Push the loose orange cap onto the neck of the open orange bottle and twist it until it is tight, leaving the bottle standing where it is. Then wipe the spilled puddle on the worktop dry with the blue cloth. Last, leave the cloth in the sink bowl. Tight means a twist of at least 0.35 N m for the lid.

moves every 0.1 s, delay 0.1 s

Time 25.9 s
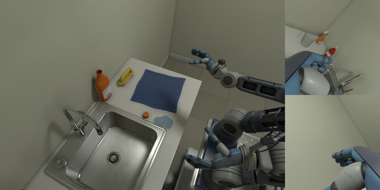C553 R562649420405505531531500595081t513490603i518589604m503590605r489590602e654631325 L539627298429506570565467568081t513510603i518411604m503411605r489410602e662655277

hold
R501497500 L501497500
R500492500e500492500 L501492500e500492500
R500484500e500483501 L500484499e500484500
R501477500e500479500 L500477499e500478500
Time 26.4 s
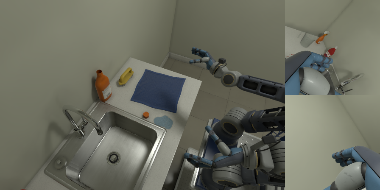C553 R562645420405505531531500595081t513490603i518589604m503590605r489590602e654628325 L539623298429506570565467568081t513510603i518411604m503411605r489410602e662651277

R501473499e499480497 L501473500e498477500
R501475499e499480497 L501475500e499478500
R501477500e499479499 L500478500e500478500
R501479500e500478501 L500480500e500479500
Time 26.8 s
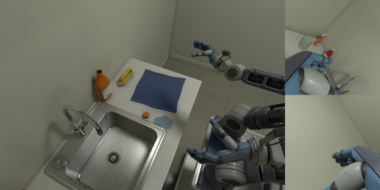C553 R562635420405505531531500595081t513490603i518589604m503590605r489590602e654619324 L539613298429506570565467568081t513510603i518411604m503411605r489410602e661642277

R500479500e500478501 L501479500e500479500
R500480499e500479501 L501479499e500480500
R500479500e500479500 L501479499e500480500
R501479500e500479500 L501480500e500480500
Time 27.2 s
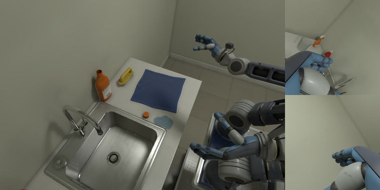C553 R562626420405505531531500595081t513490603i518589604m503590605r489590602e654610324 L539604298429506570565467568081t513510603i518411604m503411605r489410602e661633277

R501483500e501478502 L501483500e501481500
R501490499e502483504 L500490500e502486500
Re501492503
hold
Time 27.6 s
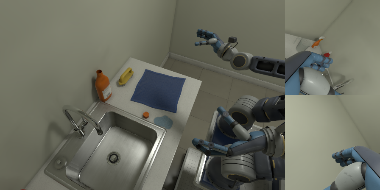C553 R562622420405505531531500595081t513490603i518589604m503590605r489590602e654603325 L539600298429506570565467568081t513510603i518411604m503411605r489410602e662627277

L501499499
hold
hold
hold
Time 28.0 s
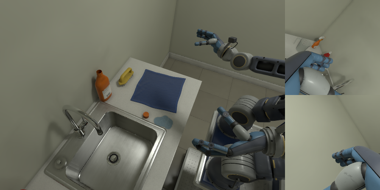C553 R562622420405505531531500595081t513490603i518589604m503590605r489590602e654604325 L539600298429506570565467568081t513510603i518411604m503411605r489410602e662627277

Li501500500r500507501
Lm501500500r500532497
Li502500500m502500500r501553476
Lr502545460
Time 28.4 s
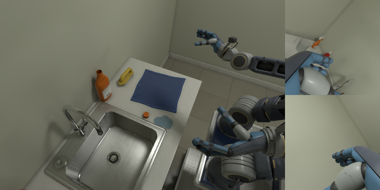C553 R562622420405505531531500595081t513490603i518589604m503590605r489590602e654604325 L539600298429506570565467568081t513510603i519411604m504411605r490445597e662627277

Lr501522459
hold
Lr501499492
Lr500499497
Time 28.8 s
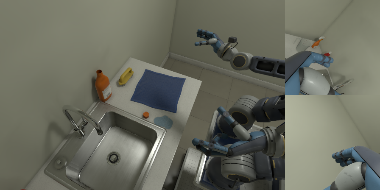C553 R562622420405505531531500595081t513490603i518589604m503590605r489590602e654604325 L539600298429506570565467568081t513511603i520411604m505411605r491467557e662627277

R497500502500499500500t500505501i500495501m500495500r500495500 L499499503498501501500t500489501i500508501m500512500
R491502505500498500500 L495498510495503503500t500488501r500500499
R483504508500497500500t500505501i500494501m500495500r500495500 L490497517491504506500t500493501i500506501m500510500
R477505512500496499500t500505500i500495500m500495500r500495500 L486496524488506509500t500496500i500505500
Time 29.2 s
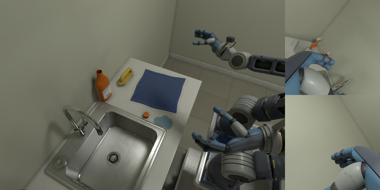C553 R558622422404505528528500596077t513495604i518583605m503585605r490585602e653601331 L537599302431508572569475568067t513500605i520419606m505422605r491466556e660625276

R473506514500495499500t500504501i500498500m500499500 L484496528485507510500t500496500i500502500
R472506514501494499500t500518501i500491501m500495500 L483496528485508510500t501483500i500507501m500507500r500500498
R473507513501494499500t500506501i500497500m500498500 L484497529485508510500t500495500i500502500m500503500r500501500
R473507513500494499500t501517500i500491501m500494500 L484498529485507510500t500504500m500498500
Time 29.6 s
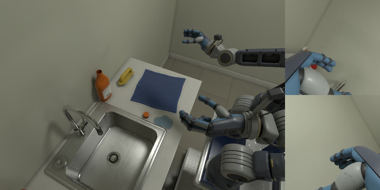C553 R546625428402507520520499598058t513507606i518576606m503580605r490581602e645595346 L530598314438515577578500563051t513490605i520425606m505427605r492466555e654619274

R473508513500494500500t500492499i500504499m499500500 L485499529485507510500r500500501
R473508513500494500500i500505499m500501500 L485500529485508510500
R473508513501495499500 L485502529485508510500
R473509513501495499500t500495499 L486504530485508510500
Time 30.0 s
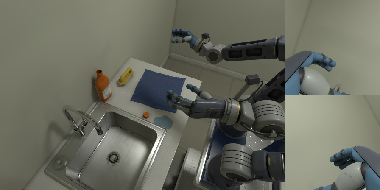C553 R534629433401508512512498599066t513501605i518579605m503580605r490581602e634591357 L523599327444524579582525551062t513498605i520424606m505423605r492466556e645612275

R473510513500494499500 L487506530485507510500
R474511513500494499500 L488508530485507510500
R474512512500494499500 L489510530485508510500
R474512512500494500500 L489511529485508510500
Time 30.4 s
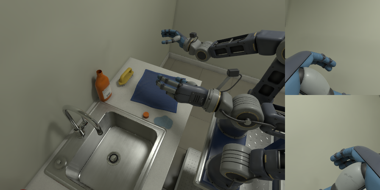C553 R522634439401510503503498600068t513499605i518580605m503580605r490581602e619591364 L518602340448534579582547534062t513498605i520424606m505423605r492466556e637605279

R475513511500494500500 L490513528485508510500
R476515511501494499500 L491515528485507510500e483487521
R476516510501494499500 L493517527485507510500
R476517510500494499500 L493519527485508510500
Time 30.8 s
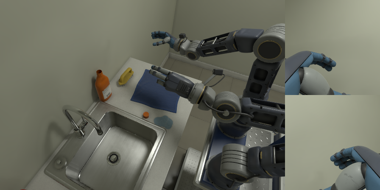C553 R511641443401511494494497600068t513499605i518580605m503580605r490581602e604593371 L513609352451544575576564513062t513498605i520424606m505423605r492466556e629599287

R476517509500494499500 L494521526485508510500
R476518509500494499500 L495522525486508510500
R477518508501493499500 L496524524485507510500
R478518508501493500500 L497527524485507510500
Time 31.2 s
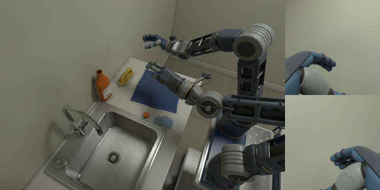C553 R501649447402512484484497599068t513499605i518580605m503580605r490581602e592598379 L511619363452553570566575489062t513498605i520424606m505423605r492466556e620595294

R478519508500493500500 L498529524485508510500
R478520507500493499500 L499532523485508510500
R478521506501493499500 L500534521485508510500
R479522506501493499500 L500536520485507510500
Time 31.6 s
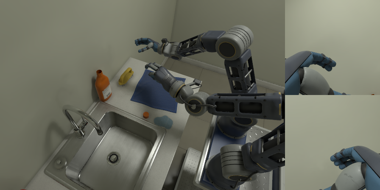C553 R491658450404513474474497596068t513499605i518580605m503580605r490581602e582605387 L510633373451560563551578465062t513498605i520424606m505423605r492466556e610592299

R479522505500492499500 L501538519485507510500
R480522505500492499500 L502541518485508510500
R480522505500492499500 L502543516485508510500
R479523505501492498500 L503545515485507510500
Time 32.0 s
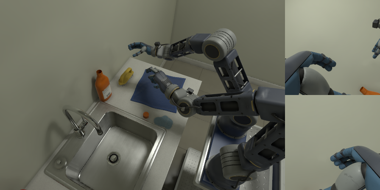C553 R482668453408515463462498593068t513499605i518580605m503580605r490581602e573614395 L510651381448566555535575443062t513498605i520424606m505423605r492466556e595591303

R480523504501491499500 L504546514484507510500
R481523503501491499500 L505547512484508510500
R481524503500491499500 L506549510485508510500
R481524502500491499500 L506549508485508511500
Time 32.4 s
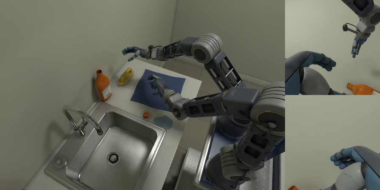C553 R473679454414517451450498587068t513499605i518580605m503580605r490581602e566625403 L511672386444569545517563425062t513498605i520424606m505423605r492466556e576593307

R482525502500492498500 L507549506485508511500
R483525500501492498500 L508549503485508510500e456517514
R483526499501491499500 L509549501484507510500e458519516
R483526498500491499500 L510549499484507510500e462521520
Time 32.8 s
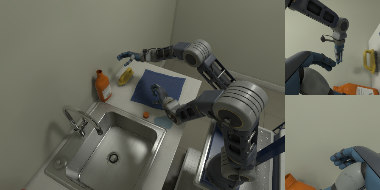C553 R465690454422520441440498580068t513499605i518580605m503580605r490581602e561638410 L514693388438569536500546411062t513498605i520424606m505423605r492466556e557599313

R484526498500492499500 L509548499485508510500
R484527498501492499500 L506547499485508510500
R485527497501492499500 L501546500485507510500
R485527496500493499500 L497544500484507510500
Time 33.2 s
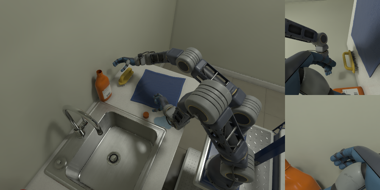C553 R458702453430521432430499572068t513499605i518580605m503580605r490581602e556654414 L516714388431567529484524404062t513498605i520424606m505423605r492466556e543610324

R486524496500493499500 L494539501486507510500
R488520497500494499500 L493532502488506508500
R491515498501495500500 L493524502491504506500
R494511498500497500500 L495516502493503504500
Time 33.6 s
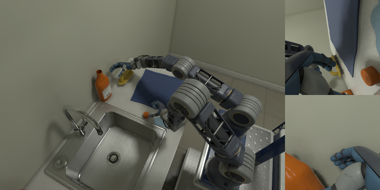C553 R453711452437522426424500565068t513499605i518580605m503580605r490581602e554670417 L513728388425562523474504404062t513498605i520424606m505423605r492466556e537619333

R497506498500498500500 L497510501496502503500
R499501499
L500500499
hold
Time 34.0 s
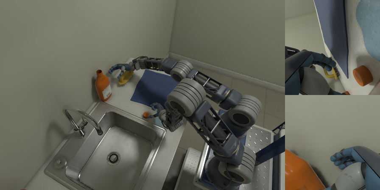C553 R452713452438522425423500563068t513499605i518580605m503580605r490581602e553674417 L512731389424561522472500404062t513498605i520424606m505423605r492466556e536621335

hold
hold
hold
R502497498 L501498499
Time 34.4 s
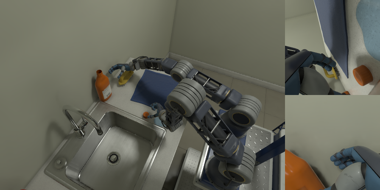C553 R452713452438522425423500564068t513499605i518580605m503580605r490581602e553674417 L512731389424561522472500404062t513498605i520424606m505423605r492466556e536621335

hold
hold
hold
R496501494 L500502500t500497500i500504500m500505500
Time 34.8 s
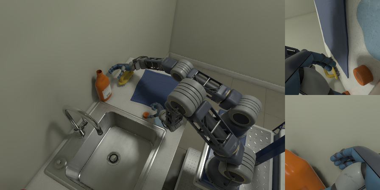C553 R452713452438522425423500564068t513499605i518580605m503580605r490581602e553673417 L512731389424561522472500404062t513498605i520424606m505423605r492466556e536621335

R491504488 L498507501
R486506482 L495511501t500497500
R483507480500501500500 L494514502499500500500t500499500i500499500m500501500
R481507477 L493515502t500491500i500504500m500505499r500500499
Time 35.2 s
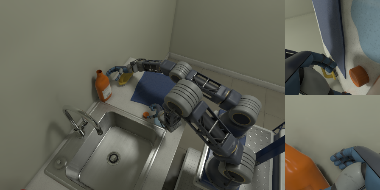C553 R446716445438522425423500564068t513499605i518580605m503580605r490581602e551675414 L510735389424561522472500404055t513495605i520427606m505428605r492466556e533625337

R482506476 L493515502t500498500i500501500m500501500r500500499
R485504477 L494513501t500489499i500506500m500506499
R488504481 L496511501t500502499i500499499m500498500r500500501
R491503484 L496509501i500498500r500500501
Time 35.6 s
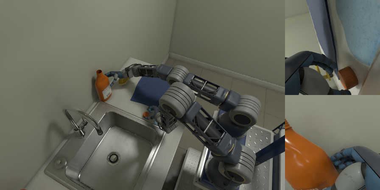C553 R439718436437522425423500564068t513499605i518580605m503580605r490581602e547677409 L507741390424562522472499404043t513487604i520431605m505432605r492466555e529631339

R493502487 L497507501i500497500e492509498
R495501490 L498504500t500503500e494507498
R497500493 L499503500
R499499497
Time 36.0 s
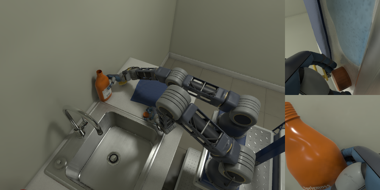C553 R436719432438522425423500564068t513499605i518580605m503580605r490581602e546678407 L505744391424562522472499404052t513493604i520428605m505429605r492466556e527634339

hold
hold
hold
hold
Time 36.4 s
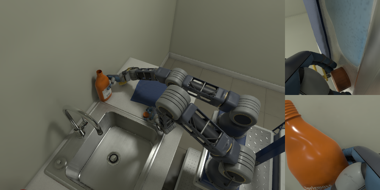C553 R436720432437522425423500564068t513499605i518580605m503580605r490581602e546678407 L505744391424562522472499404052t513493604i520428605m505429605r492466556e527634339

hold
hold
hold
Rt500505500i500494500m500495500r500495500 Lt500494500i500505500m500505500
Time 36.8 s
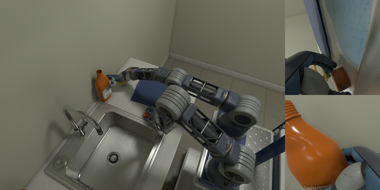C553 R436719432437522425423500564068t513499605i518580605m503580605r490581602e546678407 L506744391424562522472499404052t513493604i520428605m505429605r492466556e527634339

hold
Rt500505500i500494500m500495500r500495500 Lt500494500i500505500m500505500
Rt500505500i500494500m500495500r500495500 Lt500495500i500505500m500505500
Rt500499500i500499500m500495500r500495500 Li500505500m500505500
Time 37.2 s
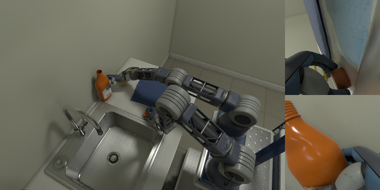C553 R436719432437522425423500564058t513503604i518574605m503574605r490575602e546678407 L506744391424562522472499404040t513487604i520434605m505435605r492466556e527634339

Rt500506500i500497500m500499500r500494500 Lt500496500i500505500m500505500
Rt501517499i500492500m500498499r500499500 Lt500501500i500506500m500499500
Rt502528497i500486499m500495499r500498500 Lt500496500i500502500m500502500
Rt502528497i500486499m500493499r500497500 Lt501485497i499506498m500506498r500500498
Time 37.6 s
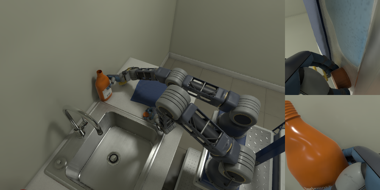C553 R436720432437522425423500564056t513505604i518573605m503573605r489574602e546678407 L506744391424562522472499404037t513487604i520438606m505437605r492466556e527634339

Rt502529496i499483499m500491499 Lt502475494i499510497m500511497
Lt502474493i499512497m500511496r500500497
Rr500496500 Lt502474493i499513497m499513496
Lt502482496i499510498m499509497r500500498
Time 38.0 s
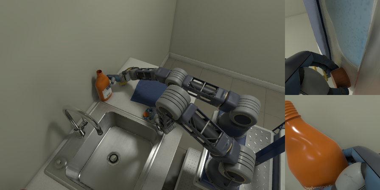C553 R436719432437522425423500564054t513505605i517572605m503573605r489573602e546678407 L506744391424562522472499404033t512484604i520438605m505438605r492466553e527634339

Lr500500498
Lm500509498r500500498
Lr500500498
R501499500
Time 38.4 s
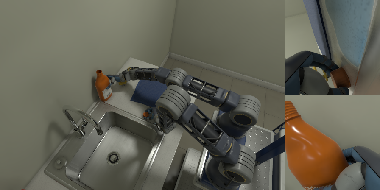C553 R436719432437522425423500564054t513505605i517572605m503572605r489573602e546678407 L506744391424562522472499404033t513484604i520439605m505438605r492466550e527634339

R501500500 Lr500499498
hold
R502501499
Rt500529495i500484498 Lr500499498
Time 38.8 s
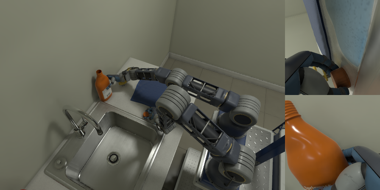C553 R436720432437522425423500564054t514505605i517572605m503572605r489573602e546679407 L506744391424562522472499404033t513484604i520439605m505438605r492465548e527634339

hold
R501501500
hold
hold
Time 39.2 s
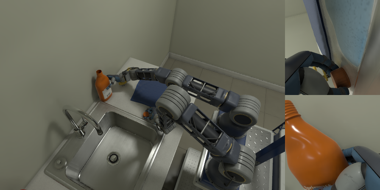C553 R436720432437522425423500564054t514505604i518572605m503572605r489573602e546679407 L506744391424562522472499404033t513484604i520439605m505438605r492464547e527634339

L495489502500499500500
Rt499528495m500493499 L489477506500497500500t502483497i499509499m500508498r500499500
L483465510501496500500t502484497i499508499
L480458513501495500500
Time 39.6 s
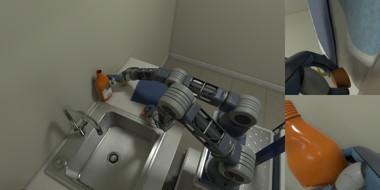C553 R436720432438522425423500564054t514505604i518572605m503572605r489573602e546679407 L501736393424562519475500403034t513485605i520438605m506438605r492464547e531627337

L476454514500494500500
L476454515500494500500m499507498
L475455515500495500500
L474456515500495500500
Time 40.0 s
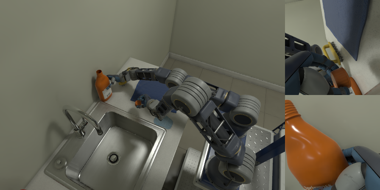C553 R436720432438522425423500564054t514505604i518572605m503572605r489573602e546679407 L491717400422562513483500401034t513485605i520438605m505438605r492463547e540615333

Rt498528496r501497500 L473457515500495500500
L472458516501495500500
L471459517501496500500
L470459517500496500500
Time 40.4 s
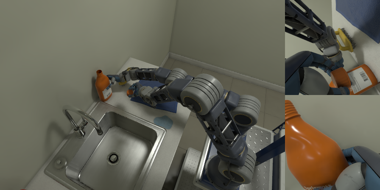C553 R436720432437522425423500564054t513505604i518571605m504572605r490573602e546679407 L478699407422562508490501400034t513485605i520438605m505438605r492463547e546611331

L470460517500496500500
L470460518500496501500
L469461517500496501500t501483496
L469462518500496500500t501481495i499509498m500509497
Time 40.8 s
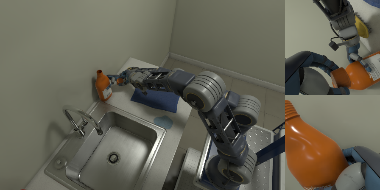C553 R436720432437522425423500564054t513505604i518571605m504572605r490573602e546679407 L465683414421562503496500400034t513485604i520438605m505438605r492463547e547612335

L465467519500493500500t501479495i499511498
L462474522500490500500t501478495m500510497
L460487524500487501500
L460497524501485501500
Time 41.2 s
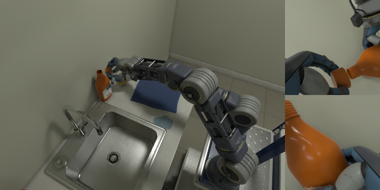C553 R436720432437522425423500564054t513505604i518571605m504572605r490573602e546679407 L448673423422562492510500401033t513484604i520439606m505438605r492463547e547622350

L466504523501486501500
L472508518500488501500
L482511512500491501500
L491511506500495501500
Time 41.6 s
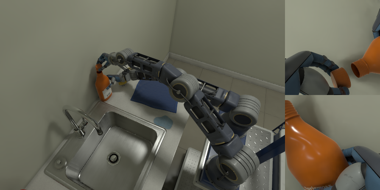C553 R436720432437522425423500564054t513505604i518571605m504572605r490573602e546679407 L437677431425562478527500404033t513484605i520439606m505438605r492463547e540646363

L497506502t501481495i499510498m500509497
Lt501485497i500508498m500507498
hold
hold
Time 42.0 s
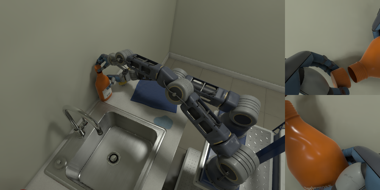C553 R436720432437522425423500564054t513505604i518571605m504572605r490573602e546679407 L436679431425562477529500404034t513485605i520439605m505438605r492463547e539649364

hold
hold
L501498498
hold
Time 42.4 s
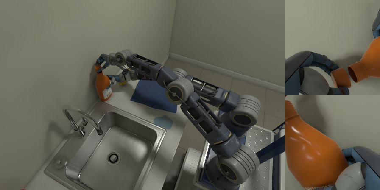C553 R436720432437522425423500564054t513505604i518571605m504572605r490573602e546679407 L436679431425562477529500404034t513485605i520439605m505438605r492463547e539649364

L501499498
hold
hold
hold
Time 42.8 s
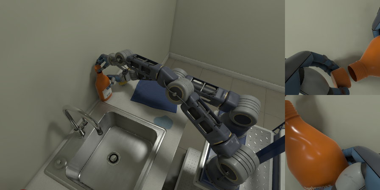C553 R436720432437522425423500564054t513505604i518571605m504572605r490573602e546679407 L435679431425562477529500404034t513485605i520439605m505438605r492463547e539649364

L502500499
L502501499
L502502499
L502503499
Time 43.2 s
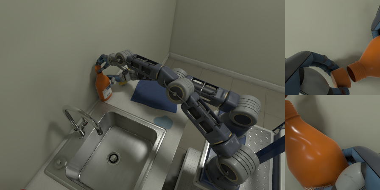C553 R436720432437522425423500564054t513505604i518571605m504572605r490573602e546679407 L436679431425562477529500404034t513485605i520439605m505438605r492463547e539648364

L502504499
L502504499
L502504499
L501504500
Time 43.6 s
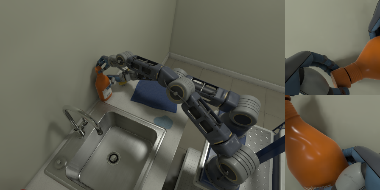C553 R436720432437522425423500564054t513505604i518571605m504572605r490573602e546679407 L436682431425562477529500404034t513485605i520439605m505438605r492463547e540648365

L501504499t502484497i499507499
Rt500529496r499497500 L501504499
L501504499
L501504499
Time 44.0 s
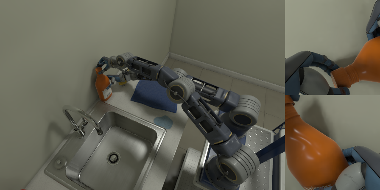C553 R436720432437522425423500564054t513505604i518571605m504572605r490573602e546679407 L436684431425562477529500404034t513485605i520439605m505438605r492463547e540649365

L501504499
L501504499
L501505499
L501504499
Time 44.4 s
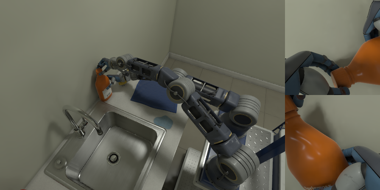C553 R436720432437522425423500564054t513505604i518571605m504572605r489573602e546679407 L436686431425562477529500404034t513485605i520439605m505438605r492463547e541649366

L501502499
hold
hold
L501501499t503481495i499509498m500508497
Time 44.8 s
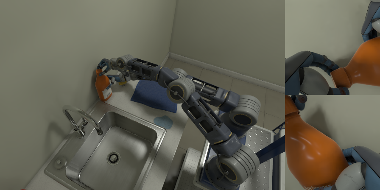C553 R436720432437522425423500564054t513505604i518571605m504572605r489573602e546679407 L436687431425562477529500404034t512485605i520439605m505438605r492463547e541649366

L501501499500502500500t504478495i498510498m499510497
L501502498500508500500t504476493i498511497m499511496
L501502497500515500500
L501501496500519500500
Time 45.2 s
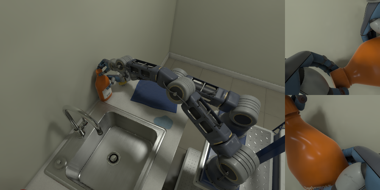C553 R436720432437522425423500564054t513505604i518571605m504572605r489573602e546679407 L436687431423562485518500402033t512484604i519439605m505438605r492463547e538645361

L501501496501520500500t505477494i500511498
R501501499 L501501497501520500500
L500500497500520500500
L500500497500520499500
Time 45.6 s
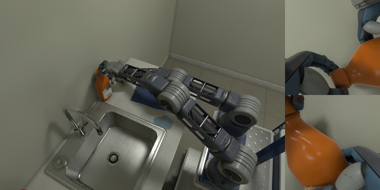C553 R436720432437522425423500564054t513505604i518571605m504572605r489573602e546679407 L436687431422562508490500400033t512484604i520439605m505439605r492463547e527642346

L500500497500520500500
R502501500 L500500497500520500500
L500500497501519500500
L500500498501512500500
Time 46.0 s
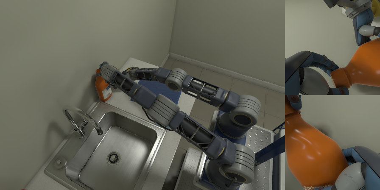C553 R436720432437522425423500564054t513505604i518572605m504572605r489573602e546679407 L436687430427562529463500407033t512484604i520439605m505439605r492463547e517649337

hold
hold
L502500499500501500500
Rt498529496m501493500r501497500
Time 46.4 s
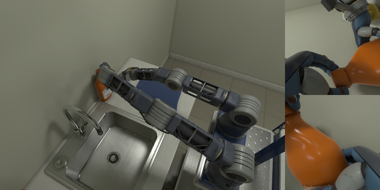C553 R436720432437522425423500564054t513505604i518572605m504572605r489573602e546679407 L436687430428562532460500409033t512484604i520439605m505438605r492463547e516651337

hold
Lt504482496i499508498m500508497
R501501499 Lt501494499i500503499m500503499
Lt500501500i500499500m500499500
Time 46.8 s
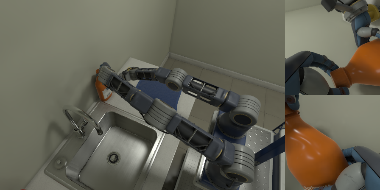C553 R436720432437522425423500564054t513505605i518571605m504572606r490573602e546679407 L436687430428562532459500409034t513485604i520439605m505438605r492463547e516651337

L500500500500499500500t500503500i500497500m500497500
L500500500501498501500t500504500i500495500m500495500
L502500500502493504500t500504500i500494500m500494500r500501504
L503499500503487508500i500496500m500497500r500503505
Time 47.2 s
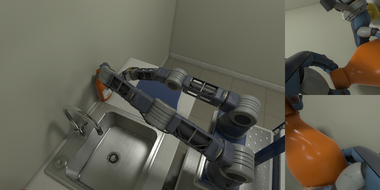C553 R436720432437522425423500564054t513505605i518571605m504572606r490573602e546679407 L436688430426560529464500407043t512489604i520434605m505433605r492464548e517649336

L503500502503484510500t500501500r500502506
L503502502502484510500r500501504
R502501499 L503501501502484510500t501499500r500500503
L502500501501484510500r500500502
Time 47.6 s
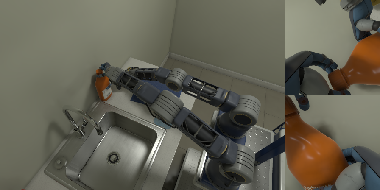C553 R436720432437522425423500564054t513505605i518572605m504572606r490573602e546679407 L436688431413548512486500401046t512490604i520432605m505432605r492466554e525640342

L502500501501484510500e533496541
L502500502500484511500r500500501
L501501501499484511500
L501500502499484510500
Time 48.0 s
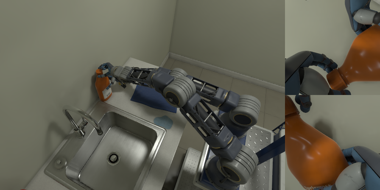C553 R436720432437522425423500564054t513505605i518572605m504573606r490573602e546679407 L436689431406534492509500400045t513490604i520432605m505432605r492466555e540641360

L501499501498486509500e533530541
L503498503498489508500e525530531
R501501498 L502500502498490507500e515527520
L502501501499493504500
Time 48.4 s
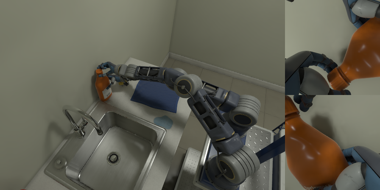C553 R436720432437522425423500564054t513505605i518572605m504573606r490573602e546679407 L436688431406522474526500404045t513490604i520432605m505432605r492466555e551652374

hold
hold
hold
R502501499 L501500499
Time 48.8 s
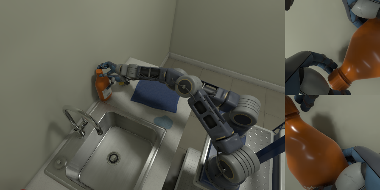C553 R436720432437522425423500564054t513505605i518572605m504573606r490573602e546679407 L436688431406521472529500404045t513490604i520432605m505432605r492466555e551653374

hold
Lt500495500i500505500m500505500
Rt500528496m499492499
L501498498t500495500i500505500m500505500
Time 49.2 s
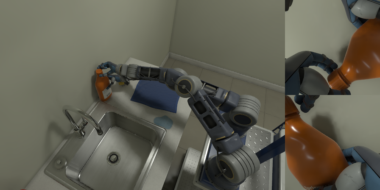C553 R436720432437522425423500564054t513505605i518572605m504573606r490573602e546679407 L436688431407521472529500404039t513487604i520435605m505436605r492466555e551653374

L501498498500501500500t500501500i500505500m500505500
Li500505500m500502500
R501501499 Lt500497500i500501500
L500498498500502501500t500487498i499504499m500505498r500500498
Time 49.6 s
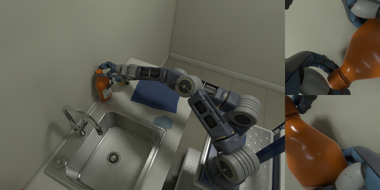C553 R436720433437522425423500564054t513505605i518572605m504572606r490573602e546679407 L436688431406521472528500404037t513487604i520438605m505438606r492466555e551653374

L500498497500505501500t501479496i499508498m500509497
L501498496500507500500t501478494i499511497m500511496r500500497e495489494
L500499496500508500500t501478494i499513497m500512496
L501499497500509500500m499513496r500500498
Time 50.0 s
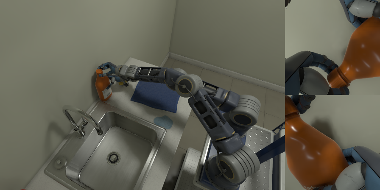C553 R436720433437522425423500564054t513505605i518572605m504572606r490573602e546679407 L436688431404521481520500402033t513484604i520438605m505438605r492466552e549649371

L501499497500512500500t501479495r500500498
L501499497500515500500r500500498
L501499496500518500500
L501499496500519500500r500500498
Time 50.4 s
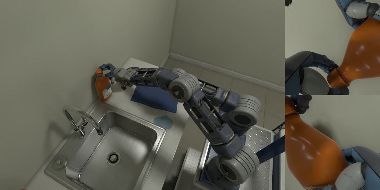C553 R436720433437522425423500564054t513505605i518572605m504572606r490573602e546679407 L436688431402521501499500400033t513484604i520438605m505438605r492466550e538640359

L500498496500519500500
L500498496500519499500
L500498496500519500500m500512496r500499498
L500498496501519500500
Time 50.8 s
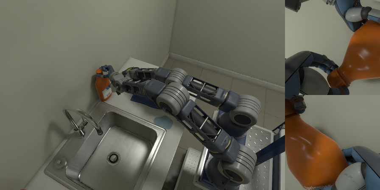C553 R436720433437522425423500564054t513505605i518572605m504572606r490573602e546679407 L436688431406521527473500404033t513484604i520439605m505439605r492466548e525640342

L500497496501515500500
L500497497500510501500
L501497498500507501500t502477494r500499500
R502501499 L501497498500506500500
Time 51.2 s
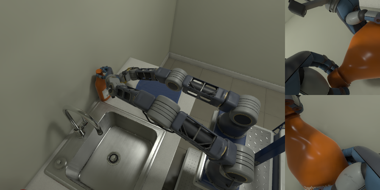C553 R436720433437522425423500564054t513505605i518572605m504572606r490573602e546679407 L436688430412521542457500410033t513485604i520439605m505439605r492465547e518644334

L500497498500506500500
L501498499501506500500
L500498498501507501500
R501501498 L500497497500512501500
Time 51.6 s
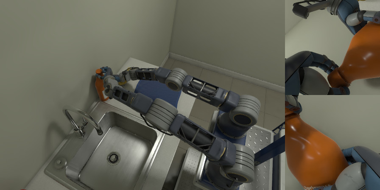C553 R436720433437522425423500564054t513505605i518572605m504572606r490573602e546679407 L436688430416521550449501414033t514485604i520439605m505439605r492464547e516646333

R501501498 L499497496500516500500
L499498497500518500500
L500499497500517500500
L501499498500510500500
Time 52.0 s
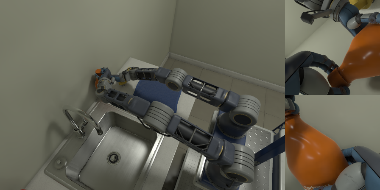C553 R436720433437522425423500564054t513505605i518572605m504572606r490573602e546679407 L435688430430521568430500429033t514485604i520439605m505439605r492464547e514654335

Lt499477494
hold
hold
Lt500485497i499508499m500507498
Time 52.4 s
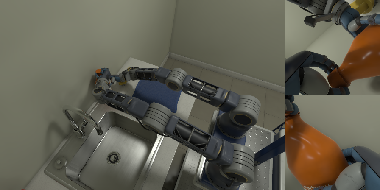C553 R436720433437522425423500564054t513505605i518572605m504572606r490573602e546679407 L436688430432521570428500431033t513484604i520439605m505439605r492464547e514656335

Lt500496500i500502500m500502500
L502498499t500502500i500499500m500499500
L502498499500498500500t500504500i500497500m500497500
L501497500501491500500t500505500i500495500m500494500r500500501
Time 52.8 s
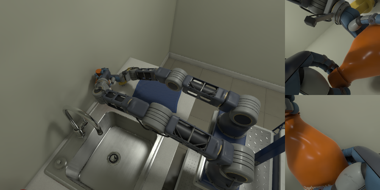C553 R436720433437522425423500564054t513505605i518572605m504572606r490573602e546679407 L436688430431521570429500430038t514487604i521436605m506436606r492464547e514655335

L502498501501485500500t499504500i499495500m500495500r500501504
L503499502500482500500t499502500r500501504
L504500502500482500500t499500500r500501505
L503500501500483500500r500501504e502490494
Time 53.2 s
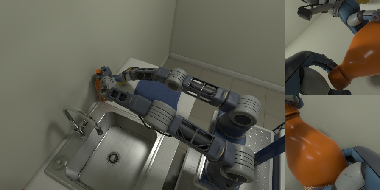C553 R436720432437522425423500564054t513505605i518572605m504572606r490573602e546679407 L436687430417520551448501415046t513490605i520432605m506432606r492465552e516646332

L503500502499485500500r500501504
Rt498528496m501493499r499497500 L504500503499485499500
L504500503500484500500
L502499502500483500500
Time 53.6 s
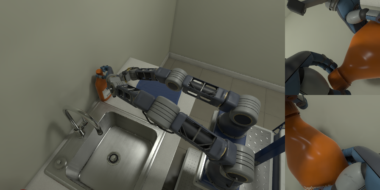C553 R436720432437522425423500564054t513505605i518572605m504572606r490573602e546679407 L436688431407521531468500405046t513490605i520432605m506431606r492466555e521641337

L500498501500481500500
L500498501500481500500
L501499502500481500500
L501498501500481500500
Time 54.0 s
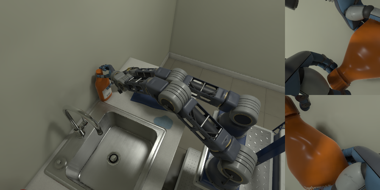C553 R436720432437522425423500564054t513505605i518572605m504572606r489573602e546679407 L436688430402521506494500400046t513490605i520432605m506431606r492466556e534639353

L501498501500481500500
L500499501501482500500
L501499502501486500500
L502498502500489501500
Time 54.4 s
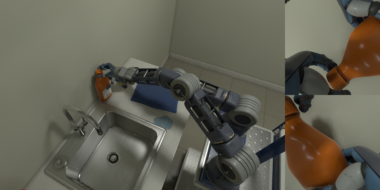C553 R436720432437522425423500564054t513505605i518572605m504572606r489573602e546679407 L436688430404522482518500402046t513490605i520432605m506431606r492466556e547646368

L501498500500490501500e513522518
L502499501501491500500
L501500500
L502500500e502506504
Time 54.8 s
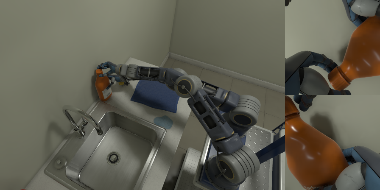C553 R436720432437522425423500564054t513505605i518572605m504572606r489573602e546679407 L436688431406521472529500404046t513490605i520432605m506431606r492466556e551653374

hold
hold
Lt500495500i500505500m500506500
hold
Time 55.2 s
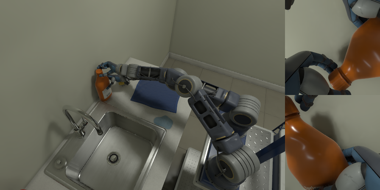C553 R436720432437522425423500564054t513505605i518572605m504572606r489573602e546679407 L436688431407521471529500404044t513489605i520433605m506433606r492466556e551653374

L501500499500501500500t500495500i500505500m500506500
Rt500528496m499492499r500496500 Lt500501500i500505500m500506500
Lt500501500i500506500m500501500
L500499498500501500500t500499500i500501500m500502499
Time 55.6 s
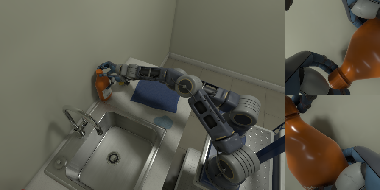C553 R436720432437522425423500564054t513505605i518572605m504572606r489573602e546679407 L436688431406521472528500404038t512488605i520438606m506438606r492466556e551653374

L500499497500504501500t501490499i500503499m500505498r500500499
L500499496500506500500t502481496i499507498m499509497r500500497
L500500495500507499500t502476494i499512497m499512496
L501500496500508500500m500513496r500500498e485482483
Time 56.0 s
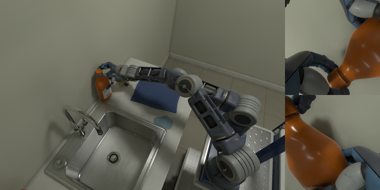C553 R436720433437522425423500564054t513505605i518572605m504572606r489573602e546679407 L436688431405521479521500402034t513484604i520438605m505438605r492466553e549649372

L501500497500511500500t502480495r500500498e480480477
L501500497500515500500r500500498
L500500496500518500500r500500498
L501500496500519500500
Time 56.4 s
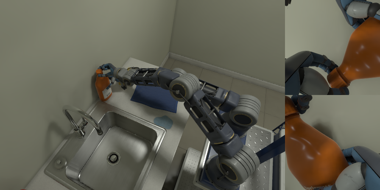C553 R436720433437522425423500564054t513505605i518572605m504572606r489573602e546679407 L436688431402521498502500400034t513484604i520438605m506438605r492466551e539641360

L501499496500519499500m499513496r500500498
L500499496500519499500
L500499496500519500500
L501499496500519501500t502479495r500499498
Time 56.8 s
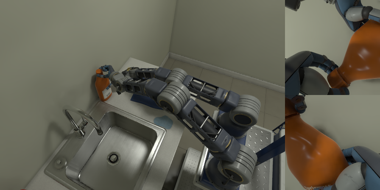C553 R436720432437522425423500564054t513505605i518572605m504572606r489573602e546679407 L436688430406522525475501403034t512485604i520439605m505439605r492466549e526639344

L500498496500518501500
L499497496500518501500
L499497496500518501500
L499498496500518500500r500499499
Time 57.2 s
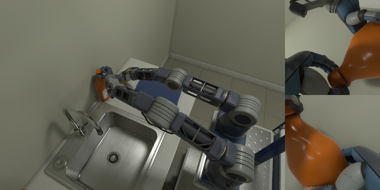C553 R436720432437522425423500564054t513505605i518572605m504572606r489573602e546679407 L436688430415521548451501413034t513485604i520439605m505439605r492465547e516646332

R502501499 L499498497500519500500
L499498497500519500500
L500499497500517500500
Rt498529496r501497500 L501499497500510501500
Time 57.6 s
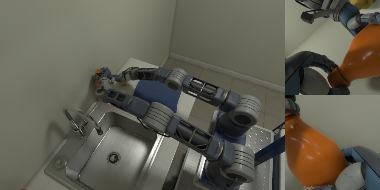C553 R436720433437522425423500564054t513505605i518572605m503572605r489573602e546679407 L435688430430521568430501428034t513485604i520439605m505439605r492464547e514655334

L502499499
hold
L501499499500500500500
hold
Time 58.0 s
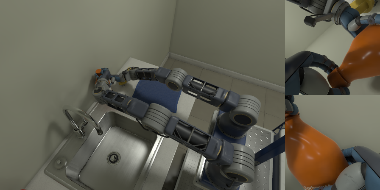C553 R436720433437522425423500564054t513505605i518572605m504572605r490573602e546679407 L436688430432521570428500430034t513485604i520439605m505439605r492464546e513656335

hold
Lt500486498i499507499m500508498
L501499499500499500500t500497500i500502500m500502500
Lt500502500i500499500m500499500
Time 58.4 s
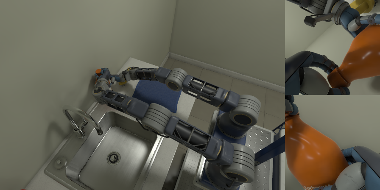C553 R436720433437522425423500564054t513505605i518572605m504572605r490573602e546679407 L436688430432521570428500430035t513486604i520438605m505438606r492464546e513656335

L501499499500498500500t500503500i500497500m500497500
L501498500500492500500t500505500i500495500m500494500r500500501
L502498501500485500500t500503500i500495500m500494499r500501504
L503498502500482500500i500496500m500497499r500502506
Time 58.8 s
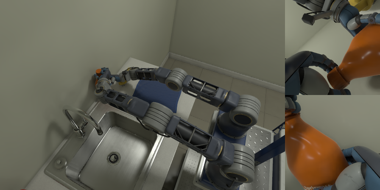C553 R436720433437522425423500564054t513505605i518572605m504572605r490573602e546679407 L435688430424521562437501422045t513490605i520433606m505432606r492465548e515650333

L503499502500482500500i500498500r500502505
L503499502500483500500i500500499m500501500r500501505e501492493
L504499502500485500500i500501500r500500503
L504500502500487500500e507493508
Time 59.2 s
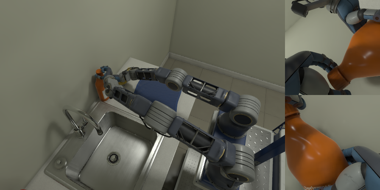C553 R436720432437522425423500564054t513505605i518572605m504572605r490573602e546679407 L436688430411521541458501409046t513490604i520432605m505432605r492467554e516645331

L504500503500486500500e516488521
L502500501499484500500r500500501e523486531
L501498502500482501500
L500498501500481500500
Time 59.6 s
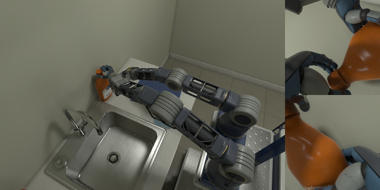C553 R436720432437522425423500564054t513505605i518572605m504572605r490573602e546679407 L436689431405521521479500402046t513490604i520432605m505432605r492466555e525640342

L501498502500481500500
L500498501500481500500
L501498502500481500500
L501498502501482500500
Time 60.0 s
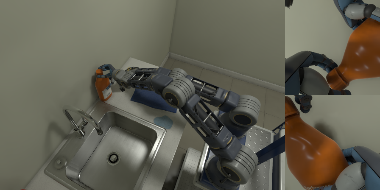C553 R436720432437522425423500564054t513505605i518572605m503572605r490573602e546679407 L436688430403522494506499400046t513490604i520432606m505432605r492466556e539641359

L501499502501484501500e526522534
L501498501500486501500
L501498502500487500500e513523520
L502499502501491500500
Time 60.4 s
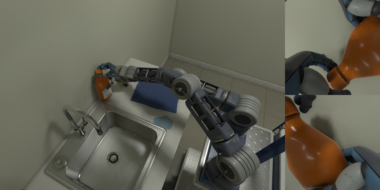C553 R436720432437522425423500564054t513505605i518572605m504572605r490573602e546679407 L436688431406521474526500404046t513490604i520432606m505432605r492466556e548650371

hold
hold
hold
hold
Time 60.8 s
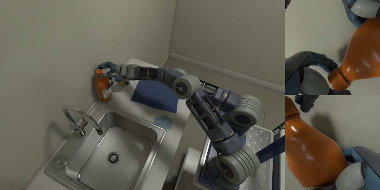C553 R436720432437522425423500564054t513505605i518572605m504572605r490573602e546679407 L436688431407521471530500405046t513490604i520432606m505432605r492466556e548651372

Lt500499500i500501500m500501500
L501499499t500495500i500505500m500505500
Rt500528496r499497500
L501499499500501500500t499495500i500505500m500505500
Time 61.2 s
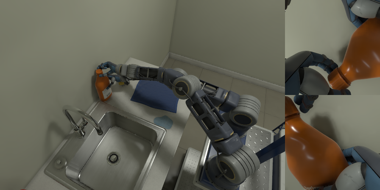C553 R436720432437522425423500564054t513505605i518572605m503572605r490573602e546679407 L436688431407521471530500405039t513487604i520436606m505436605r492466556e548651372

Lt499501500i500506500m500505500
L502499499500501500500i500506500m500505500
L501499498500501500500t500492499i499504499m500503499r500500499
L500498497500505500500t501481497i499506498m500505498r500500497
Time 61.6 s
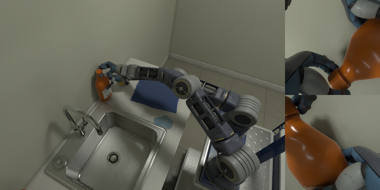C553 R436720433437522425423500564054t513505605i518572605m504572605r489573602e546679407 L436688431406521472528500404036t513487605i520439606m505439606r492466556e548651372

L500499496500509500500t502475494i499510497m500509496
L501499496500511500500r500500497
L501500495500513500500i499514497m499512496
R501501498 L501500496500515500500r500500498
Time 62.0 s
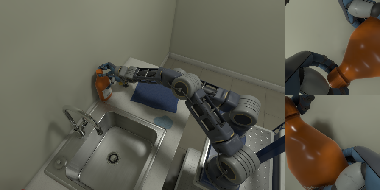C553 R436720433437522425423500564054t513505605i518572605m503572605r489573602e546679407 L436688431403521487513500401034t513484604i520438605m506438605r492466552e544644365

L501500496500517500500r500500498
L500499496500518500500
L500499496500519499500t502478494r500500498
L500499496500519499500
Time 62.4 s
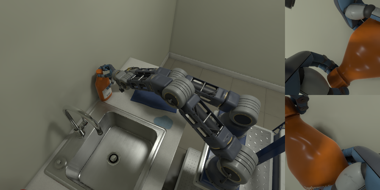C553 R436720433437522425423500564054t513505605i518572605m503572605r489573602e546679407 L436688431403521512488500401033t512484604i520438605m505438605r492466550e531639350

L501499496500519500500
L501499496500519500500r500499499
L500498496501518500500
L499497496501516501500e479518474
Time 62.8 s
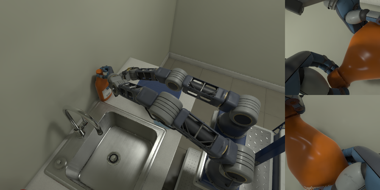C553 R436720432437522425423500564054t513505605i518572605m503572605r489573602e546679407 L436688430410522537463501407034t512485604i520439605m505439605r492465548e518644333

L499497497500515501500t503476494i498512497r500499499e488515488
L499497497500516501500
L499498496500517501500
Rt498528495m501493499r501497500 L500498496500518501500
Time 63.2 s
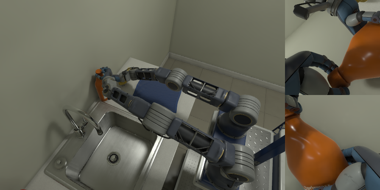C553 R436720432437522425423500564054t513505605i518572605m503572605r489573602e546679407 L435688430420521556443501418034t513485604i520439605m505439605r492465547e514649330

L500498497500519500500
L501499497500514500500
L502499499
L501498499500501500500
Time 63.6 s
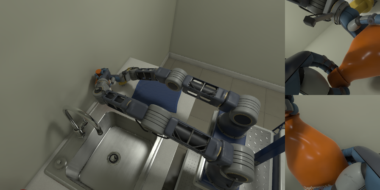C553 R436720432437522425423500564054t513505604i518572605m504572605r490573602e546679407 L436688430432521570428500430033t513485604i519439605m505439605r492465547e513656334

L501498499
Lt501479495i499511498m500510497r500499499
Lt500490498i500505499m500504499
Lt500501500i500499500m500499500r500501500
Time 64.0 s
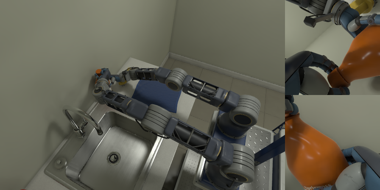C553 R436720433437522425423500564054t513505604i518572605m504572605r490573602e546679407 L436688430432521570428500430034t513485604i520438605m506439605r492464547e513656334

Lt500503500i500498500m500498500r500501501
L501499499500499500500t500505500i499496500m500496500
L501498500500493500500t500505500i500495500m500495500r500501503
L502498501501486500500t500503500i500496500m499495500r500501505
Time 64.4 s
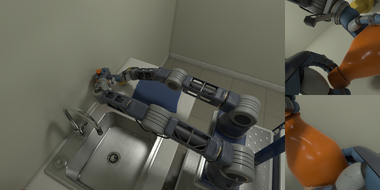C553 R436720433437522425423500564054t513505604i518572605m504572605r490573602e546679407 L435688430429521567431500427044t513489604i519433606m506433605r492465548e513654333

L503499502501482500500t499500500i500498500
L504500502500481500500m500499500r500500505
L503499501499482500500i500501500m500501500
L504500502499485500500
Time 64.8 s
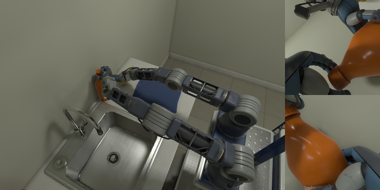C553 R436720432437522425423500564054t513505604i518572605m504573605r490573602e546679407 L436688430414521546453501412046t513490604i519431606m505431605r492466554e514647329

Rt500528496m499492499 L504500502500487500500m500501500e513486517
L503500502500486500500
L501498502500484500500
L501499501500482500500
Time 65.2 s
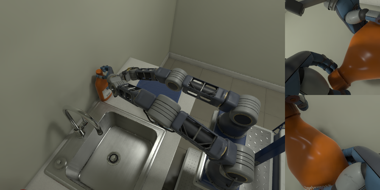C553 R436720432437522425423500564054t513505604i518572605m504573605r490573602e546679407 L436689430406521528472500404045t512490604i519432606m505432605r492466555e522641339

L501498502500480500500
L501498502500480500500
L501498502500480500500
L501499501501481500500
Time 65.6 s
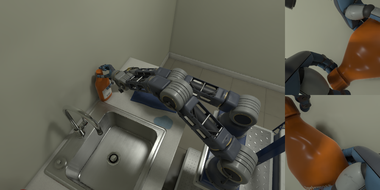C553 R436720432437522425423500564054t513505604i518572605m504573605r490573602e546679407 L436688430402521500499499400045t512490604i519432606m505432605r492466555e536640356

L501499502501483500500
L501499501500485500500
L502498502500486500500e522524528
L501498502501487501500e513523519
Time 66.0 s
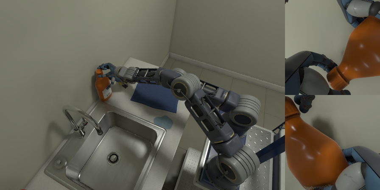C553 R436720432437522425423500564054t513505604i518572605m504573605r490573602e546679407 L436688431405521479522500402045t512490604i519432606m505432605r492466555e547647369

L501499502501488500500
L501500500500490500500
hold
L500500497500498500500
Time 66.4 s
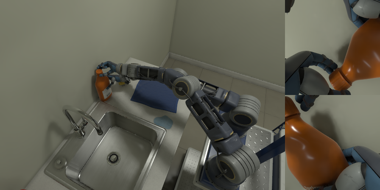C553 R436720432437522425423500564054t513505604i518572605m504573605r490573602e546679407 L436688431408521467534500406045t512490604i519432606m505432605r492466555e548653372

hold
L501499499
hold
Lt500495500i500505500m500505500
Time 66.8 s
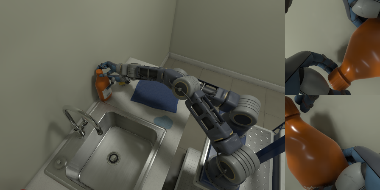C553 R436720432437522425423500564054t513505604i518572605m504573605r490573602e546679407 L436688431408521466534500406045t512490604i519432606m505432605r492466555e548653372

hold
Lt500495500i500505500m500505500
L501499499500501500500t500501500i500505500m500505500
Lt500497500i500502500m500502500
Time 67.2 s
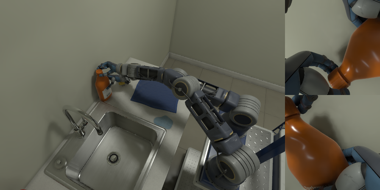C553 R436720432437522425423500564054t513505604i518572605m504573605r490573602e546679407 L436688431408521467534500406037t512487605i520437606m505437606r492466555e548653372

Lt502480496i499509498m500508497r500500499
L501499499501502500500t503465488i499516495m500515494r500500498
L502499499501507500500t504460483i498521493m499519492e503495500
L502499497500509500500r500500498
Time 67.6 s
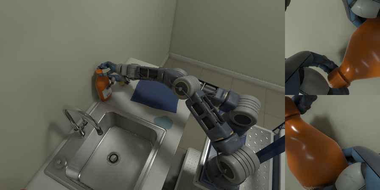C553 R436720432437522425423500564054t513505604i518572605m504573605r490573602e546679407 L436688431406521471529501404033t512484604i520439605m505438605r492466553e549652372

L501499496500510500500t505460483i498522493m499521492r500500498
L501499496500512500500r500500498
L501500497500513500500r500500498
L501500497500515500500
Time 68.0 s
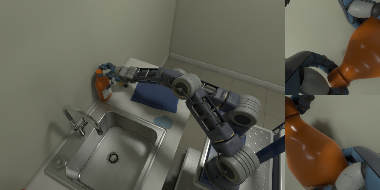C553 R436720432437522425423500564054t513505604i518572605m504573605r490573602e546679407 L436688431403521487514501401032t512483604i520439605m504438605r492466551e544644366

L501500496500517500500r500500498
L501500496500518499500
L501499497499519500500r500499498
L501499497499519500500
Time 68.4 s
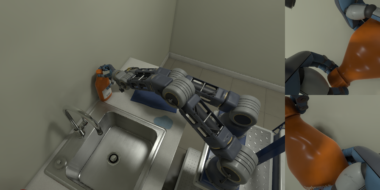C553 R436720432437522425423500564054t513505605i518572605m504573605r490573602e546679407 L436688430403521511489500401032t512483604i520439605m504439605r492465549e532639351

L501499497500519500500
L501499497500516500500r500499499
L501499498500509500500
hold
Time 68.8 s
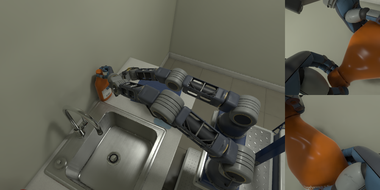C553 R436720433437522426424500565054t513505605i518572605m504572605r490573602e546679407 L436688430407522530469500405032t512483604i520439605m504438605r492464547e522641338

L502498500500502501500
hold
L502499499
L502499499500503500500
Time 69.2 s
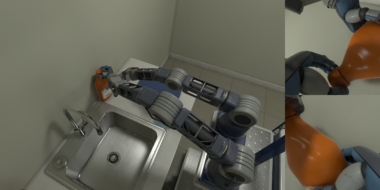C553 R436720432437522426424500565054t513505605i518572605m504572605r490573602e546679407 L436688430407521531468500405032t513483604i520439605m504438605r492464547e521641338

L502499499500508500500
L501499498500512500500
L500499497501514500500
L501498497501514500500
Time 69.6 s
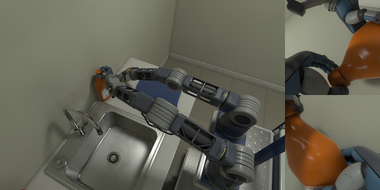C553 R436720433437522426424500565054t513506605i518572605m504572605r490572602e546679407 L435688430412521543456501410032t513483604i520439605m504438606r492464547e516646331

L501499497500514500500
L502499497500513500500
hold
Rt499528496m501493500r499497500 L503499499500504500500
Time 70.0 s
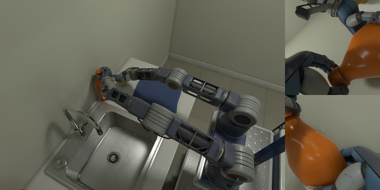C553 R436720433436522426424500565054t513505605i518571605m503572605r490572602e546678407 L435688430419521555444501417032t513482604i520438606m504438606r492464547e514649330

hold
hold
L502499499500506500500
L502499498500510500500
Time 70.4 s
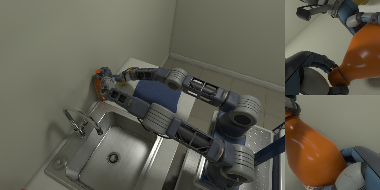C553 R436720433436522426424500565054t513505605i518572605m504572605r489572602e546678407 L435688430421521557441500419032t513482604i520438606m504438606r492464547e514650331

L502499498500509500500
hold
hold
L503499500501495500500t502470489i498518495m500517493
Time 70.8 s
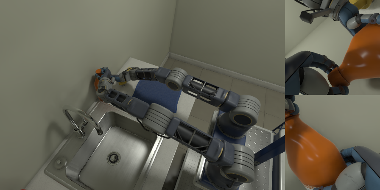C553 R436720433436522426424500566054t513505605i518571605m504572605r489572602e546678407 L435688430425522562436500423032t513482604i520438606m504438606r492464547e514652332

L503499501501488500500t501489498i499506499m500506498
L503499501500487500500t500501500i500499500m500499500
L503499500500489500500t501503500i500497500m500497500e498497492
L503499499500493500500t501504500i500495500m500495500
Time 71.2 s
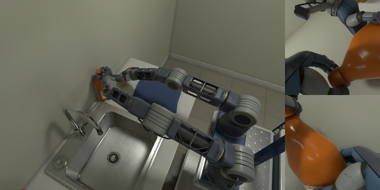C553 R436720433437522426424500565054t513506605i518572605m504572606r489572602e546679407 L436688430415521548451501413037t513486604i520436606m504436606r492464547e514648329

L503498499500496500500t500513499i500487499m500486499r500501503
L505492497t500511500i500490500m501490500r500502505
L507484494t499506500i500495500m501496499r500502506
L511474490
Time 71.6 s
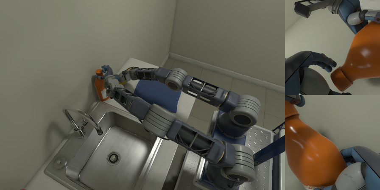C553 R436720433437522425424500564054t513506605i518572605m504572606r489572602e546679407 L437685429413521545454501411059t513496604i520425606m505425606r492466552e515645327

L513470489t500499500r500500503
L510479492t500499500
L505492497
Lr500500501
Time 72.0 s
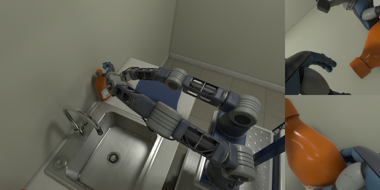C553 R436720433437522425424500564054t513506605i518572605m504572606r489572602e546679407 L441677426413521545454501411057t513495604i520426606m505426605r492466555e518637323

hold
hold
hold
hold
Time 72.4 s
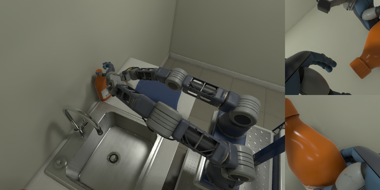C553 R436720433437522425424500564054t513506605i518572605m504572606r489572602e546679407 L441677426413521545454501411057t513495604i520426606m505426605r492466556e518637323

hold
hold
R501499499500500500500
hold
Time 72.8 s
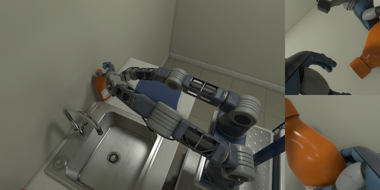C553 R436720433437522425424500564053t512506605i518572605m504572606r489572602e546679408 L441677426413521545454501411057t513495604i520426606m505426605r492466556e518637323

Rm499492499r501497499
hold
R501499499
hold
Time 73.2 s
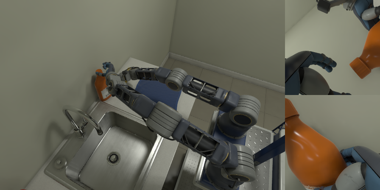C553 R436720433437522425424500564053t512506605i518572605m503572606r490572602e546679408 L441677426413521545454501411057t513495604i520426606m505426605r492466556e518637323

hold
hold
R501500498t500520498i500489499m500495499 L507498490
R501500496t500506500i500497500m500498500r500499500 L514498480499500499500
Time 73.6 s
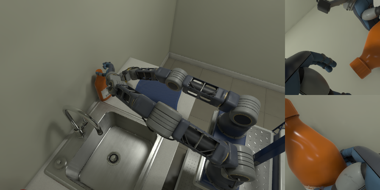C553 R436720433437522425424500564054t512506605i518572605m503572606r490572602e546679408 L441677425414521546454501411057t513495604i520426606m505426605r492466556e518636322

Rt500499500i500501500m500501500r500501500 L520497469498500498500
R500499496t500497500i500503500m500503500r500503500 L524497463498500497500
Rt500495500i500505500m500505500r500506500 L526496459498500496500
R502498499t500493500i500508500m500508500r500508500 L526496459499500496500
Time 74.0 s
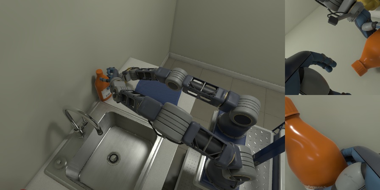C553 R436720432437522425423500564061t513502605i518576605m503576606r490575602e546679407 L450676410414526545454500411057t513495604i520426606m505426605r492466556e525623312

R509495508t500496500i500505500m500505500 L526497459499500497500
R516492518501500500500t500499500r500502500 L526497459498500497500
R525489528 L527497460498500497500
R531486533502499500500i500499501 L527497460498500497500
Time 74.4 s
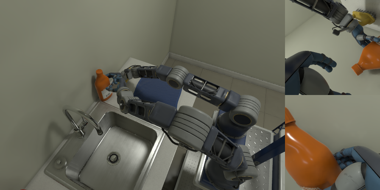C553 R442718439437523426423500564070t513498605i518581605m503581606r490581602e548675411 L461675393416531544454500411057t513495604i520426606m505426605r492466556e535612302

R535488530506497501500m500499500 L526497459498500497500
R535491521510495502500i500499500 L525496459498500496500
R530495510514493503500 L525497459499500496500
R525498501516492503500 L524497459498500497500
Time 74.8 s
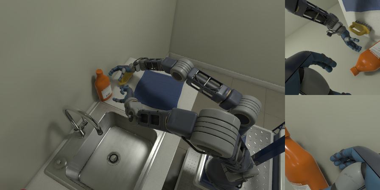C553 R456714449442531425420489558069t512498605i518580605m503580606r490580602e553668416 L472674375417536543454501411057t513495604i520426606m505426605r492466556e547603295

R522500497517492503500 L522498457498500497500
R522500496517492503500 L519499456498500496500
R522500496517492503500 L515500454498500495500
R522500496516492503500 L511501453497500495500
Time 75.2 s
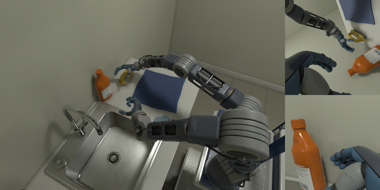C553 R465715447448547429414473544069t512498605i518580605m503580606r490580602e555661416 L480675357419542542454500411057t513495604i520426606m505426605r492466556e559598291

R522499496516492503500 L507502453497500495500
R522500496517492503500 L504503453497499495500
R522500495517492503500 L499503452498499495500e503501486
R522500495517492503500 L495504453497500495500
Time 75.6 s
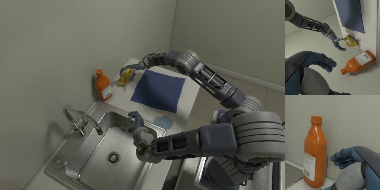C553 R474716446454562437412460526069t512498605i518580605m503580606r490580602e557654415 L481676337422549539455500411057t513495604i520426606m505426605r492466556e564596287

R523500495517492502500 L492505453497500494500
R523500496516492503500 L489506454497500494500
R522500496516492503500 L487507454497500494500
R522501496517492503500 L486507455497500494500
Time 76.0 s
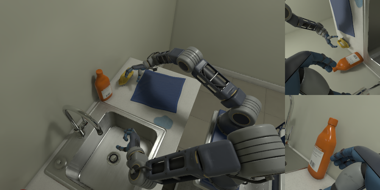C553 R484717445457574448412453505069t512498605i518580605m503580606r490580602e558648414 L476679317427557537455500411057t513495604i520426606m505426605r492466556e560599280

R522500495517492503500 L486506455497499495500
R523501495516492503500 L486506455497499495500
R523500495516492503500 L486506455497500494500
R523501495517492502500 L487507456497500494500
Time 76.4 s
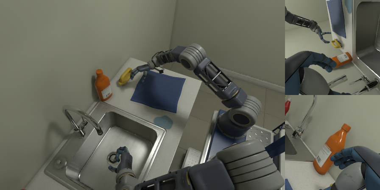C553 R493718443459583463415451483069t512498605i518580605m503580606r490580602e560641411 L470683298432565534455500411057t513495604i520426606m505426605r492466556e553604273

R522501495517492502500 L489506462497499495500e487514482
R522501495517492503500 L491504469498499497500
R523501496516492503500 L493502477499500498500
R523501496516492503500 L496502484499500498500
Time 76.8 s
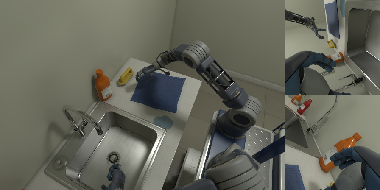C553 R502719442459589480420454462069t512498605i518580605m503580606r490580602e562635408 L466685284436570532456500410057t513495604i520426606m505426605r492466556e549609267

R523501496517492503500 L498501492
R523502495517492503500e501489490
R523502495517492502500
R523502495516492502500
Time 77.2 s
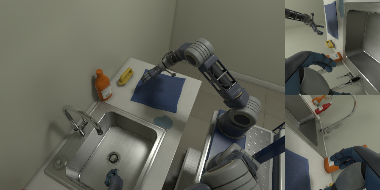C553 R512720440457590497427463442069t512498605i518580605m503580606r490580602e563630404 L465686282437571531456500410057t513495604i520426606m505426605r492466556e548610266

R524501496516492503500
R524503495516492503500
R523507495517492503500
R522513495517492503500
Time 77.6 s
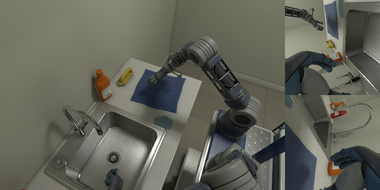C553 R521722439452587514436476427069t512498605i518580605m503580606r490580602e565626401 L465686282437571531456500410057t513495604i520426606m505426605r492466556e548610266

R522522496517492503500
R521529496516492502500
R518532496514493502500
R515531496512494502500
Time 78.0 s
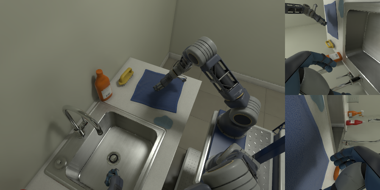C553 R529733438447580527445492417069t512498605i518580605m503580606r490580602e563629403 L465686282437571531456500410057t513495604i520426606m505426605r492466556e548610266

R511524497508496502500e490517506
R507516499506497501500
R504508499
hold
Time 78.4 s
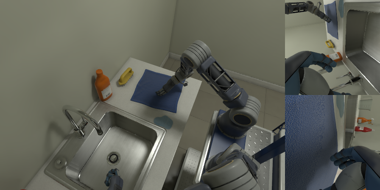C553 R532741437444576532449499414069t512498605i518580605m503580606r490580602e560634405 L465686282436571531456500410057t513495604i520426606m505426605r492466556e548610266

hold
R501499500
hold
Rt500499500i499502500m500495499r500499500
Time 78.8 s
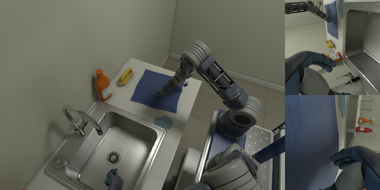C553 R532741437444576532449499414069t512498605i518580605m503580606r490580602e560634405 L465686282436571531456500410057t513495604i520426606m505426605r492466556e548610266

Rt500497500i497505500m500480493r500486498
Rt500494499i496507499m501462476r500462485
Rt500493499i496506499m502465464r501457465
Rm502480467r502471460
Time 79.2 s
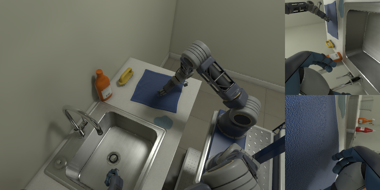C553 R532741437444576532449499414060t512492604i514587604m504542582r490543586e560634405 L465686282436571531456500410057t513495604i520426606m505426605r492466556e548610266

hold
Rm500499493
Rm500500497r501500495
Rt500509501i499496501r500501496
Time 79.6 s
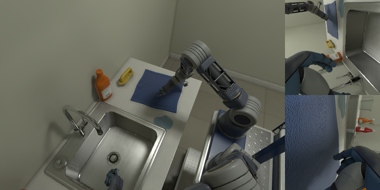C553 R532741437444576532449499414060t512490603i513589604m505537563r491533558e560634405 L465686282436571531456500410057t513495604i520426606m505426605r492466556e548610266

R501502500
R501504500t500506501i500493501
R501505500t500506501i500490502m500500499
R501505500t500501500i500496500m500499500
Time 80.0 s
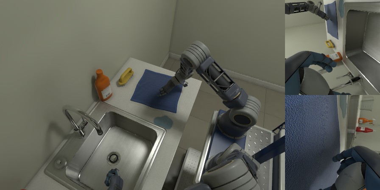C553 R532743437444576532449499414047t513499605i512580606m505537562r491534555e560636406 L465686282436571531456500410057t513495604i520426606m505426605r492466556e548610266

R501505500t500508500i500493501m500500499
R501505499t500498500i500502500m500500501
R501505499i500502499
R501505500
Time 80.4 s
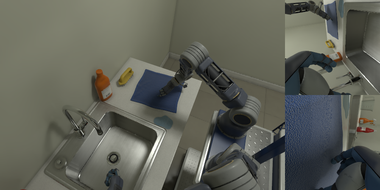C553 R532745437444576532449499414044t512501605i512578606m505537563r491534555e559638407 L465686282436571531456500410057t513495604i520426606m505426605r492466556e548610266

R501505500t501504500i501498500m500500499
R501507500t502514500i501489501m500500497r500500498
R501499500t503519499i502484501
Rt504515500i502486501m500500497r500500498
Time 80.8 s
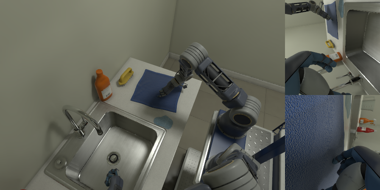C553 R532746437444576532449499414032t510510605i511572606m505537560r491534554e559638407 L465686282436571531456500410057t513495604i520426606m505426605r492466556e548610266

Rt503511499i502488500m500500497r500500498
Rt502514497i501485497r500500498
Rt502514497i502484497m500500497r500500498
Rt502513497i502487496r500500498
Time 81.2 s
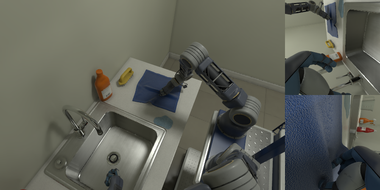C553 R532746437444576532449499414008t512526603i513555604m505537557r491534551e559638407 L465686282437571531456500410057t513495604i520426606m505426605r492466556e548610266

Rt501509498i501491498m500500498r500500498
Rt502518494i502483494m500501498r500501498
R501500499t504527486i505474486
Rt505529484i506473484m500501499r500501498
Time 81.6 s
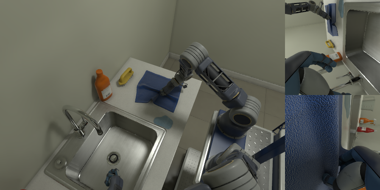C553 R532746437444576532449499414000t513534602i514548603m505538554r491535549e559638407 L465686282436571531456500410057t513495604i520426606m505426605r492466556e548610266

R501501500t505529483i506472483m500500499
Rt505529482i506471482r500501499
Rt505530482m500500499r500501499
Ri507469481
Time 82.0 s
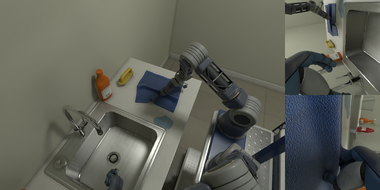C553 R532746437444576532449499414000t513535602i514548603m505538553r491536547e559638407 L465686282436571531456500410057t513495604i520426606m505426605r492466556e548610266

hold
Rt506531481
Ri507468480
hold
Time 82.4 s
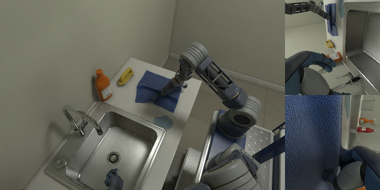C553 R532746437444576532449499414000t512535602i514548604m505538553r491536547e559638407 L465686282436571531456500410057t513495604i520426606m505426605r492466556e548610266

Rt506532480
Ri508468479
Rt506533479
hold
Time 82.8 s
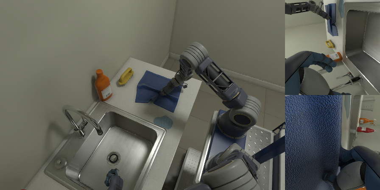C553 R532746437444576532449499414000t512534602i514548604m505538553r491536547e559638407 L465686282436571531456500410057t513495604i520426606m505426605r492466556e548610266

hold
hold
R502489497500497500500
R504478493500492500500
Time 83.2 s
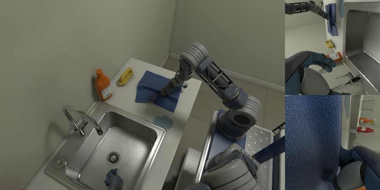C553 R532744437444576531451499413000t512535602i514548604m505538553r491536547e560637407 L465686282437571531456500410057t513495604i520426606m505426605r492466556e548610266

R506465489500487500500i508467478
R508458486500484500500
R509459483500483500500
R511468480500482500500
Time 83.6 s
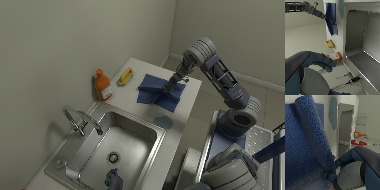C553 R535729431438576519470500404000t513535602i513548604m505538553r491536547e565625401 L465686282436571531456500410057t513495604i520426606m505426605r492466556e548610266

R512479475500481500500e505486487
R514488473500481500500e501492489
R515496471500481500500
R515501470500481500500
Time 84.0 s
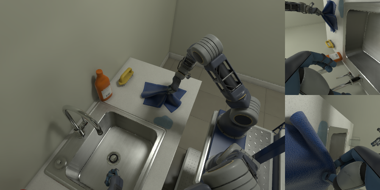C553 R540723419435576501498500400000t513535602i513548604m505538553r491536547e567621396 L465686282436571531456500410057t513495604i520426606m505426605r492466556e548610266

R515503469500482500500
R515504468500482500500
R515505468500481500500
R515508467500481500500
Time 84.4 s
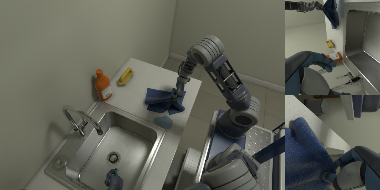C553 R546725405437576484525500403000t513536602i513549605m505538553r491536547e566620393 L465686282436571531456500410057t513495604i520426606m505426605r492466556e548610266

R515517467500484500500
R515527469500488499500
R512531476500493499500e480521501
R509529483e482522504
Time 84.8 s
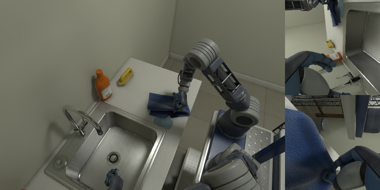C553 R552735392442577473542500409000t514536602i513549605m505538553r491536547e560625392 L465686282436571531456500410057t513495604i520426606m505426605r492466556e548610266

R506522489e488518505
R504515493
R502508497
hold
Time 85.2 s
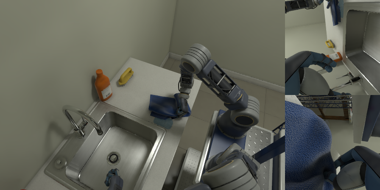C553 R553742389442577473542500409000t514536602i513549605m505538553r491536547e556630394 L465686282437571531456500410057t513495604i520426606m505426605r492466556e548610266

R501499500
hold
hold
R501500498
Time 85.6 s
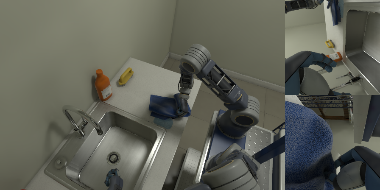C553 R553742389442577473542500409000t514536602i513549605m505538553r491536547e556630394 L465686282436571531456500410057t513495604i520426606m505426605r492466556e548610266

R500500494
R499500488
R499500482
R498500477
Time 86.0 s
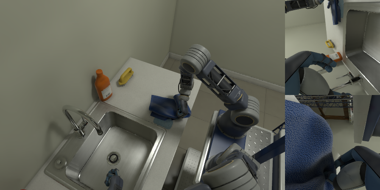C553 R553743384442577473542500409000t514536602i513549605m505538553r491536547e556630391 L465686282436571531456500410057t513495604i520426606m505426605r492466556e548610266

R496500473
R495500472
R492500471
R489500472
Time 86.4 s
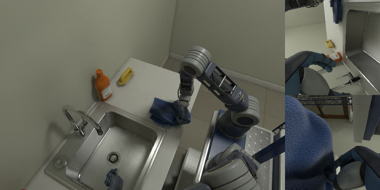C553 R550743373442577473542500409000t514536602i513549605m505538553r491536547e555628385 L465686282436571531456500410057t513495604i520426606m505426605r492466556e548610266

R487500472
R485501473
R481501477
R477500485
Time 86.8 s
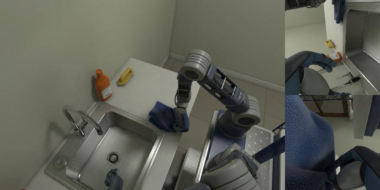C553 R543743362442577473542500409000t514536602i513549605m505538553r491536547e553627378 L465686282436571531456500410057t513495604i520426606m505426605r492466556e548610266

R473500497i508465477
R471500507
R471501514
R471501517
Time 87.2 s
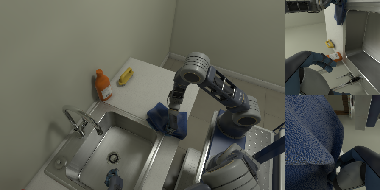C553 R531743363442577473542500409000t514536602i513549605m505538553r491536547e552628377 L465686282436571531456500410057t513495604i520426606m505426605r492466556e548610266

R471500518
R471500517500500501500
R471501517
R471500518
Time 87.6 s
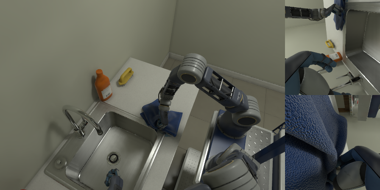C553 R518744371442577473542500409000t514536602i513549605m505538553r491536547e550632379 L465686282436571531456500410057t513495604i520426606m505426605r492466556e548610266

R471500519
R475501521
R485501527
R498500532
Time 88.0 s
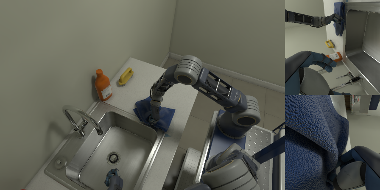C553 R508744380442577473542500409000t514536602i513549605m505538553r491536547e548637383 L465686282437571531456500410057t513495604i520426606m505426605r492466556e548610266

R511500534
R519501533
R522501532
R525501529
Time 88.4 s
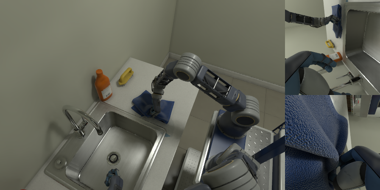C553 R514744394442577473542500409000t514536602i513549605m505538553r491536547e550639391 L465686282436571531456500410057t513495604i520426606m505426605r492466556e548610266

R530501520
R535501509
R537501495
R538501485
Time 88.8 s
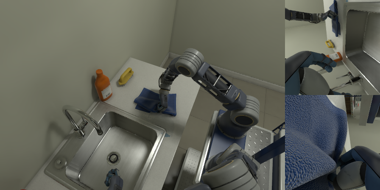C553 R527745398441576473542500409000t513536602i513549605m505538553r491536547e553636396 L465686282436571531456500410057t513495604i520426606m505426605r492466556e548610266

R538500480
R537500478
R535501476
R530501472
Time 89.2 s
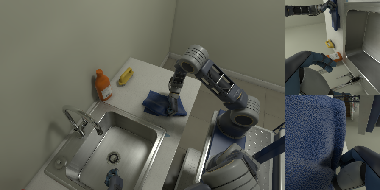C553 R542745390441576473542500409000t513536602i513549605m505538553r491536547e556632396 L465686282437571531456500410057t513495604i520426606m505426605r492466556e548610266

R519500465
R506500459
R497501456
R493501455
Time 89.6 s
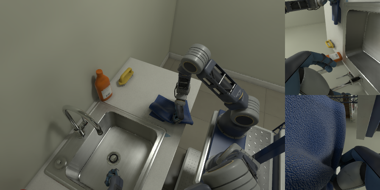C553 R546745374441576473542500409000t513536602i513549605m505538553r491536547e556629390 L465686282436571531456500410057t513495604i520426606m505426605r492466556e548610266

R491500455
R490500455
R487501455
R486501455
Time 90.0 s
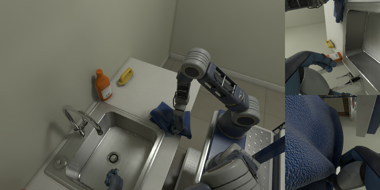C553 R541745356441576473542500409000t513536602i513549605m505538553r491536547e553627381 L465686282436571531456500410057t513495604i520426606m505426605r492466556e548610266

R484500456
R484500457
R484501459
R487500466
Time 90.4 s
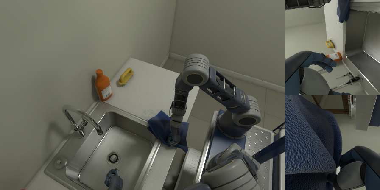C553 R534745339442577473542500409000t513536602i513549605m505538553r491536547e552626371 L465686282436571531456500410057t513495604i520426606m505426605r492466556e548610266

R493500480
hold
hold
hold
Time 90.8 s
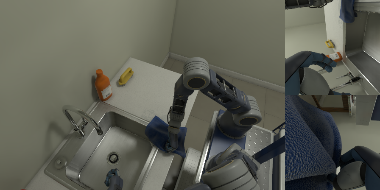C553 R532745335441577473542500409000t513536602i513549605m505538553r491536547e551626368 L465686282436571531456500410057t513495604i520426606m505426605r492466556e548610266

hold
hold
hold
hold
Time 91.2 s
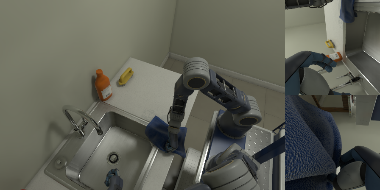C553 R532745335441576473542500409000t513536602i513549605m505538553r491536547e551626368 L465686282436571531456500410057t513495604i520426606m505426605r492466556e548610266

hold
hold
hold
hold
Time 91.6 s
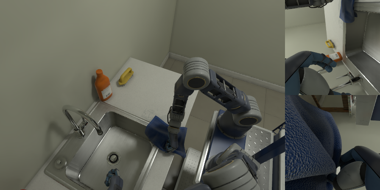C553 R532745335441576473542500409000t513536602i513549605m505538553r491536547e551626368 L465686282436571531456500410057t513495604i520426606m505426605r492466556e548610266

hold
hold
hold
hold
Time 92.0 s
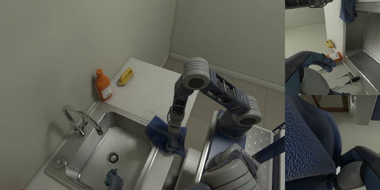C553 R532745335441576473542500409000t513536602i513549605m505538553r491536547e551626368 L465686282436571531456500410057t513495604i520426606m505426605r492466556e548610266

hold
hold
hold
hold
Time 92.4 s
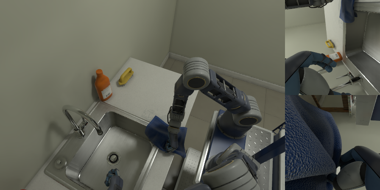C553 R532745335441576473542500409000t513536602i513549605m505538553r491536547e551626368 L465686282436571531456500410057t513495604i520426606m505426605r492466556e548610266

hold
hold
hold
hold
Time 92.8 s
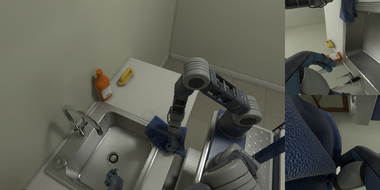C553 R532745335441576473542500409000t513536602i513549605m505538553r491536547e551626368 L465686282436571531456500410057t513495604i520426606m505426605r492466556e548610266

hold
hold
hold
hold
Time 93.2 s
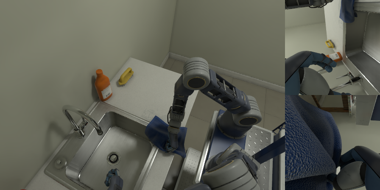C553 R532745335441576473542500409000t513536602i513549605m505538553r491536547e551626368 L465686282436571531456500410057t513495604i520426606m505426605r492466556e548610266

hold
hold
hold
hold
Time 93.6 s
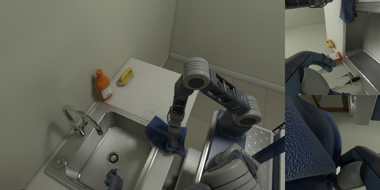C553 R532745335441576473542500409000t513536602i513549605m505538553r491536547e551626368 L465686282436571531456500410057t513495604i520426606m505426605r492466556e548610266

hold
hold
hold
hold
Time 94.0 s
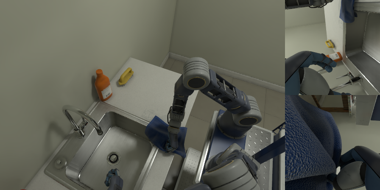C553 R532745335441576473542500409000t513536602i513549605m505538553r491536547e551626368 L465686282436571531456500410057t513495604i520426606m505426605r492466556e548610266

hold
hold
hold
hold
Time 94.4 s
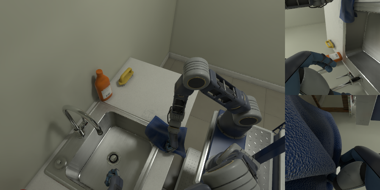C553 R532745335441576473542500409000t513536602i513549605m505538553r491536547e551626368 L465686282436571531456500410057t513495604i520426606m505426605r492466556e548610266

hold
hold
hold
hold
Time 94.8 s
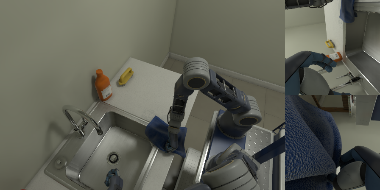C553 R532745335441576473542500409000t513536602i513549605m505538553r491536547e551626368 L465686282436571531456500410057t513495604i520426606m505426605r492466556e548610266

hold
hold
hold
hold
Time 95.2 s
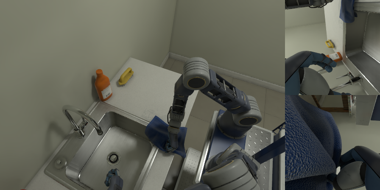C553 R532745335441576473542500409000t513536602i513549605m505538553r491536547e551626368 L465686282436571531456500410057t513495604i520426606m505426605r492466556e548610266

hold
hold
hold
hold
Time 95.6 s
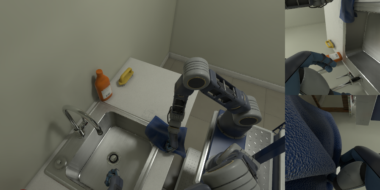C553 R532745335441576473542500409000t513536602i513549605m505538553r491536547e551626368 L465686282436571531456500410057t513495604i520426606m505426605r492466556e548610266

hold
R502501500
R504500505
R506500511
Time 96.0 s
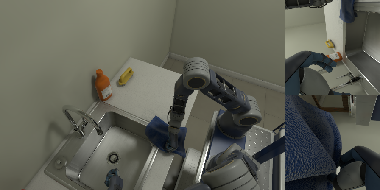C553 R532745335441576473542500409000t513536602i513549605m505538553r491536547e551626368 L465686282437571531456500410057t513495604i520426606m505426605r492466556e548610266

R509501518
R511501524
R513501528
R514501531
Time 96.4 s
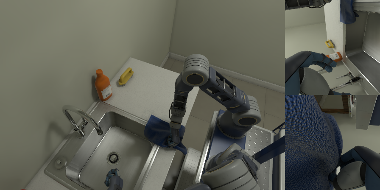C553 R536745345441576473542500409000t513537602i513549605m505538553r491536547e552627375 L465686282437571531456500410057t513495604i520426606m505426605r492466556e548610266

R514501532
R513501533
R508501534
R503501535
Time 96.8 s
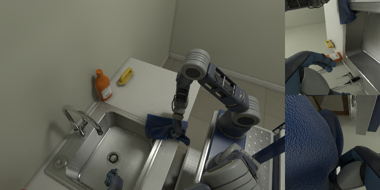C553 R540745358441576473542500409000t513537602i513549605m505538553r491536547e554627383 L465686282437571531456500410057t513495604i520426606m505426605r492466556e548610266

R497501535t505531480
R492501533
R487501532
R482501530
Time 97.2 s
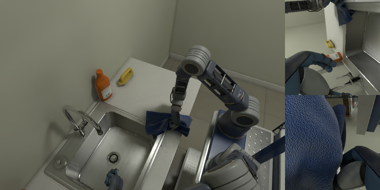C553 R538745372442576473542500409000t513537602i513550605m505538553r491536547e555629390 L465686282436571531456500410057t513495604i520426606m505426605r492466556e548610266

R478500526i508464476
R473501522
R470501518
R468500515
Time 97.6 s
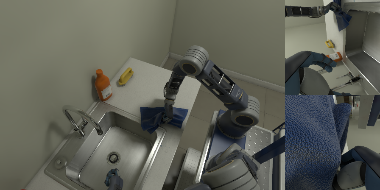C553 R527745382442577473542500409000t513537602i513550605m505538553r491536547e554632392 L465686282436571531456500410057t513495604i520426606m505426605r492466556e548610266

R467501514
R467501514
R467501514
R467501514
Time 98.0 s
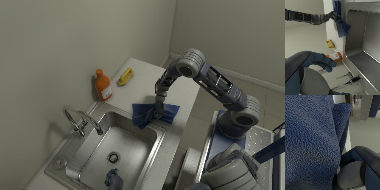C553 R513745389442577473542500409000t513537602i513550605m505538553r491536547e551637393 L465686282436571531456500410057t513495604i520426606m505426605r492466556e548610266

R467501514
R466500513
R466501513
R467501513
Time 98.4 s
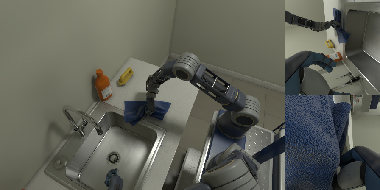C553 R499745395442577473542500409000t513537602i513550605m505538553r491536547e548644394 L465686282436571531456500410057t513495604i520426606m505426605r492466556e548610266

R470500513
R474501511
R485501506
hold
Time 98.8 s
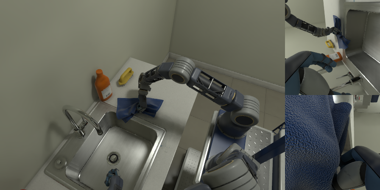C553 R489745399442577473542500409000t513537602i513550605m505538553r491536547e546651396 L465686282436571531456500410057t513495604i520426606m505426605r492466556e548610266

hold
hold
hold
hold
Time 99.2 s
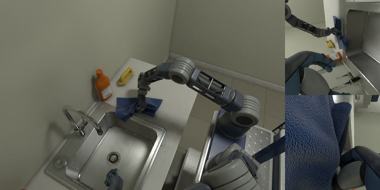C553 R489745400442577473542500409000t513537602i513550605m505538553r491536547e546651396 L465686282436571531456500410057t513495604i520426606m505426605r492466556e548610266

hold
hold
hold
hold
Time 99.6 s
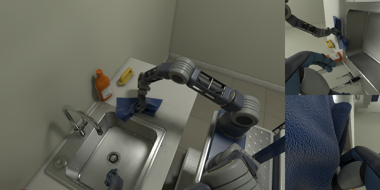C553 R489745400442577473542500409000t513537602i513550605m505538553r491536547e546651396 L465686282436571531456500410057t513495604i520426606m505426605r492466556e548610266

hold
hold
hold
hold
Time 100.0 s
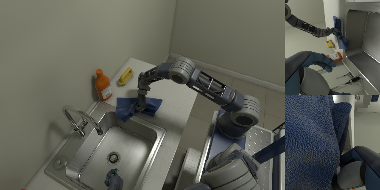C553 R489745400442577473542500409000t513537602i513550605m505538553r491536547e546651396 L465686282436571531456500410057t513495604i520426606m505426605r492466556e548610266

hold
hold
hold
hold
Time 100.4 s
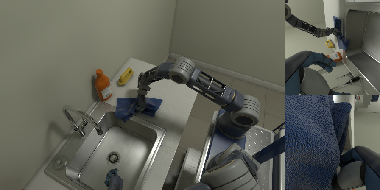C553 R489745400442577473542500409000t513537602i513550605m505538553r491536547e546651396 L465686282436571531456500410057t513495604i520426606m505426605r492466556e548610266

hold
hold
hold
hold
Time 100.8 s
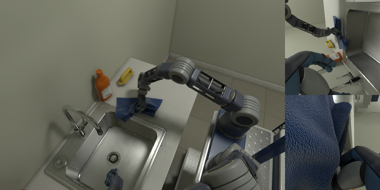C553 R489745400442577473542500409000t513537602i513550605m505538553r491536547e546651396 L465686282436571531456500410057t513495604i520426606m505426605r492466556e548610266

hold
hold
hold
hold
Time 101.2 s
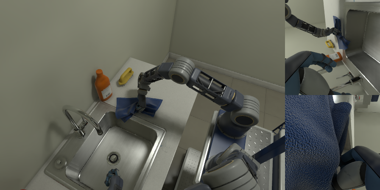C553 R489745400442577473542500409000t513537602i513550605m505538553r491536547e546651396 L465686282436571531456500410057t513495604i520426606m505426605r492466556e548610266

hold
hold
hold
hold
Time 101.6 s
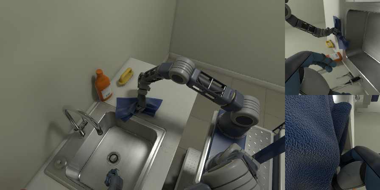C553 R489745400442577473542500409000t513537602i513550605m505538553r491536547e546651396 L465686282436571531456500410057t513495604i520426606m505426605r492466556e548610266

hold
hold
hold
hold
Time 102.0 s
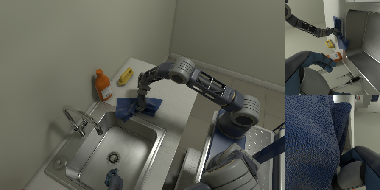C553 R489745400442577473542500409000t513537602i513550605m505538553r491536547e546651396 L465686282436571531456500410057t513495604i520426606m505426605r492466556e548610266

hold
R502501498
R510501494
R519500490
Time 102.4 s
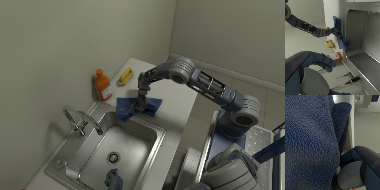C553 R491745399441577473542500409000t513537602i513550605m505538553r491536547e546649396 L465686282437571531456500410057t513495604i520426606m505426605r492466556e548610266

R529500486
R535501483
R541501481
R544500479
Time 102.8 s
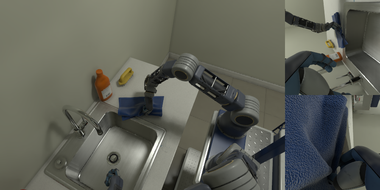C553 R504745393441576473542500409000t513537602i513550605m505538553r491536547e549641394 L465686282437571531456500410057t513495604i520426606m505426605r492466556e548610266

R544501479
R543501479
R543501480
R542501479
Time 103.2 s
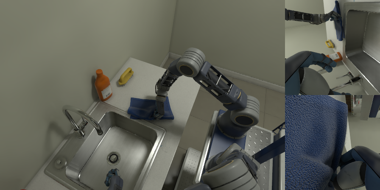C553 R522745385441576473542500409000t513537602i513550605m505538553r491536547e554633393 L465686282437571531456500410057t513495604i520426606m505426605r492466556e548610266

R540501477
R537501474
R530501469
R522501464
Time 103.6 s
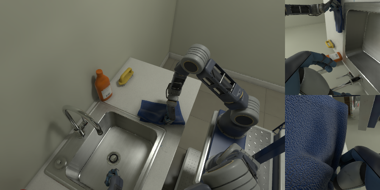C553 R536745374441576473542500409000t513537602i513550605m505538553r491536547e557629392 L465686282437571531456500410057t513495604i520426606m505426605r492466556e548610266

R514501460
R507500459
R499500457
R491501460
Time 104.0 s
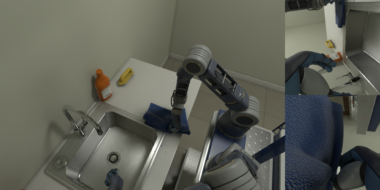C553 R539745359441576473542500409000t512537602i514549605m505538553r491536547e555627386 L465686282437571531456500410057t513495604i520426606m505426605r492466556e548610266

R487500463
R485500465
R484500466
R485500467
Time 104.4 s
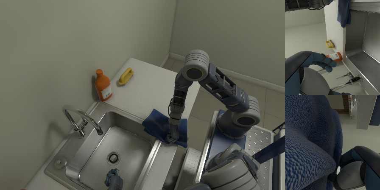C553 R532745344442577473542500409000t512537602i514549605m505538553r491536547e553627378 L465686282436571531456500410057t513495604i520426606m505426605r492466556e548610266

R486500467
R486500468
R486500469
R486500470
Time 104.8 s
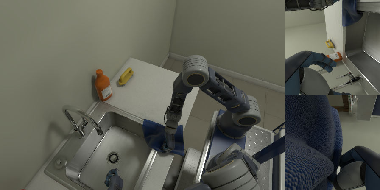C553 R526745331442577473542500409000t512537602i514549605m505538553r491536547e551627370 L465686282436571531456500410057t513495604i520426606m505426605r492466556e548610266

R486501470
R487501470
R488500471
R488500473
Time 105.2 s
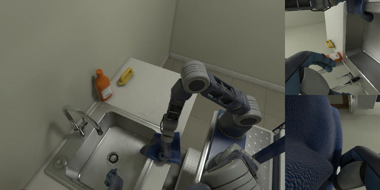C553 R520745319442577473542500409000t512537602i514549605m505538553r491536547e549628364 L465686282436571531456500410057t513495604i520426606m505426605r492466556e548610266

R490501475
R492501480
R496501489
hold
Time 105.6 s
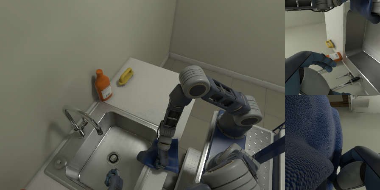C553 R516745312441576473542500409000t512537602i514549605m505538553r491536547e548630359 L465686282436571531456500410057t513495604i520426606m505426605r492466556e548610266

hold
hold
hold
hold
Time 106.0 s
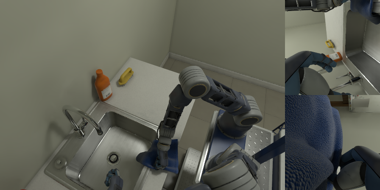C553 R516745312441576473542500409000t512537602i514549605m505538553r491536547e548630359 L465686282437571531456500410057t513495604i520426606m505426605r492466556e548610266

R501501499
hold
hold
hold
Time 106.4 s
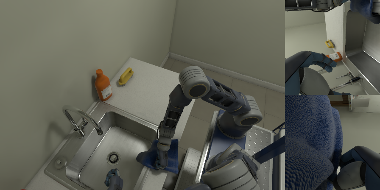C553 R516745312441576473542500409000t512537602i514549605m505538553r491536547e548630359 L465686282437571531456500410057t513495604i520426606m505426605r492466556e548610266

hold
hold
hold
hold
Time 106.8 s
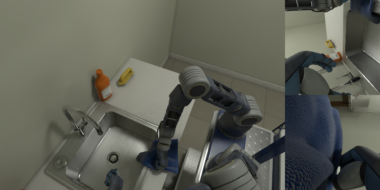C553 R516745312441576473542500409000t512537602i514549605m505538553r491536547e548630359 L465686282437571531456500410057t513495604i520426606m505426605r492466556e548610266

hold
hold
hold
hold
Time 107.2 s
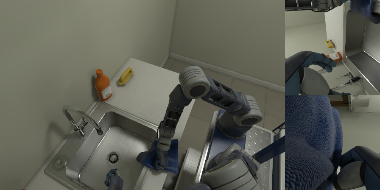C553 R516745312441576473542500409000t512537602i514549605m505538553r491536547e548630359 L465686282437571531456500410057t513495604i520426606m505426605r492466556e548610266

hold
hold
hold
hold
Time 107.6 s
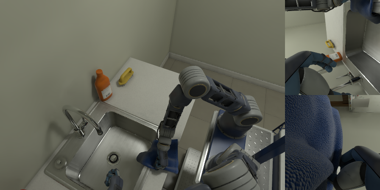C553 R516745312441576473542500409000t512537602i514549605m505538553r491536547e548630359 L465686282437571531456500410057t513495604i520426606m505426605r492466556e548610266

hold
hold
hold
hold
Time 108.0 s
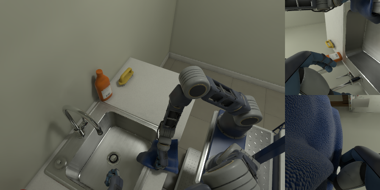C553 R516745312441576473542500409000t512537602i514549605m505538553r491536547e548630359 L465686282437571531456500410057t513495604i520426606m505426605r492466556e548610266

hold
R493493502500503499500
R484484506500506499500
R473476510500509499500
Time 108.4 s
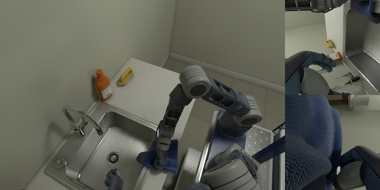C553 R513742313441577476538500408000t513537602i514549605m505538553r491536547e550628360 L465686282437571531456500410057t513495604i520426606m505426605r492466556e548610266

R465473514500512498500
R459475516500514498500
R457479517500515498500
R456485517500515498500
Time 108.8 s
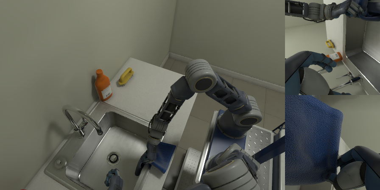C553 R496733320440579487520499402000t512537602i514549605m505538553r491536547e553623363 L465686282436571531456500410057t513495604i520426606m505426605r492466556e548610266

R454489518500516498500
R453494518500516498500
R453497518501516498500
R454502518501516498500
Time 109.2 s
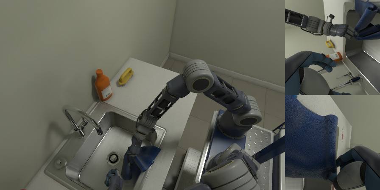C553 R476730328442581501497499400000t512537602i514549605m505538553r491536547e550627363 L465686282436571531456500410057t513495604i520426606m505426605r492466556e548610266

R456508517500515498500
R463521515500513497500
R472534511500510497500
R484543506500506498500
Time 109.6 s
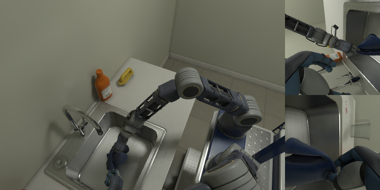C553 R460739335447584512478500403000t512537602i514549605m505538553r491536547e543639363 L465686282436571531456500410057t513495604i520426606m505426605r492466556e548610266

R493548503499503498500
R499550501499501498500
R501549500499500498500e486540497
R501543500
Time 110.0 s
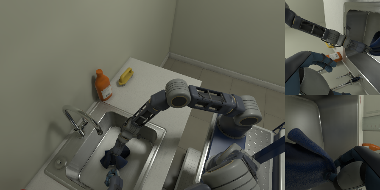C553 R458761336450586512475500403000t512537602i514549605m505538553r491536547e536656363 L465686282436571531456500410057t513495604i520426606m505426605r492466556e548610266

R501535500500500499500
R501525500
R501516500500500499500
R501508500
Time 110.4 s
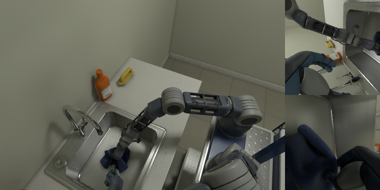C553 R458773336452587512475500403000t512537602i514549605m505538553r491536547e533666362 L465686282437571531456500410057t513495604i520426606m505426605r492466556e548610266

hold
hold
hold
Rt505527484i506469481m500500501
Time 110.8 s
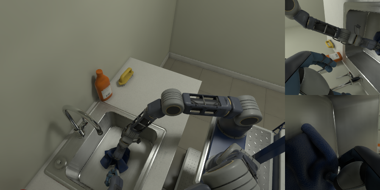C553 R458773336452587512475500403000t512537602i514549605m505538553r491536547e533667362 L465686282437571531456500410057t513495604i520426606m505426605r492466556e548610266

Rt502504498i501490496m500500503r500499503
Rt501474504i499519502m500499507r501498506
Rt501464502i499530500m500499508r500499505
Rt501463500i499532499r500499505
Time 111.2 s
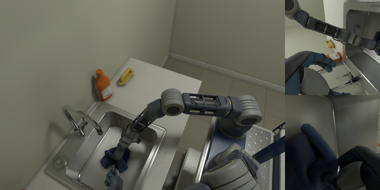C553 R458773336452587512475500403020t512517606i513564606m505536559r492534552e533667362 L465686282437571531456500410057t513495604i520426606m505426605r492466556e548610266

Rt500481499i500516499m500500503r500499504
Rt500494499i500504499
Ri500499500m500500501r500500501
Rt500501500
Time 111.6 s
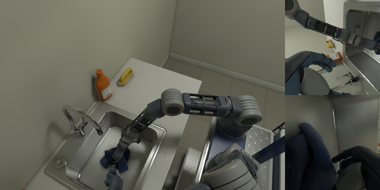C553 R458773336452587512475500403046t513499604i512579605m505536562r492534556e533667362 L465686282437571531456500410057t513495604i520426606m505426605r492466556e548610266

R501498500
hold
hold
hold
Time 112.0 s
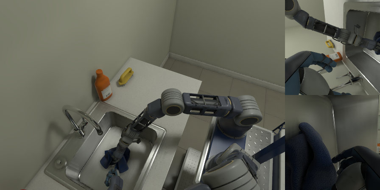C553 R458773336452587512475500403045t513500604i512579605m505536562r491534555e533667362 L465686282437571531456500410057t513495604i520426606m505426605r492466556e548610266

R501498500
R501492500
R502480500
R502466500
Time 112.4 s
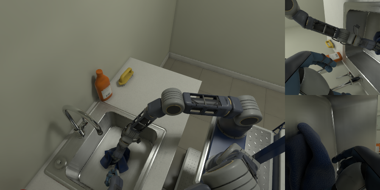C553 R458770336452587512475500403045t513500604i512579605m505536562r491534555e534664362 L465686282437571531456500410057t513495604i520426606m505426605r492466556e548610266

R502454499
R504448499
R507446500
R511447502
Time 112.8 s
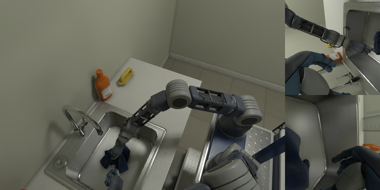C553 R459749335452587512475500403045t513500604i512579605m505536562r491534555e539646361 L465686282437571531456500410057t513495604i520426606m505426605r492466556e548610266

R516448503
R522450505
R527453506
R531457508
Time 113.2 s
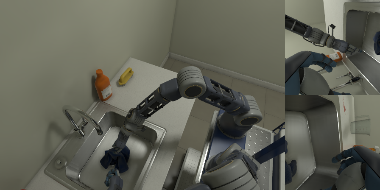C553 R467728337452587512475500403045t513500604i512579605m505536562r491534555e550627362 L465686282437571531456500410057t513495604i520426606m505426605r492466556e548610266

R535460508
R535464508
R530469506
R523477506
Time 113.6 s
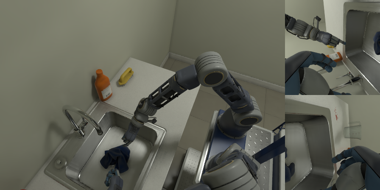C553 R481713340452587512475500403045t513500604i512579605m505536562r491534555e564613363 L465686282437571531456500410057t513495604i520426606m505426605r492466556e548610266

R517483504
R511489502
R505495501
hold
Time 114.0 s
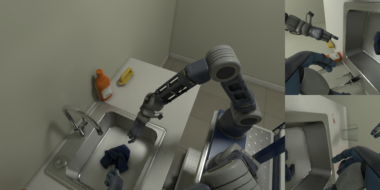C553 R485708341452587512475500403045t513500604i512579605m505536562r491534555e569608363 L465686282437571531456500410057t513495604i520426606m505426605r492466556e548610266

hold
hold
hold
hold
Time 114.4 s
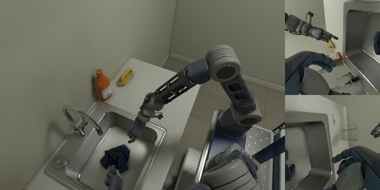C553 R485708341452587512475500403045t513500604i512579605m505536562r491534555e569609363 L465686282437571531456500410057t513495604i520426606m505426605r492466556e548610266

hold
hold
hold
hold
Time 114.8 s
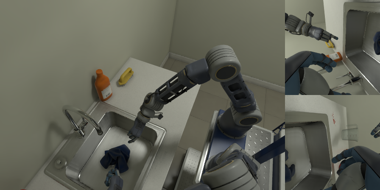C553 R485708341452587512475500403045t513500604i512579605m505536562r491534555e569609363 L465686282437571531456500410057t513495604i520426606m505426605r492466556e548610266

hold
hold
hold
hold
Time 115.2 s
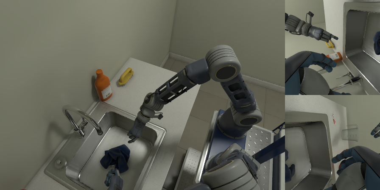C553 R485708341452587512475500403045t513500604i512579605m505536562r491534555e569609363 L465686282437571531456500410057t513495604i520426606m505426605r492466556e548610266

hold
hold
hold
hold
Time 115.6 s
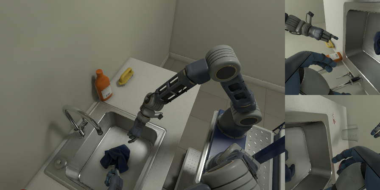C553 R485708341452587512475500403045t513500604i512579605m505536562r491534555e569609363 L465686282437571531456500410057t513495604i520426606m505426605r492466556e548610266

done
